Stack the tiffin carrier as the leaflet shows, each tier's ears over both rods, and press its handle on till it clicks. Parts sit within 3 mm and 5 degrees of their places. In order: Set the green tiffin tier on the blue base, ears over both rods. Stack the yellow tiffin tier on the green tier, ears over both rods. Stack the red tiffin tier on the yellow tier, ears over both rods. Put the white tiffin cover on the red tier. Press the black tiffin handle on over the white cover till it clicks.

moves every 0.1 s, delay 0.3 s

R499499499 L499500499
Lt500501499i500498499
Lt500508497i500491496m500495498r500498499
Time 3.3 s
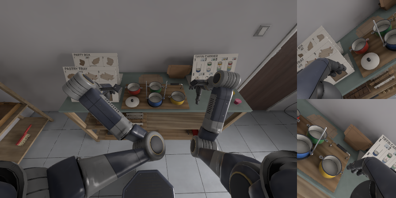C550 R564616357500600500497500600096t515488623i521606624m504606625r487607622l472604602e556623283 L446607338500600500503500400096t515512623i521394624m504394625r487393622l472396602e496598277

Lt499515492i500484491m500490494r500492495l499495497
Lt501520487i500479485m500482487r500485490l499489492
Lt501516487i500484488m500482486r500483488l498483485
Lt499509491i500490490l499487488
Lt499504496m500493495r500492494
Lt500501498i500498497r500494495l499496495
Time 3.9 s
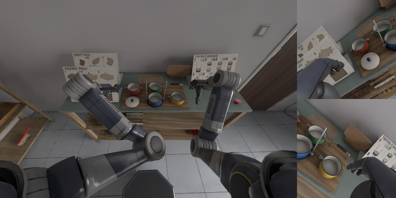C550 R564616357500600500497500600096t515488623i521606624m504606625r487607622l472604602e556623283 L446607339500600500503500400096t515527616i521380617m504383619r487385616l471390599e496598277

Lm500499499l499497496
Rt500499499i500502499 Lr500498498
Rt500492497i500509496m500505498r500503499
Rt498485492i500517490m500514492r500510495l499505497
Rt499481487i500521485m500518487r500513491l499511492
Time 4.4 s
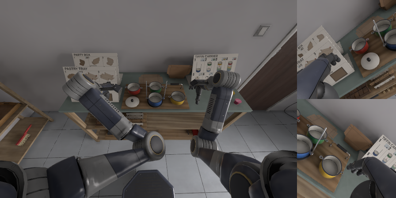C550 R564616357500600500497500600096t515488623i521606624m504606625r487607622l472604602e556623283 L446607339500600500503500400096t515536606i521371607m504370608r487370605l470377586e496598277

Rt499484487i500517487m500517486r500519485l498517485
Rt501490491i500511490m500511491l499513488
Ri500504495m500506495r500509493
Rt501498498i500501498r500504497l499505494
hold
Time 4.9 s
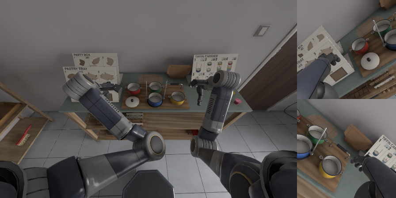C550 R564616357500600500497500600096t514469612i521625612m504625613r487621612l471615594e556623283 L446607339500600500503500400096t516536606i521370607m504370608r487369604l470377586e496598277

B503500500
B511498500
B521497500
L500501503 B530496500
B538494499
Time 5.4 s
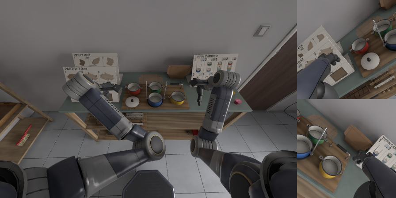C550 R564616357500600500497500600096t515463606i521630607m504630608r487631604l469625584e556623284 L446607339500600500503500400096t516536606i521370607m504370608r487369604l470377585e496598278

B545493499
B549493500
B550493500
B549492499
B546493499
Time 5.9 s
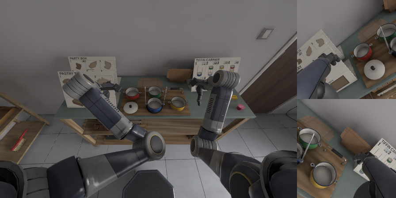C550 R564616357500600500497500600096t515463606i521630607m504630608r487631604l469625583e556623284 L446607339500600500503500400096t516536606i521370607m504370608r487369604l469376585e496598278

B541494500
B533495500
B525496500
B516498500
hold
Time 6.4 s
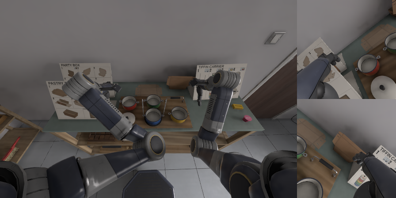C550 R564617356500600500497500600096t515463606i521630607m504631608r487631604l469625583e555623282 L446607338500600499503499400096t516536606i521370607m504370608r487369604l469376585e496598276

hold
hold
hold
hold
hold
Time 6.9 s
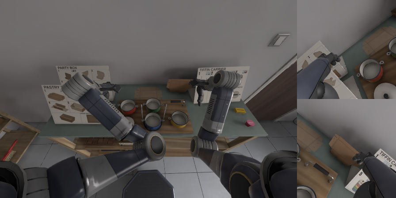C550 R564616356500600500497500600096t515463606i521630607m504631608r487631604l469625583e556623282 L446607338500600500503500400096t516536606i521370607m504370608r487369604l469376585e496598276

hold
hold
hold
hold
hold
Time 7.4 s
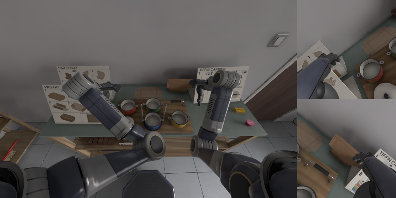C550 R564616357500600500497500600096t515463606i521630607m504631608r487631604l469625583e556623283 L446608339500600499503499400096t516536606i521370607m504370608r487369604l469376585e496598277

R499498501
R497495503502499500500
R495491504503498499500e507498502
R494488505504497498500e513497502
R493485507506496498500e515496503
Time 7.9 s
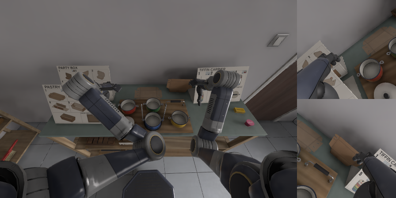C550 R564616357500600500497500600096t515463606i521630607m504631608r487631604l469625583e556623284 L446607339500600500503500400096t516536606i521370607m504370608r487369604l469376585e496598278

R491483509507494499500e517494503
R489484509506494498500e520493503
R487485507506494498500e523492502
R486488505505493498500e526491501
R486491503504492498500e528489499
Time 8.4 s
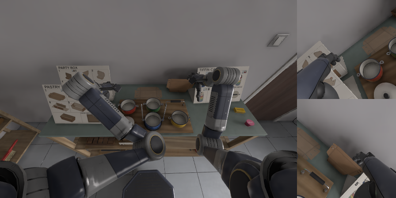C550 R561609362502600509489491599096t515463606i521630607m504631608r487631604l469625583e562621285 L446607339500600500503500400096t516536606i521370607m504370608r487369604l469376585e496598277

R486497500502492498500e529488497
R487503496500492498500e530488494
R489509493498493498500e530487492
R491515490496494499500e530486490
R493520487494494500500e529486489
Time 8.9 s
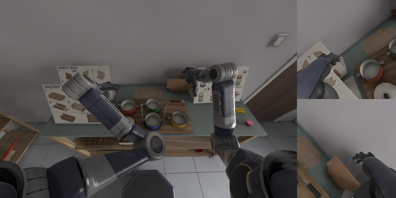C550 R554604365505598517475485596096t515463606i521630607m504631608r487631604l469625583e577616285 L446607339500600500503500400096t516536606i521370607m504370608r487369604l469376585e496598277

R496523485493495500500e526487488
R499525483492497500500e523487487
R501525482491499500500e521487486
R502523481492499501500e518489487
R502521482492500501500e515491488
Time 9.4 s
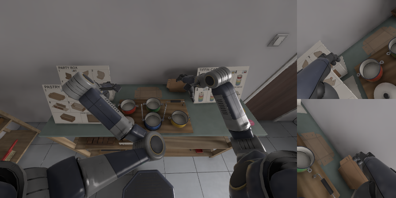C550 R549614359506599509464494593096t515463606i521630607m504631608r487631604l469625583e593608279 L446607339500600500503500400096t516536606i521370607m504370608r487369604l469376585e496598277

R502518485493500501500e511492491
R502513488495500501500e508493493
R501508491497500501500e505496496
R500503495498500500500
hold
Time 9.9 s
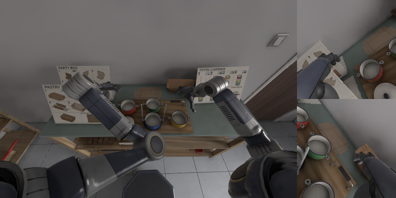C550 R551627350504600493462508592096t515463606i521630607m504631608r487631604l469625583e602603271 L446607339500600500503500400096t516536606i521370607m504370608r487369604l469376585e496598277

hold
hold
hold
R498498498
hold
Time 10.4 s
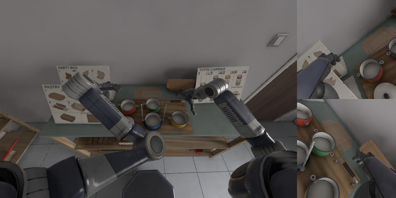C550 R551629347504599490463511592096t515463606i521630607m504631608r487631604l469625583e604602270 L446607339500600500503500400096t516536606i521370607m504370608r487369604l469376585e496598278

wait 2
L499499500
L500497502501501500500
L502494507503503501500
L504489513506505502500e496502504
L506484519508506503500e493504505
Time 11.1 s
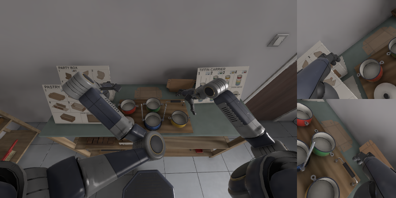C550 R551629347504599490462511592096t515463606i521630607m504631608r487631604l469625583e604601270 L446607339500600500503500400096t516536606i521370607m504370608r487369604l469376585e496598278

L509481523509508504500e492503507
L514477527510511504500e491503509
L518473530512513505500e489504510
L523471531514514506500e488504510
L528470530514516506500e486505510
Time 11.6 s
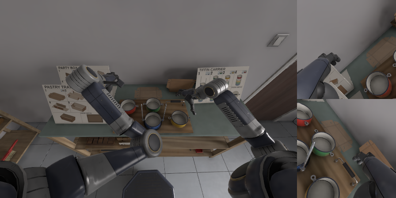C550 R551629347504599490462511592096t515463606i521630607m504631608r487631604l469625583e604601270 L450599350495599513490513401096t516536606i521370607m504370608r487369604l469376585e493599280

L533470530514517507500e483505512
L539472528513519507500e482505512
L544476524512520508500e481505512
L547482521511521508500e479506512
L550490517509522508500e478506512
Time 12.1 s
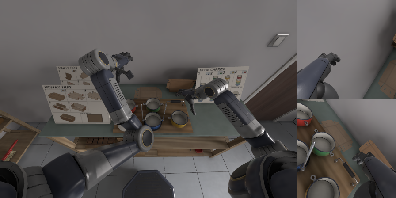C550 R551629347504599490462511592096t515463606i521630607m504631608r487631604l469625583e604601270 L466583369491592539459532415096t516536606i521370607m504370608r487369604l469376585e486601286

L552498512507522507500e477505512
L552507508504521506500e475505511
L549516504501520506500e475503511
L545522500498518504500e475501511
L541525496495515502500e476499511
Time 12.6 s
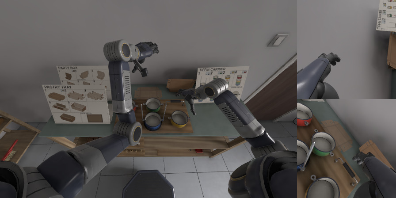C550 R551629347504599490462511592096t515463606i521630607m504631608r487631604l469625583e604601270 L494576380497583556424534445096t516536606i521370607m504370608r487369604l469376585e475603293

L535526494493511501500e477496511
L528527493490507500500e478493512
L521528493488504500500e479491513
L514529493487501500500e480489513
L507529495486498501500e480487512
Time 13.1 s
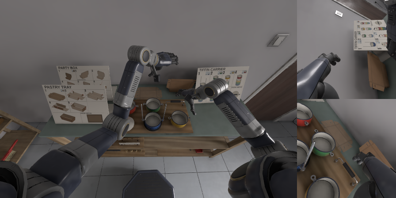C550 R551629347504599490462511592096t515463606i521630607m504631608r487631604l469625583e604602270 L518590379505588548409524465096t516536606i521370607m504370608r487369604l469376585e461603299

L500529497486496501500e481486511
L494530499487494502500e482487509
L489529500487492502500e484488508
L485527501488491502500e485489507
L483526502489491502500e486489506
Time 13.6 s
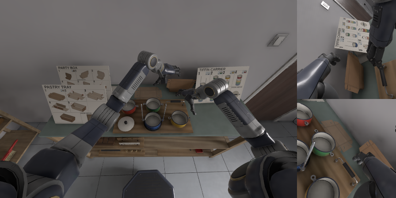C550 R551629347504599490462511592096t515463606i521630607m504631608r487631604l469625583e604601270 L523606376503596526410514460096t516536606i521370607m504370608r487369604l469376585e450596306

L481523503491491502500e487490505
L480520503492491502500e489491504
L482516503493492502500e492491504
L484513503495493502500e493492503
L487510502496494501500e494494502
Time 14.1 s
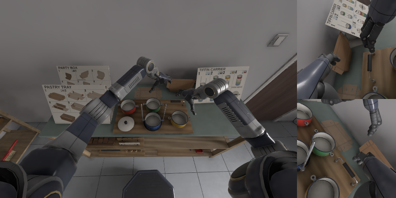C550 R551629347504599490462511592096t515463606i521630607m504631608r487631604l469625583e604602270 L514623377495600503419497442096t516536606i521370607m504370608r487369604l469376585e442591309

L489506501497495501500e496496501
L493504500e499498501
hold
L499499498500500500500
L499499498
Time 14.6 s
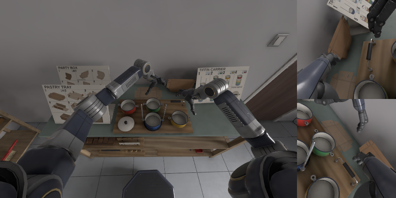C550 R551629347504599490462511592096t515463606i521630607m504631608r487631604l469625583e604602270 L507629378492599493426490433096t516536606i521370607m504370608r487369604l469376585e437587311

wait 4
L498499498
L498498497
hold
hold
L499500499
R499503499e500504501 L499503499e502503500
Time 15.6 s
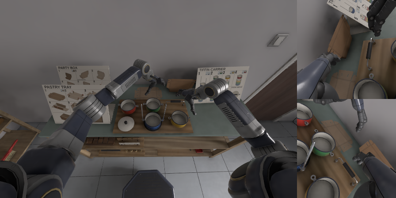C550 R551629347504599490462511592096t515463606i521630607m504631608r487631604l469625583e604602270 L506629378492599493426489433096t516536606i521370607m504370608r487369604l469376585e437587311

R499510499e500511501 L499510499e501510500
R499518499e500518501 L499518499e501517500
R499523499e499522500 L499523499e501521500
R499525499e498523499 L499525499e502523499
R499521499e499521500 L499521499e502521500
R499517498e500519501 L499517498e501518501
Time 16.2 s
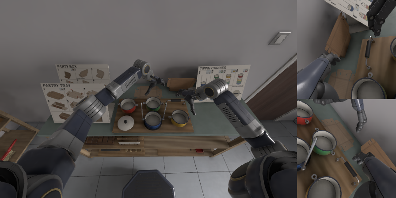C550 R551629347504599490462511592096t515463606i521630607m504631608r487631604l469625583e604602270 L506629378492599493426489433096t516536606i521370607m504370608r487369604l469376585e437587311

R499512498e501516503 L499512498e500516502
Re501508504 Le501508502
hold
hold
hold
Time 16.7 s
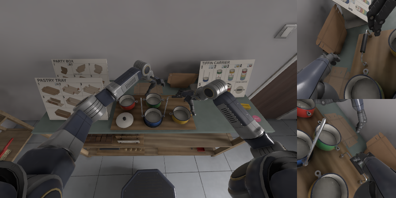C550 R551630347504599490463511592096t515463606i521630607m504631608r487631604l469625583e604602269 L506630378492599493426489433096t516536606i521370607m504370608r487369604l469376585e437588310

hold
L499509499t499499501i500501501m500501501r500501501
L499518499
L499525499
L499527499
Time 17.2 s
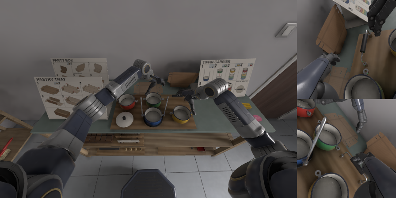C550 R551629347504599490462511592096t515463606i521630607m504631608r487631604l469625583e604602270 L506629378492599493426489433096t516536606i521370607m504370608r487369604l469376585e437587311

L499524499
L499517499
L499508499
hold
hold
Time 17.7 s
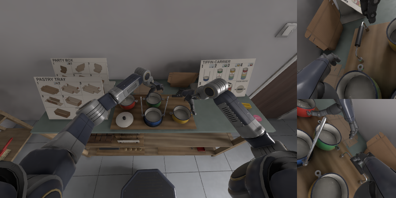C550 R551629347504599490462511592096t515463606i521630607m504631608r487631604l469625583e604602270 L506641378492599493426489433096t515535607i521371608m504371609r487370605l469376585e438592308

hold
L499507499t500496504i500504504m500505504r500505504l502505506
L498515500
L499518499t500497504i500505504m500505504r500505504l502505505
L499517499t500497503i500506505m500504504r500504504l501505505
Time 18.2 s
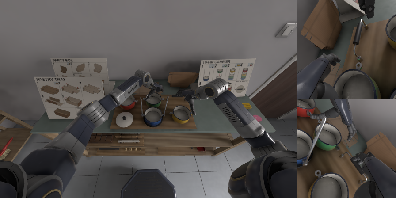C550 R551629347504599490462511592096t515463606i521630607m504631608r487631604l469625583e604602270 L506644379492599493426489433096t515535607i521371608m504371609r487370605l469376585e438593308

L499515499i500505504m500504504r500504504l501504504
L499511498t500497502i500505504m500505504r500505504l500504504
L499506499t500497502i500506504m500506504r500506504l500505504
L499503499t500497502i500506504m500506504r500506504l500505504
Lt500496502i500506504m500505503r500506504l500505503
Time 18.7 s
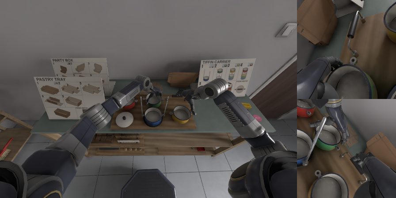C550 R551629347504599490462511592096t515463606i521630607m504631608r487631604l469625583e604602270 L506653379492599493426489433096t515530613i521379615m504378616r487377612l472384593e440596306

Lt500496502i500501500m500505503r500505503l500505503
Lt500495503m500505503r500506503l500505503
Lt500499501m500505503r500505503l500504503
Lt500497501i500503502m500501500l500501501
Lt501489504i500508504m500503500r500502501
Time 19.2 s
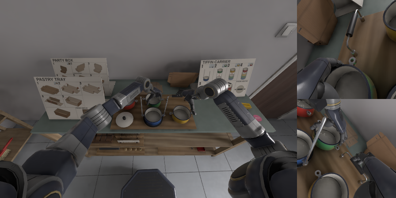C550 R551629347504599490462511592096t515463606i521630607m504631608r487631604l469625583e604602270 L506655379492599493426489433096t515524616i521386620m504387621r488387618l472392599e441597306

Lt501481506i500512504m500506500
Lt500481506i500511504m500508501r500505501
hold
hold
Lt498483504
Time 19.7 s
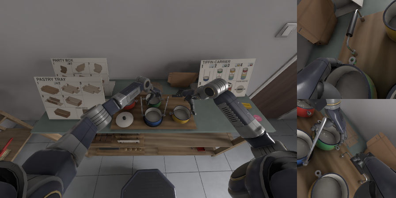C550 R551629347504599490462511592096t515463606i521630607m504631608r487631604l469625583e604602270 L506655379492599493426489433096t516519619i521389620m504387622r488391620l472395601e441597306

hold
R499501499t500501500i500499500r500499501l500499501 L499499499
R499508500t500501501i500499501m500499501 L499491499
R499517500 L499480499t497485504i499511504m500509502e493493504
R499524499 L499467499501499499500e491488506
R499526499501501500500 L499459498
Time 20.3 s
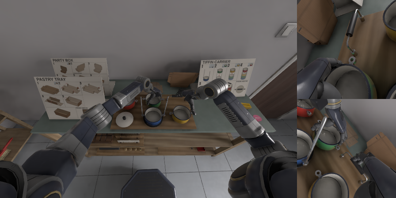C550 R551630347504599490462511592096t515464606i521629607m504631608r487631605l469624584e604602270 L506655379491599492426488433096t516519620i521387620m504387622r487391620l472395601e441597306

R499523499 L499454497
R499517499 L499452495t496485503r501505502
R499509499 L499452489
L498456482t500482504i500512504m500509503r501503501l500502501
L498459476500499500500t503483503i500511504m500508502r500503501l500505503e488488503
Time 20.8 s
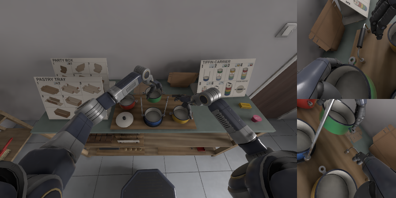C550 R551643347504599490463510592096t515464607i521629608m504630609r487630605l469624584e601608265 L506635378492599493427490433096t516519620i521388620m504387622r487391620l472395601e437591309

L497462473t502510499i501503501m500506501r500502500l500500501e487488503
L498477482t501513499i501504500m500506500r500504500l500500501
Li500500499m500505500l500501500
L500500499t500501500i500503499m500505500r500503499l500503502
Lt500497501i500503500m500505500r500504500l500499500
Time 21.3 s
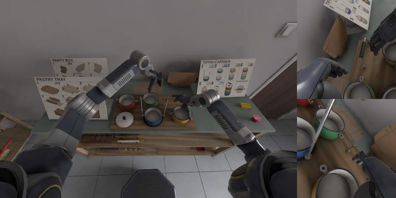C550 R551644347504599490463510592096t515464607i521629608m504630609r487630605l469624584e600609265 L506612368493600494427491432086t515504624i521404626m504402625r488397622l472396603e430584311

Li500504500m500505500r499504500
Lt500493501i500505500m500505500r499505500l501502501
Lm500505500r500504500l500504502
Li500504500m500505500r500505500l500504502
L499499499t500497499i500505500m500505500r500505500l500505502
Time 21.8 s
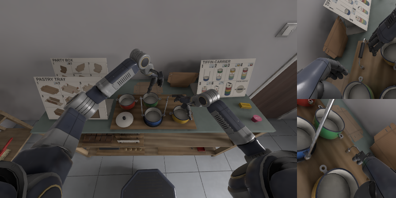C550 R551644347504599490463510592096t515464607i521629608m504630609r487630605l469624584e600609264 L506612367493599493427490432084t515509624i521409626m504410625r487403622l472398604e430584311

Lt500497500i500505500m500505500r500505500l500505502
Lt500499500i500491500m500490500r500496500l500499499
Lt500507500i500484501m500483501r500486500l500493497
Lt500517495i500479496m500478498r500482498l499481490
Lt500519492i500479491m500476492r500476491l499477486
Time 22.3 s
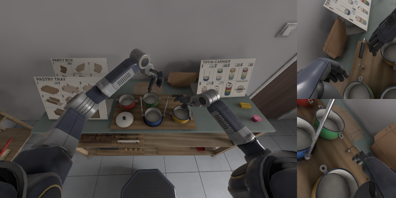C550 R551644347504599490463510592096t515464607i521629608m504630609r487630605l469624584e600609264 L506612367493599493427490432069t515501624i521416625m504417625r487410622l473408608e430584311

Lt502522489i500471483m500474486r500478488l497475480
Lt499520487i500477485r500480486
Lt498514489
Lt499506493i500496496m500493494r500494495l499496496
Lm500495496l499497497
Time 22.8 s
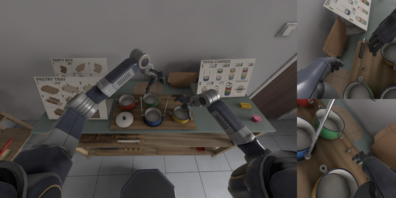C550 R551644347504599490463510592096t515464607i521629608m504630609r487630605l469624584e600609265 L506611367493599493427490432096t516527616i521378614m504379615r487378612l471381591e430584311

L499501499t501500500i500501500m500498498l500499499
L498507502
L496515506500499500500
L495525509500498500500r500501500
L494532512500498500500
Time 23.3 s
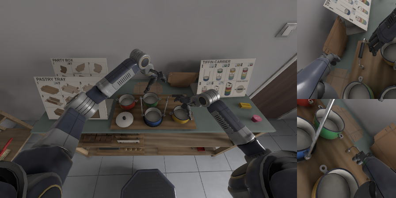C550 R551644347504599490463510592096t515464607i521629608m504630609r487630605l469624584e600609265 L506612367493599493427490432096t515536607i521371607m504370608r487370605l470376584e430584311

L493536515500498500500
L492539515
L493537513501498500500
L494532511501497500500e505507497
L496525507e504504498
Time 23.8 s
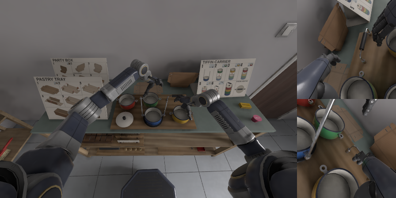C550 R551644347504599490463510592096t515464607i521629608m504630609r487630605l469624584e600609265 L503629375492599492430489430096t515536607i521372608m504371609r487371605l470376585e432589309

L497518504500499499500
L498510501
hold
hold
hold
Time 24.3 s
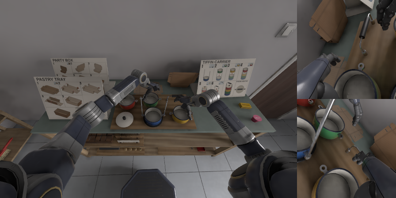C550 R551644347504599491463510592096t515464607i521629608m504630609r487630605l469624584e600609264 L501643379493599492432489428096t515536607i521372608m504371609r487371605l470376585e434594307

hold
L499507498t500495505i500504504m500504504r500503504l501505505
L500514498
L500518499501500501500t500495504m500504504r500504504l501503504
L499518499t500496502i500504504m500505504r500506504l501501502
L499515499i500504504m500505504r500506504l501502502
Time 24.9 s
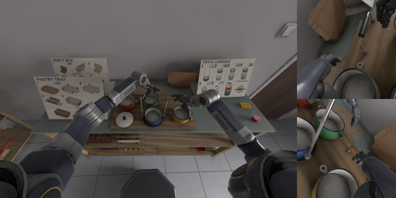C550 R551644347504599490463510592096t515464607i521629608m504630609r487630605l469624584e600609264 L501647379493599492432489428096t515533610i521374610m504373611r487372607l470379588e434595307

L499511499t500498501i500505504m500505504r500505504l501504504
L499506498i500507505m500505504r500504503l500505505
L499502498t500498501i500507504m500505503r500505503l500505504
L499500499i500507504m500506503r500505503l500505504
Lt500499501i500501501m500505503r500504503l500505503
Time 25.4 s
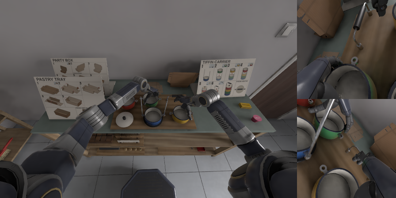C550 R551644347504599490463510592096t515464607i521629608m504630609r487630605l469624584e600609264 L501655379492599493432489428096t515528613i521380616m504380617r487380613l472385594e436598305

Lt500499501m500504503r500504503l500505503
Lt500497503m500504503r500504503l500505504
Lt500496503m500503502r500505503l500505504
Lt500495503m500500499r500505503
Lt500496501i500505502m500503500r500505502l500501501
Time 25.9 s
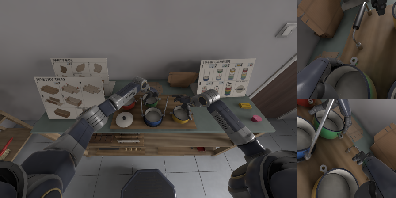C550 R551644347504599490463510592096t515464607i521629608m504630609r487630605l469624584e600609264 L501655379492599493432490428096t515526615i521384619m504387622r487387618l472393600e436598305

Lt500490503i500509503m500506501r500503501
Lt500482505i500512504m500510502r500505501
Lt499481505i500511503m500510502
Li500509503
Lm501511502
L500499499t497484504
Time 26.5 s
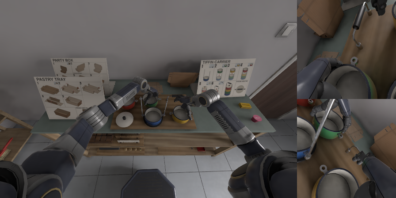C550 R551644347504599490463510592096t515464607i521629608m504630609r487630605l469624584e600609265 L501655380492599493432489428096t516519619i521389620m504388622r487391621l472397603e436598305

L500490499i499510504r501506502
L499479499
L499466499501499499500
L499458498t496485503m501512502e493484508
L499452499e494479510
L499451498e497479510
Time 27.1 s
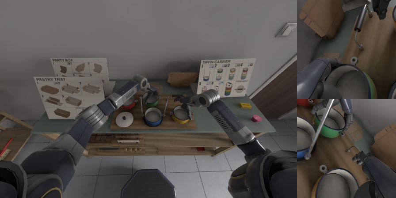C550 R551644347504599490463510592096t515464607i521629608m504630609r487630605l469624584e600609264 L500651379492599493432489428096t517519620i521388620m504388622r487390620l472397603e435597306

L500451493e497481508
L500452487499499500500t495486503m501513503r501507502e495483506
L501455480e494485505
L502458473500499500500e493488503
L503461468e493490502
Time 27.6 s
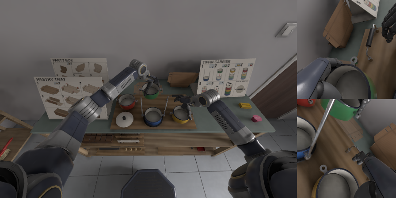C550 R551644347504599490463510592096t515464607i521629608m504630609r487630605l469624584e600609264 L501628379493599493432490427096t516518620i521388620m504388622r487390620l472397603e432588310

L504464466e495490502
L504466464t495487503e496491502
L504468463e498489503
L504473463499499500500
L504478467
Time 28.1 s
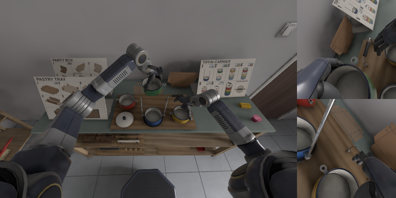C550 R551644347504599490463510592096t515464607i521629608m504630609r487630605l469624584e600609264 L502605366493600493434490426096t516519620i521388620m504388623r487390620l472397603e427581311

L503489474
L502498482
L501501491
L500500497
Lt495487502r501508502
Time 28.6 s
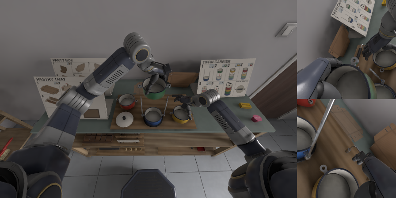C550 R551644347504599490463510592096t515464607i521629608m504630609r487630605l469624584e600609265 L505591346493600493434490425096t515519620i521388621m504388623r487391621l472397603e427577312

hold
L499499498
L500504497500500501500
L500510496499500502500
L500515497
L499518499
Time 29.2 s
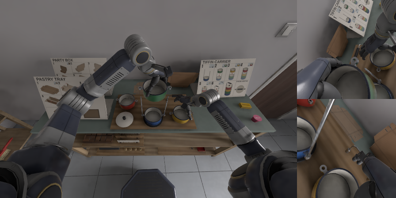C550 R551644347504599490463510592096t515464607i521629608m504630609r487630605l469624584e600609265 L505591344493599492434490425096t515519620i521388621m504388623r487391621l472397603e427578312

L499518499t496489502m501514502
L499515499e494508496
L499512498
L499508498
L499506499
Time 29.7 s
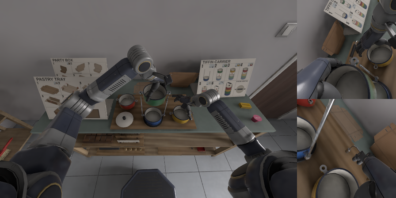C550 R551644347504599490463510592096t515464607i521629608m504630609r487630605l469624584e600609265 L506600343491599491435488425096t515519619i521388621m504388623r487391621l472397603e426583311

L499506499
L499506499
L499505499t497488503i499509503r501508502
L499505499
L499505498
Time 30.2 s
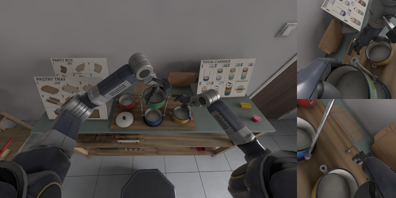C550 R551644347504599490463510592096t515464607i521629608m504630609r487630605l469624584e600609265 L505605343491599491435488425096t515519619i521389621m504388623r487391621l472397603e425586309

hold
hold
hold
R499507499t500505504i500495504m500495504r500495504l501497503 L499509499
R500515499 L499520500
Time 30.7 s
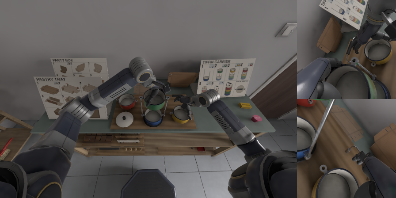C550 R551644347504599490463510592096t515464607i521629608m504630609r487630605l469624584e600609265 L505608343491599491434488425096t515520619i521389621m504389623r488391621l472397603e425588308

R500518499500499500500t500504504i500495504m500495504r500495504 L499529500
R499518499t500503503i500496504m500496504r500496504l501500501 L499534499501500500500e495516490
R499515498m500497503r500497503 L499537499
R499510498t500502502l501499502 L499536499
R499505499t500501500i500497501l501496504 L499533499
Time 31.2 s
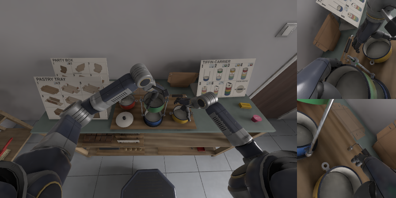C550 R551650348504599490463510592096t515469611i521624612m504625613r487625609l470621587e599611263 L505617343491599491434488425096t515520619i521389621m504389623r488391621l472397603e424593306

Rt500506503i500495502m500497501 L499529500
Rt500500499i500499500m500499500 L500521500
Rt500504502i500498501m500498501 L500514499
Rt500498499i500503499m500501500 L499510498
L499508498
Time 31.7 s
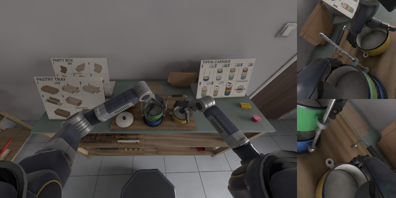C550 R551655347504599490462510592096t515472614i521619616m504622616r488622612l471619590e597613261 L505635344491599492435488425096t515520619i521389621m504389623r488391621l472397603e422602300

L499504499e498499500
Ri500501499 Lt498488503i499508503m501514503r501509503
R500500499
hold
Lt496488503r501510503
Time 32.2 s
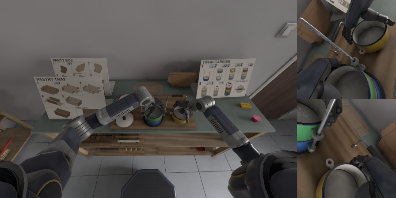C550 R551655347504599490462510592096t515473614i521620615m504621616r488622612l471618591e597613261 L505643344491599492434488425096t515520619i521389621m504389623r488391621l472397603e422604298

R499499499
Rt500505504i500495504m500495504r500494504l500497503 Lt498494502i500504502m500507502r501505501
R499500499500501499500 Lt500499500i500499500m500499500r500500499
R499501499i500494504m500495504r500494504l500497503 Lt500501499i500499499m500498499r500498499
R499500499500500500500t500502500i500493504m500494503r500495503l500496503 Lt500502498i500498498m500497498r500497499l500498498
Rt500501500i500498501m500494503r500495503l500496504 Lt499503497i500497497m500497497r500496498l500496497
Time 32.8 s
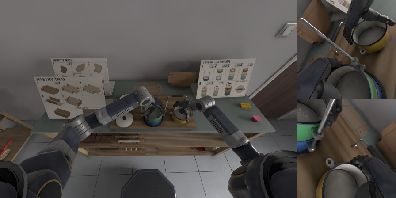C550 R551655347504599490463510592096t515475616i521619617m504618618r488619614l471616593e597613261 L505642344491599492434488425096t517521619i521388621m504388624r488391621l472397603e422604298

Rt500497497m500494503r500495503l500496504 Lt499505496i500492494m500491493r500489493l501492495
Rt500503501i500496502m500499500r500494503l501493505 L500496499t498507495i500492494m500490492r500492493l499483487
Rt500512504i500492503m500498499 L500489499i500495496m500493494r500493494
Rt500521507i500488504m500497500l500497502 L499481499i500498499r500495496
Rt500521506i500488504m500495501r500497501 L499475498
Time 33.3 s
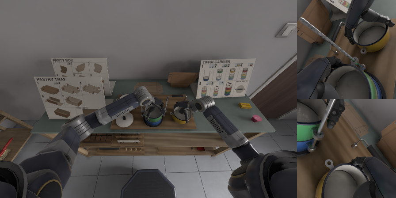C550 R551655348504599490463511592096t515475616i521614619m504611623r488611620l471610598e597613261 L505642344491599492435488425096t516526615i521381615m504381618r487382616l473393600e422604298

Rm500494501r500496501 L499479499
Ri499489504r500495501 L500490499
Rt499517504m500493501 Lm500501500
Rt498517504
hold
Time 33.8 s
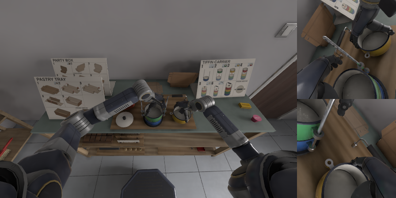C550 R551655348504599490463511592096t516481619i521612620m504612622r488609620l472604602e597613262 L505633344491599492435488425096t515530612i521378613m504376614r487376611l471381591e422601301

hold
hold
Rt497517504m501493502 L499500500
L499500501
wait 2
Rt496516503m501492501r501495501
R499499499 L499497499t500503498i500495496m500495496r500495495l499496495
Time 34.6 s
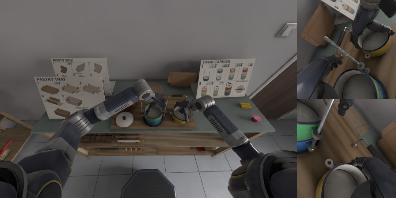C550 R551655348504599489463512592096t516481620i521612620m504612622r487609620l472604602e597613262 L505633344491599492435488425096t515530612i521378613m504377614r487376611l471381591e422600301

R499490499 L499489499t500505495i500494494m500494495r500494495
R499479499 L499479499r500495496
R499466499e509487510 L499469498500499500500i500497498l499496496e501483511
R499456499e512482515 L499461498500497500500e502479513
R499451498e511480518 L496457501500495500500l499496496e503478513
R499449498t496514503i499486504m501491502r501494502e511478520 L490458505500493499500e501479511
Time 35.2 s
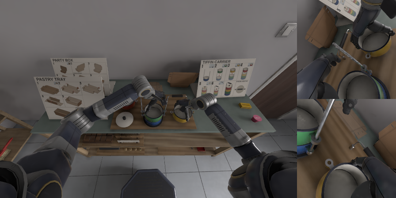C550 R551651347504599490463511592096t515482620i521613620m504613622r488610620l472604602e598612262 L505628344491599492435488425096t515535608i521372608m504371609r487371606l471380589e423598302

R499449499e510475521 L477472514500492499500e491487503
R499449499e508473521 L464488521500492500500e482495496
R498448499e507472521 L459500525500494500500e479502491
R497449498e506471522 L459507525500495500500e479505489
R493450498e502470524 L460512524500495500500e481507489
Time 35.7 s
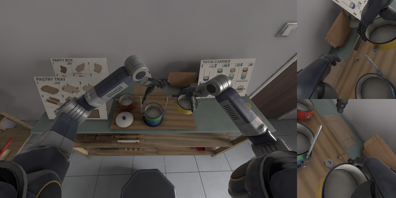C550 R551622347504599490463510592096t515481620i521611620m504613622r488610620l472604602e604600272 L498607349493599491444489418096t515535607i521371608m504371609r487370606l470376584e421588308

R485454498t497513503i499489504r501493502e498470527 L461513524501495500500e483507488
R471465497e491474530 L461515524501495500500e485507488
R458478496e484479532 L461517523500495500500e488507490
R451489496e478485532 L464522522500495499500e491508490
R449496496e474489531 L468528520501494499500e493510490
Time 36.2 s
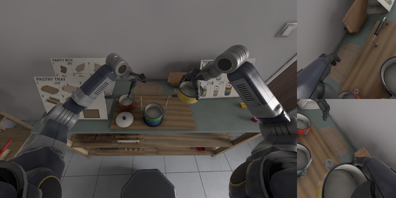C550 R546595346504599490463510592096t515481620i521612620m504613622r488609620l472604602e606584284 L476612363494599491453489413096t515535607i521371608m504371609r487370606l470376584e411590302

R450498496e471490530 L474534516501496500500
R451499496e469490528 L480539512
R455499496e469491524 L487538507501499500500
R460498496e471492520 L493534503
R470498497t498512503r501492502e478495514 L497527500
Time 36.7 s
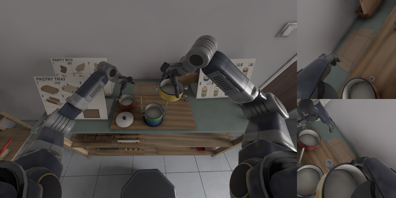C550 R520591345504599490463511592096t515481620i521612620m504613622r488609620l472604602e594575301 L459628374496599490460489409096t515535607i521371608m504371609r487370606l470376584e406595296

R480499498e484497509 L500518499
R490499498 L501509499
hold
hold
hold
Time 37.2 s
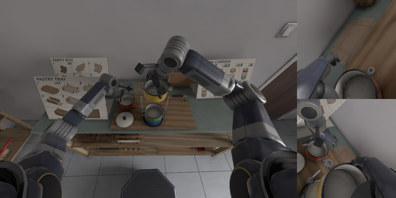C550 R502591344505599490463511592096t515481620i521611620m504612622r488609620l472604602e580571311 L456644376496599491461490409096t515535607i521371608m504371609r487370606l470376584e407602291

hold
R500499499500499500500
hold
L501498498
hold
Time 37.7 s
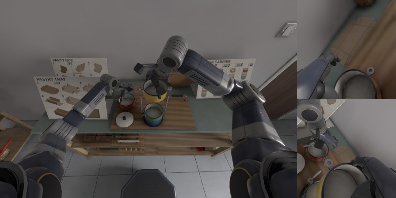C550 R502591344504599490463511592096t515481620i521611620m504612622r488609620l472604602e580571312 L456644376496600491461490409096t515535607i521371608m504371609r487370606l470376584e407602291

hold
hold
R500505498499501499500
R500511498498501499500
R500516499
R501518499
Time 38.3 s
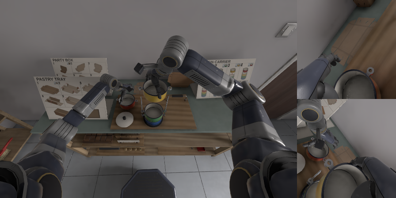C550 R502591344504599490462511592096t515481620i521611620m504612622r488609620l472604602e580571312 L457644376496600491461490409096t515535607i521371608m504371609r487370606l470376584e407602291

R501518498
R500516499
R500512499
R500508499e503503498
R500506499e502500499
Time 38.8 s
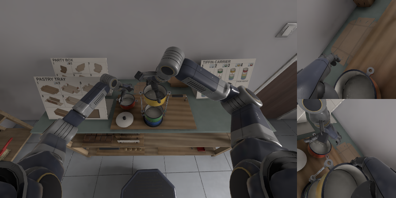C550 R502600344505599488463513592096t515481620i521611621m504612622r488609620l472604602e580576310 L457644376496600491461490409096t515535607i521371608m504371609r487370606l470376584e407602291

R501505498
R501505498m500491502r500492503
R500506499
R500506499r501491503
R500505499i499489504r501489503
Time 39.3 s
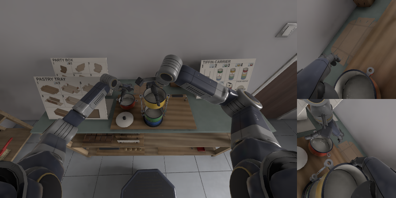C550 R502605344505599488463513592096t515481620i521611621m504612622r488609620l472604602e581579309 L457644376496600491461490409096t515535607i521371608m504371609r487370606l470376584e407602291

R500502499
Rr501491502
hold
hold
hold
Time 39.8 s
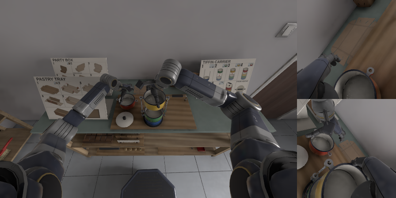C550 R502609344505599488463513592096t516480619i521611621m504612622r488608621l472604602e582581308 L457644376496600491461490409096t515535607i521371608m504371609r487370606l470376584e407602291

R501499499
hold
R501499498
R501499498t495513503m501492502
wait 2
R500508499 L500507499t500497503i500505504m500503503r500505504l501502503
R500517499 L500515499499500500500t500496505i500506505m500504504l501503504
R500525499500500499500 L500519498t500496504i500506504m500504504r500505504l501503504
R500529500e501513494 L500519499t500497503i500505504m500505504r500504503l501504504
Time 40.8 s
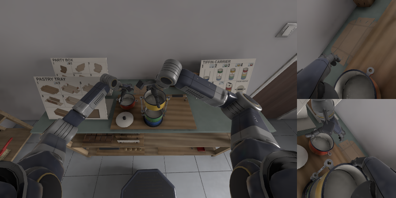C550 R502609344505599488463513592096t516480619i521611621m504612623r488608621l472604602e582581308 L457644376496600491461490409096t515535607i521371608m504371609r487370606l470376584e407602291

R500527499e501511494 L500515499t500497502i500503502m500504503l501503504
R500523499e501511494 L500511499
R500516499e500508496 L499506498t500500499
R500511498 Lt500495502i500504502m500502500
R500508499 Lt500499501i500499500m501500500
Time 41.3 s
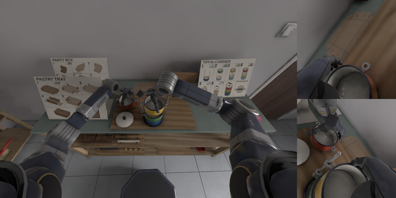C550 R502622344506599488463513592096t516480619i521611621m504612623r488608621l472604602e583588305 L457653376496599490461489409096t515530613i521379614m504378615r487378611l471381590e409605290

R500507499 Lt500495503i500502501m500502501
Lt500490505i499505502m500504501
Lt500502499i500499500m500499500
Lt500505497
R500500499 Li500496498
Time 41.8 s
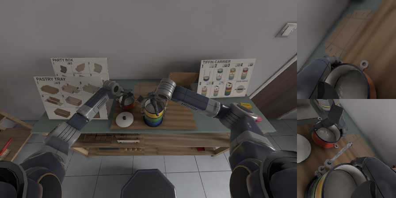C550 R502629344506599488463513592096t516480619i521611621m504612623r488608621l472604602e583591303 L456655376496599490461489409096t515526615i521380615m504379616r487378612l472383593e409606289

Rt497510503i500491503m501494501r501493502 Lt500499501i500504503m500503503r500504503l500505504
Rt499503501i500497501m500498500r500498501l500501500 L501500500500499501500t500495504i500505504m500505504
Rt500499500i500501500m500501500r500501500 L501500500501499501500t500495503i500505504m500505504r500504503l500505504
Rt500498499i500502499m500502499r500502499l500502499 Li500507504m500506504r500504503l500507505
Rt500498498i500503498m500503498r500503498l500503498 L500500499i500502501m500506503r500504503l500508505
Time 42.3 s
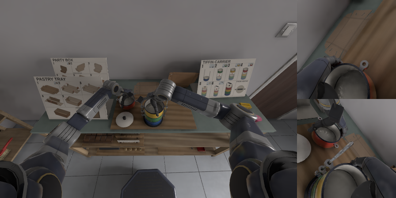C550 R502630344506599488463513592096t516480619i521611621m504612623r488608621l472604602e583591303 L456655376496599490461489409096t515527614i521380615m504379616r487378612l472383593e409606289

R500500499t499497497i500504497m500504497r500504497l500504497 Lt500503498m500506503r500505503
R500499499t499492493i500511492m500510493r500509493l499513489 Lm500506503r500505503
R500492499t497493495i500507495m500508494 Lt500495502i500505502m500501500r500507504l499497499
R500484499t500497497r500509494 Lt500486506i500509504m500503500
R500478498r500506496 Lt500479507i500512504m500505500
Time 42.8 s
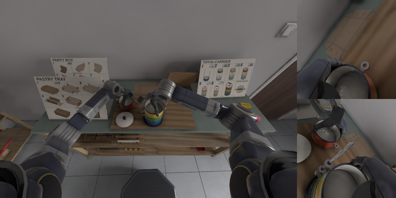C550 R502630344506599488463513592096t516476617i521615618m504615620r488612619l472606601e583591303 L456655376495599491462490408096t515523617i521386620m504388622r488386618l473398604e409606290

R500476499 Lt500479506i499512504m500508501r500505501
R500484499l500502498 Lt500481505i499513504m500509501
Lt499483504r500506502
Lt498483504r501505501
hold
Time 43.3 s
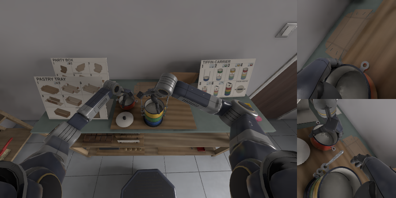C550 R502621344506599488463513592096t515470612i521622613m504623614r488623611l471618592e582588305 L456655376495599490462489408096t516520619i521389621m504388623r487391621l472397603e409606290

R501498500t500503502i500496503m500495503r500496503l501495504 L501499499
R501489500t500509506i500488508m500488508r500488508l501488510e500490504 L501490499
R500478499t500511507i500488508m500488508r500488508l500488509 L500478499t497484504m501510502
R501468499501502500500t500509505i500488507m500488507r500488507l500489507 L500463499
R505463502503504501500t500505503i500488505m500488504r500488504l500489506 L500454498t495485503m501511502
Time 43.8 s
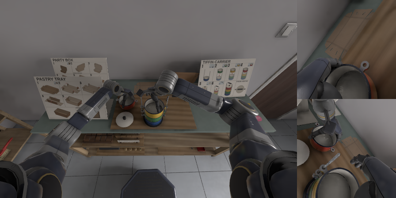C550 R502620344506599488463513592096t515471613i521622614m504622615r488623611l472618592e582587306 L456655376495599490462489408096t516519620i521389621m504388622r487391620l472397603e409606290

R518471512503505501500t500505502i500488503m500488502r500489502l500489505 L500449499500499500500e494478513
R531484523502505501500t500506503i500491501m500489500r500489501l500488504 L500448499e494475514
R537495530502505501500t500510503i500489500m500488500r500487500l499487502 L501448499500499500500e496475514
R538502531503504501500t500510503i500487500m500488500r500488500l499490500 L503448498500499500500t496486503
R538505530503504501500t500509501i500486500m500488500r500488500 L508449494500498500500
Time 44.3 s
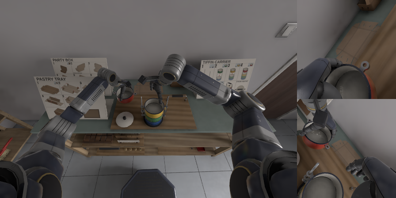C550 R508604348504600491469510595096t515484621i521599625m504600625r488601621l473591608e584579308 L456632376496599491463490408096t516519620i521389621m504388622r487390620l472397603e407599293

R537506529503504501500t500510500i500486500m500488500r500488500l500499499e514503488 L514451489
R537505529503504501500t500513500i500494500m500489500r500489500l500499500 L522457484500498500500t495487503m501512502
R537505530503504501500t500513500i500495500m500495500r500495500 L530464480
R537506530502504500500t500513500i500497500m500496500r500497500 L536472476499499500500e514483514
R536507529502505500500t500501500i500500501m500499500 L539478474499499500500
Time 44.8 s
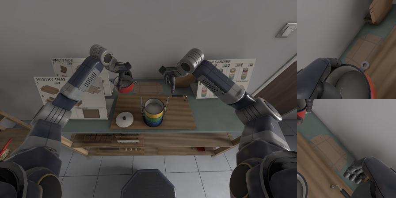C550 R526605364502600495476506597069t515498624i521581625m504583625r488583622l472579609e593581300 L459607374496600491465490407096t516519620i521389621m504388622r487390620l472397603e406586300

R532515526503504501500t500506500i500496500m500497500 L540483473500498500500
R527525522503503501500t500504500i500499500m500499500e502510494 L541486472
R517536512502502500500t500506500 L542489472500499500500
R506544504t500505500i500498500m500499500 L542491472t497488503r501506502
R501543500t500512498i500493499m500497499 L539493473500499500500e528490510
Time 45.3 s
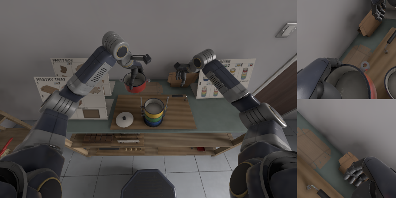C550 R546610381500600499484501599049t515511624i521576626m504575625r488576622l472578609e596583297 L479593361496599490468490406096t515520620i521389621m504388623r488390620l472397603e414579308

R499537499t500501500i500501500m500501500 L534497476e524493507
R498528498i500503500 L524503483e519498504
R498519498 L514508489500499500500
R499509499 L506505494t498487503r501507502
R499502499
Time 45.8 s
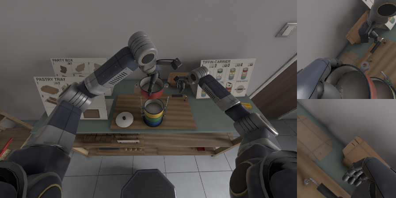C550 R551634385500600500485500599037t515522624i521573625m504574625r488576622l472578609e594593292 L503589346496599491470490405096t515520619i521389621m504389623r488391620l472397603e428574313

L499499499
hold
Lm501513503
hold
L498499499
R498498499
L498499499
hold
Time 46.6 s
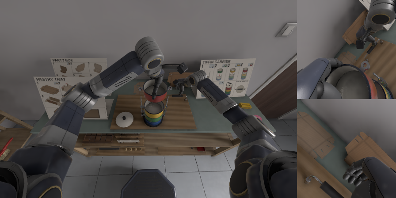C550 R551638385500600500485500599042t515518624i521575625m504575625r488576622l472578609e594596291 L506591344496599490471490405096t516520620i521389621m504389623r488391621l472397603e432575314

hold
hold
L499504498499501501500
L500511498498501501500
L500516498
L499519499
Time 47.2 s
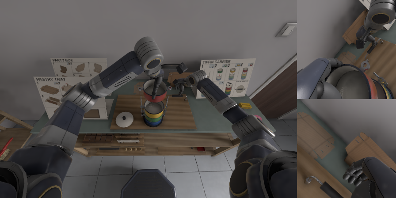C550 R550637385500600500485500599042t515518624i521575625m504575625r488576622l472578609e594596291 L506591344496599490471490405096t516520620i521389621m504389623r488391621l472397603e432575314

L499518499
L499515498
L499511498
L499508499
L499506499
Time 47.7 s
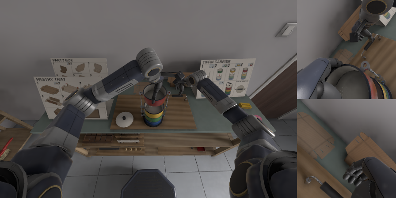C550 R550637385500600500485500599042t515518624i521575625m504575625r488576622l472578609e594596291 L506600344495599488470488405096t516520620i521389621m504389623r488391621l472397603e431580312

L499505499e499499500
L499505499
L499505499500500500500t496487503m501512502r501508502
L499506498
L499505498
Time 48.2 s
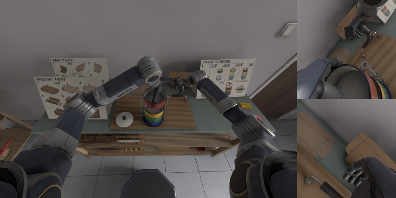C550 R550637385500600500485500599042t515518624i521575625m504575625r488576622l472578609e594596291 L506605344495599488470488405096t516520620i521389621m504389623r488391621l472397603e430583311

L499503499
hold
hold
hold
L499506499
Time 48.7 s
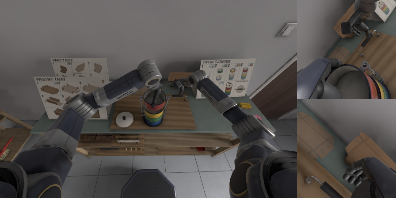C550 R550637385500600500485500599042t515518624i521575625m504575625r488576622l472578609e594595291 L506609344495599488470487406096t516520620i521389621m505389623r488391621l472397603e429585310

L499514499
L499515499
L499511498501500501500
L499508498
L500507499
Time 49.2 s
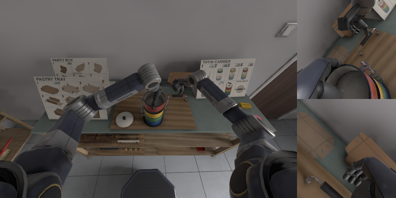C550 R550637385500600500485500599042t515518624i521575625m504575625r488576622l472578609e594595291 L506613344495599488470487406096t516520620i521389621m505389623r488391621l472397603e428587310

L499504499
hold
L499499499
hold
Lt497490503i499509503m500509502r501506502
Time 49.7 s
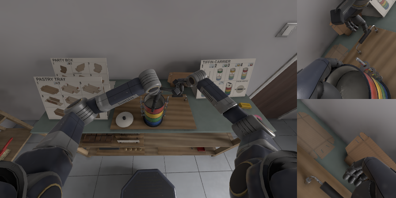C550 R550637385500600500485500599042t515518624i521575625m504575625r488576622l472578609e594595291 L506617344494599489470488405096t516520620i521389621m505389623r488391621l472397603e428589308

L499500499t499497501i500503501m500503501r500502501l500499500
Lt500501500i500499500m500499500r500499499
Lt500501499i500498499m500498499r500498498l500499499
L499500499t500502498i500497498m500497498r500497498l500497498
Lt498503497i500497497m500496496r500495498l500496497
L499499499t501509493i500489492m500489492r500491494l500487490
L499492498t499507494i500492494m500491493r500492494
L499483498t500503497r500492494l499491492
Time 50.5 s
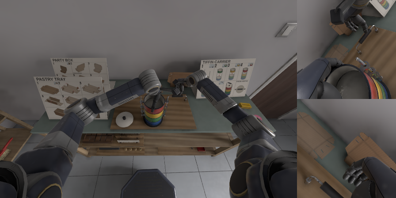C550 R550637385500600500485500599042t515518624i521575625m504575625r488576622l472578609e594596291 L506617344494599489470488405096t516523618i522387620m504387623r488389619l472396602e428590308

L499477499i499499500l499496496e502486506
L500475499r500497498e502484507
L500484499l500498498
L499494499t499500500
hold
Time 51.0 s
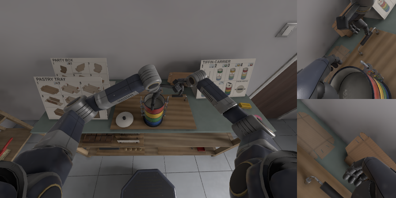C550 R551637385500600500485500599042t515518624i521575625m504575625r488576622l472578609e594595291 L506613344494599489470488405096t516531612i522377613m504376614r488378612l471382592e429586310

hold
L497491498501500499500t500497502i500506504m500505503r500504503l501504504
L492485498502500499500t500491506i500513509m500513509r500512508l501512510
L478492498502500499500t500489506i500513508r500512508
L463503497502500498500t500491505i500514507m500512507r500512507l500511508
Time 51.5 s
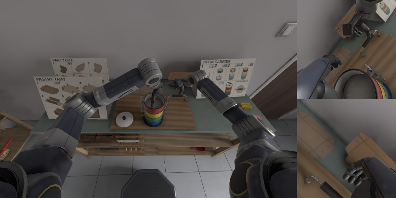C550 R550637385500600500485500599042t515518624i521575625m504575625r488576622l472578609e594595291 L506607344494599489470488405096t515530612i521377613m504376614r488376611l471381590e429583311

L455510496503500498500t500495503i500514504m500513503r500512504l500509506e459517479
L453512496t500496503i500511503m500512502r500512502l500510506e458517475
L453514496502500499500t500494503i500508501m500511501r500511501l500508504e461519470
L454515497502500499500t500491503i500512500m500513500r500513500l500509504e464521466
L455518497502501499500t500488503i500512500m500512500r500512500l501509503e468521462
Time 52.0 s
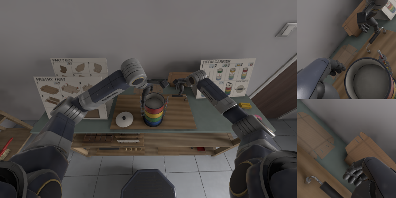C550 R550637385500600500485500599042t515518624i521575625m504575625r488576622l472578609e593595291 L491606343497600494470493405096t515518620i521397624m504394625r488393621l472396603e416587305

L457521497502501499500i500512500m500512500r500512500l501509502e472522458
L462527497502500499500t500487500i500512500m500512500r500512500l500514501e479524455
L468534497502500499500t500488500i500506500m499511500r500511500l500506500e486525455
L475540497t500490500i500505500m499505500r500505500l500504500e494524459
L483542498t500489500i500503500m500503500r500503500l500503500e500521465
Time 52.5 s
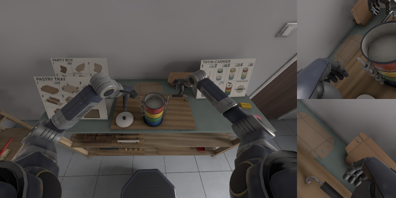C550 R551637385500600500485500599042t515518624i521575625m504575625r488576622l472578609e594595291 L469614343499600497469497405078t515506624i521413625m504412625r488412621l473410609e397599285

L491540499t500489500l500503500e505518474
L497536499t500498500i500502500m500502500e506515481
L499528499t501492499i500506499m500503499e505510487
L500519499t500498500i500501500m500501500e504507491
L500509499t501489499i500504500m500502500e502503496
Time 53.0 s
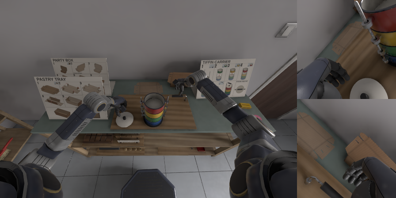C550 R551637386500600500485500599042t515518624i521575625m504575625r488576622l472578609e594596292 L454637342500600499469499405047t515486625i521424625m504424625r488424622l473422609e394612264

L500502499t500499500i500497500m500498500e500501499
Lt500501500e500500501
Lm500498500
hold
hold
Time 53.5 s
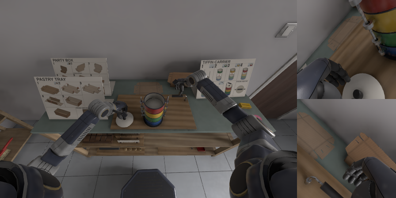C550 R551637386500600500485500599042t515518624i521575625m504575625r488576622l472578609e594596292 L454647342500600499469500405036t516478624i521428625m504426625r488424622l473422609e396615260

hold
hold
L501499499
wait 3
L499507499501500500500t500495500i500504500m500504500r500505500l500505500
L498514500
L499518499m500504500r500505500l500505500
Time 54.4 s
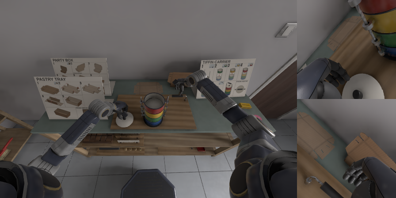C550 R551638386500600500485500599042t515518624i521575625m504575625r488576622l472578609e594596292 L454647342500600499469499405041t515481624i521425625m504424625r488424622l473422609e396615260

L500518499t500496500i500503500m500504500r500505500l500505500
L500515499501499500500i500503500m500504500r500505500l500505500
L500511499t500497500i500504500m500504500r500505500l500505500
L500507499500500500500t500496500i500503500m500504500r500505500l500505500
L499503499i500503500m500504500r500505500l500505500
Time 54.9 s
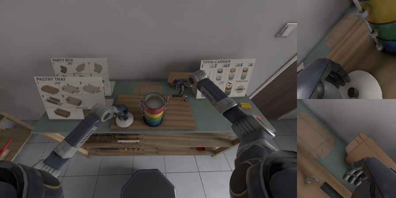C550 R551637386500600500485500599042t515518624i521575625m504575625r488576622l472578609e594596292 L454654342500600500469500405031t515476624i521429625m504429625r488430622l472429609e398618256

Lt500496500i500503500m500504500r500505500l500505500
Lt500496500i501503500m500504500r500505500l500505500
Lt499501500i501503500m500504500r500505500l500505500
Li500503500m500504500r500505500l500505500
Li500503500m500499500r500505500l500505500
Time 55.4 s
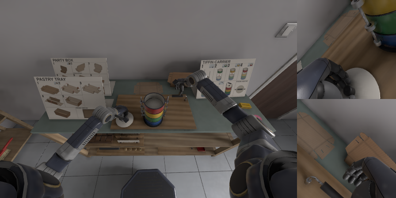C550 R551638386500600500485500599042t515518624i521575625m504575625r488576622l472578609e594596292 L454658342500600500469500405021t516471624i520434625m504436625r488439622l472437609e399619255

Li500504500m500499500r500505500l500505500
Lr500504500
Lt500496500i499500500m500501500r500497500l501497500
Lt501492498i499501499m500502499l501495500
Lt501491498i500502499
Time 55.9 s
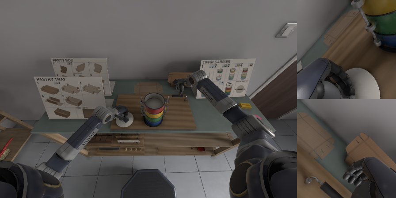C550 R551638386500600500485500599042t515518624i521575625m504575625r488576622l472578609e594596292 L454658342500600500469500405018t515472624i521438625m504439625r488446622l472444609e399619255

Lt501492498i500505498m500503499r500499500l500499500
Lt500492498i500507498
Lt501490497i500507498m500504499l500501500
Lt501489497i500507498
hold
hold
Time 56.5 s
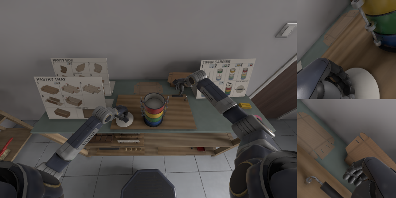C550 R551638386500600500485500599042t515518624i521575625m504575625r488576622l472578609e594596292 L454658342500600500469500405015t515469624i521439625m504439625r488444622l473442609e399619255

L500489499e495495506
L500477499e492492511
L500466499e492490515
L500458499t501489497i499507498e491487518
L500453499t501487496i499508497m501504498e490483522
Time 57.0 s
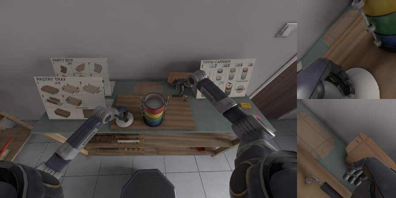C550 R551638386500600500485500599042t515518624i521575625m504575625r488576622l472578609e594596292 L454656342500600500469500405014t515469624i522439625m504440625r488444622l473442609e399618255

L500450499t501485496i499509497m501505498e490480525
L500449499i499510497e490478527
L501450499e492476528
L502450499t501485495e493474529
L505451499e496471531
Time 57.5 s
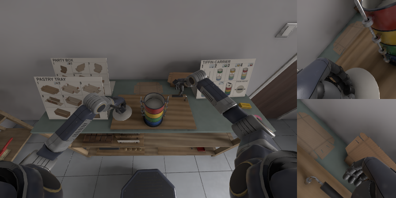C550 R551638386500600500485500599042t515518624i521575625m504575625r488576622l472578609e594596292 L454633342500600501469501405014t515468624i521439625m504440625r488444622l473442609e393610265

L513453499e502469535
L522456500e509468538
L532464501e517471539
L540473501e524474538
L545481501e531478536
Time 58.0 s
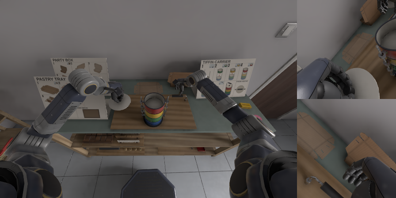C550 R551637386500600500485500599042t515518624i521575625m504575625r488576622l472578609e594596292 L457605342500600501469501405013t515468624i521439625m504439625r488444622l473442609e391595282

L547488501e535482532
L549493501e535486527
L548497501e537487523
L544500501e536490518
L539502501e531495513
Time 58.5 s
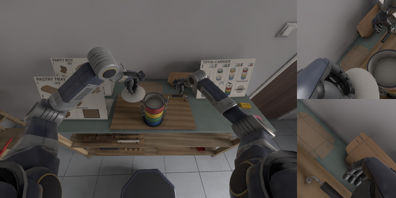C550 R551638385500600500485500599042t515518624i521575625m504575625r488576622l472578609e594596291 L477592343500600500469500405013t515468624i521439625m504439625r488444622l473442609e405581303

L527506500e522500507
L516509499e510505502
L506506499e503504500
hold
hold
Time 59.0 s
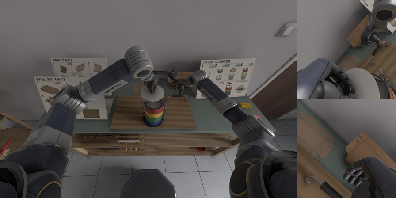C550 R550637385500600500485500599042t515518624i521575625m504575625r488576622l472578609e593595291 L502593344500600500469500405013t515468624i521439625m504439625r488444622l473442609e423576312

L499499499
R500501498t500504500i500497500m500496500r500496500l500497500 L500500499
R499507498t500505500i500496500r500495500l500496500 L500505498502501499500
R499514498t500501500i500499500m500499500l500496500 L499511498
R498518498t500506499i500498500m500499500r500498500 L499517498502500499500
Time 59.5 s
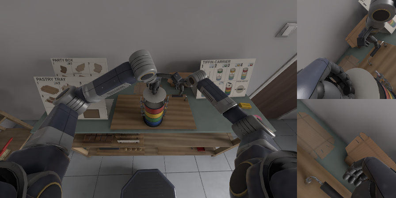C550 R551637385500600500485500599042t515518624i521575625m504575625r488576622l472578609e594596291 L504595344500600500469500405013t515468624i521439625m504439625r488444622l473442609e425577312

R499518498t500501500m500498500e497505499 L499522498
R499515498t500507499i500496500e498503500 L499519498500500500500
R500511498500501500500t500499500i500499500 L499512499
R500505499 L500508499
R499501499 L499506499
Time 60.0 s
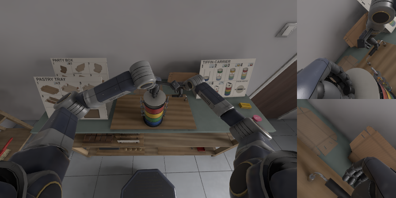C550 R550644385500600500485500599033t515524624i521572625m504572625r488571621l472573610e593599290 L504601344501600503469503405013t515468624i521439625m504439625r488444622l473442609e423583310

L499504499
L499503498
hold
hold
hold
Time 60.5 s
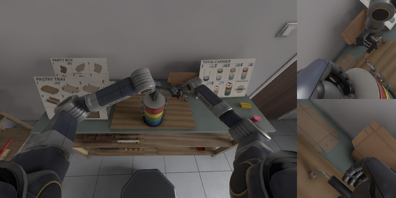C550 R550649385500600500486500599031t515524624i521570625m504570625r488571621l472573610e592600290 L504607344501600503469503405013t515468624i521439625m504439625r488444622l473442609e422586308

Rt500503500i500496500m500496500r500495500l500496500 Lt501493498i500505498m500503499
R500500500500499500500 Lt500499500i500501500m500501500
Ri500496500m500496500r500495500l500495500 Lt500501500i500498500m500498500r500498500l500498500
Rt500502500i500496500m500496500r500495500l500495500 Lt500502500i500497500m500497500r500497500l500497500
Rt500502500i500496500m500496500r500495500l500494500 Lt500503500i500496500m500496500r500495500l500495500
Rt500502500i500496500m500496500r500495500l500494500 L499499499t500508500i500492500m500492500r500490500l500492500
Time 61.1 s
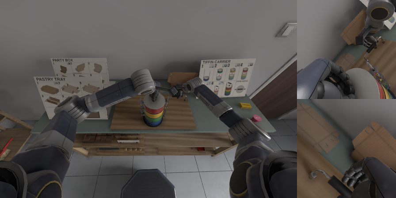C550 R551649385500600500485500599025t515526624i521567625m504567625r488567621l472569610e592600290 L504608344501600503469503405015t515469624i521439625m504439625r488444622l473442609e422586308

Rt499503500i500496500m500496500r500495500l500494500 L499493499i500492500m500491500r500490500l499486500
Ri500498500m500496500r500495500l500494500 L500485499m500494500r500489500l500490500e502488505
Rt500498500i500501500m500495500r500495500l501494500 L500478499l500493500
Rt500500501i500499500m499500500l501495500 L499475499t501501500
Rt501509498i500494498m500499499l500500499 L499483499r500499500
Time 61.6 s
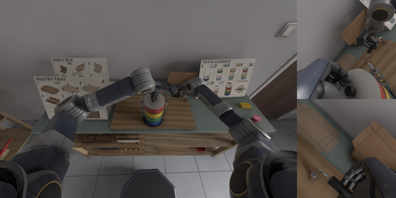C550 R550649385500600500485500599018t515528624i521562625m504561625r488560622l472561610e592600290 L504607344501600503469503405031t514477624i521430625m504430625r488433622l472432609e422585309

Rt501519495i499490497m500498499
Rt502523492i499488496m501495498r500496498l500502500
hold
Rt502521493i499486496m500493497l500499500
Rt501521493
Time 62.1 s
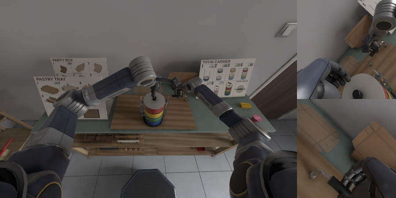C550 R550649385500600500485500599015t516530624i521561625m504559625r488556622l472557609e592600290 L504598344501600503469503405035t515478624i521428625m504428625r488427622l472425609e423580311

L498499498
R499495498i500487495 L489500497
R499491498 L478500495
R499483499 L466499493
R499476499 L458499491e466506483
R499467499 L453500490
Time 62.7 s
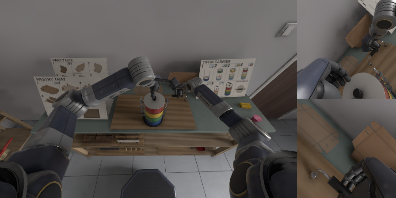C550 R550649385500600500485500599014t515530624i520560626m504559625r487555621l472556609e592599290 L503598344501600503469503405035t515478624i521428625m504428625r488427622l472425609e422580310

R499459499 L451500490
R499454499e506478510 L451500490
R498452498e505475511 L451500491
R497451496e503476511 L455500491
R493453493e502477510 L462500492
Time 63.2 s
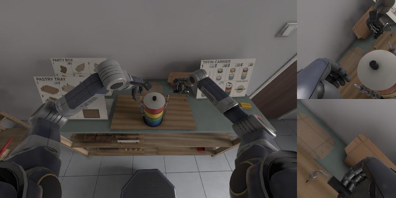C550 R551633385500600500485500599014t516530624i521560625m504558625r487555621l472556609e594594292 L479598340502600503469503405035t515478624i521428625m504428625r488427622l472425609e403586299

R485458487e500481509 L471499494
R478463480e498483509 L480499496
R472469475e496486509 L490500497
R469474473e495488509 L497500498
R467479471e493489510
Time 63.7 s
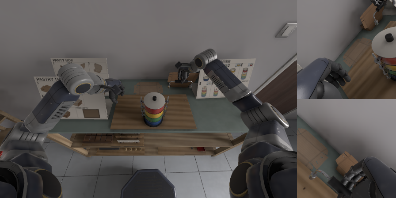C550 R547608382500600500485500599014t516530624i521560625m504558625r487555621l472556609e597582297 L457598336502600503469503405035t515478624i521428625m504428625r488427622l472425609e389592282

R466482470
R466484470
R465485469 L500499499
R464486469
R465487469e479485516
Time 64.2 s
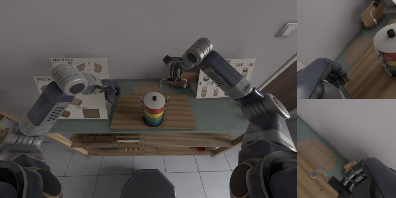C550 R530594367500600500485500599014t516530624i521560625m504558625r487555621l472556609e594575302 L454598335501600503469503405035t515478624i521428625m504428625r488427622l472425609e387592280

R468489471
R472492474
R478496480
R485500486
R493501493
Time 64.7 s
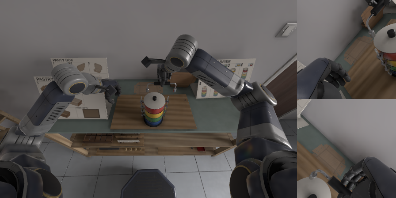C550 R510587351500600500485500599014t516530624i521560625m504558625r487555621l472556609e584569310 L454598335501600503469503405035t515478624i521428625m504428625r488427622l472425609e388592280

hold
Rt500522492r501497499
hold
hold
hold
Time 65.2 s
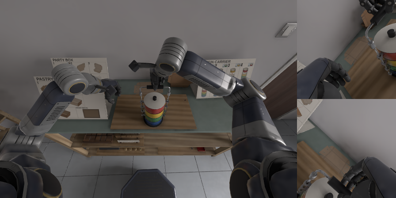C550 R503587345500600500485500599014t516530624i521560625m504558625r487555621l472556609e579568313 L454598336501600503469503405035t515478624i521428625m504428625r488427622l472425609e388592280

hold
R502500499
hold
hold
hold
R500500499
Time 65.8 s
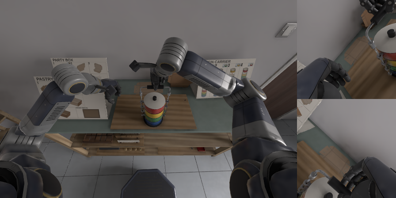C550 R504587345500600500485500599014t515530624i521560625m504558625r488555621l472556609e579568313 L454598335501600503469503405035t515478624i521428625m504428625r488427622l472425609e388592280

R500502499499500501500
R501503499
R501503499
R500504499500499500500
R500504499
R501504499
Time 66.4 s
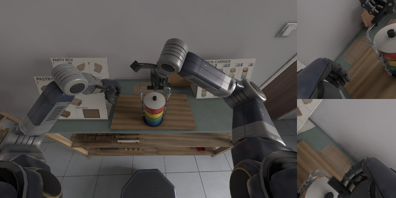C550 R504588345499600499485501599014t515530624i521560625m504558625r488555621l472556609e579569312 L454598335501600503469503405035t515478624i521428625m504428625r488427622l472425609e388592280

R501505498
R500505498
R500504499t500521493i499487495
R500504499
R501505499
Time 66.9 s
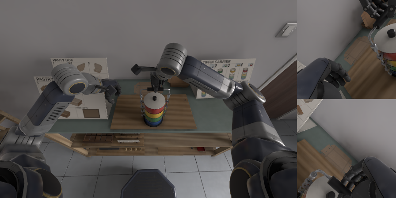C550 R504591345499600499484501599014t515530624i521560625m504558625r488555621l472556609e580571312 L454598335501600503469503405035t515478624i521428625m504428625r488427622l472425609e388592280

R501503499
hold
hold
R500503499t501532487i499481492m501491496r500496498e503500499
R500505499t503541479i499476488m501488494r501495498
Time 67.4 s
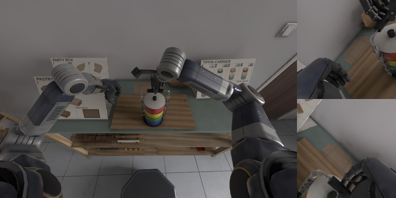C550 R504593345499600499484501599014t515530624i520560625m504558625r488555621l472556609e580573311 L454598335501600503469503405035t515478624i521428625m504428625r488427622l472425609e388592280

R501506498i500475488
R501509499t504543478i499474488m501487494l500498500
R500510499
R500512499t506543477i499475489
R500513499
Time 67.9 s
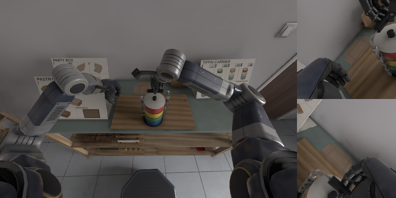C550 R503594345499600500484500599013t515531624i521560625m504558625r488555621l472556609e581573311 L454598336501600503469503405035t515478624i521428625m504428625r488427622l472425609e388592280

R500513498
hold
hold
R500505499t502524492i500487496m500493498r500498499
R500499499t500499500i500499500m500499500r500499500
R500499499t500498500i500501500m500501500r500501500l500502500
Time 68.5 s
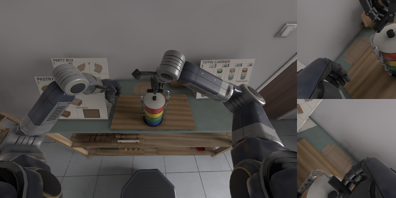C550 R503595346499600500484500599013t516531624i520560625m505558625r488555621l472554609e581574312 L454599336501600503469503405035t515478624i521428625m504428625r488427622l472425609e388592281

Rt500498499i500503499m500503499r500503500l500503500
Rt500498500i500504500m500504500r500505500l500505500
R501498497t500495500i500508500m500509500r500512500l500509500
R501496498t500488500i500514500m500515500r500518500l500520501
R500493500t499491500
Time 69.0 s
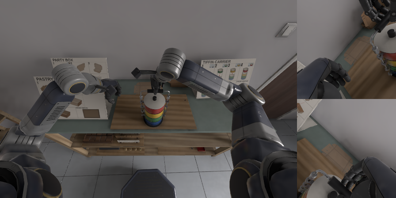C550 R503594345499600499484501599019t516527624i520563625m505560625r488557621l472557609e580573311 L454598336501600503469503405035t515478624i521428625m504428625r488427622l472425609e388592280

R500485500m499508500r500509500l500512500
R503477498i501502500l501505499e498485503
R512472494e508480499
R524472492r499501500e525472490
R538482488e540474478
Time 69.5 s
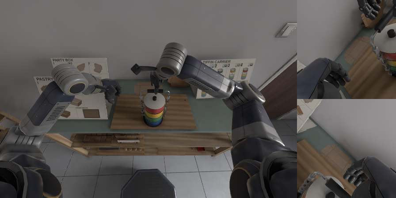C550 R504589345499600499484501599045t515517624i520577625m504576625r488576621l472578610e580571312 L454598336501600503469503405035t515478624i521428625m504428625r488427622l472425609e388592280

R547494485e544492470
R546500485e539508469
R540500487e531510471
R530500490
R520500493
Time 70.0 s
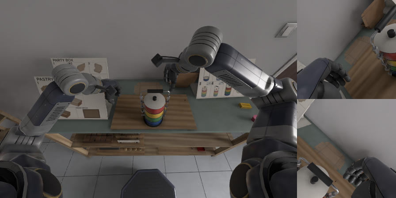C550 R519580340499600499484501599045t515516624i521577625m504577625r487578621l473579609e595561303 L454598336501600503469503405035t515478624i521428625m504428625r488427622l472425609e388592280

R510500496
R503499498
R500499499
hold
hold
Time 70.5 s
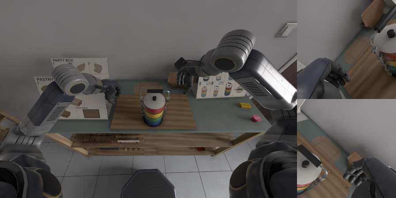C550 R534580336499600499484501599045t515516624i521577625m504577625r487578621l473579609e606565292 L454599336501600503469503405035t515478624i521428625m504428625r488427622l472425609e387592280

hold
hold
hold
hold
hold
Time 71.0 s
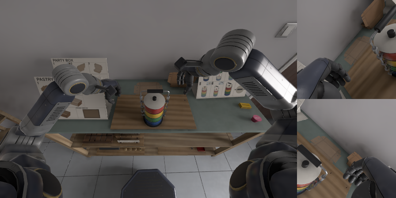C550 R534580336499600499484501599045t515516624i521577625m504577625r487578621l473579609e606565292 L454599336501600503469503405035t515478624i521428625m504428625r488427622l472425609e388592280

hold
hold
hold
hold
hold
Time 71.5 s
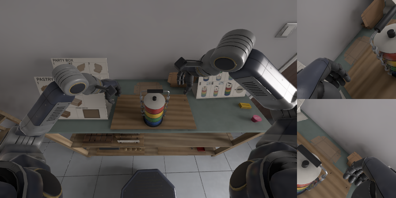C550 R534580336499600499484501599045t515516624i521577625m504577625r487578621l473579609e606565292 L454599336501600503469503405035t515478624i521428625m504428625r488427622l472425609e388592280

done
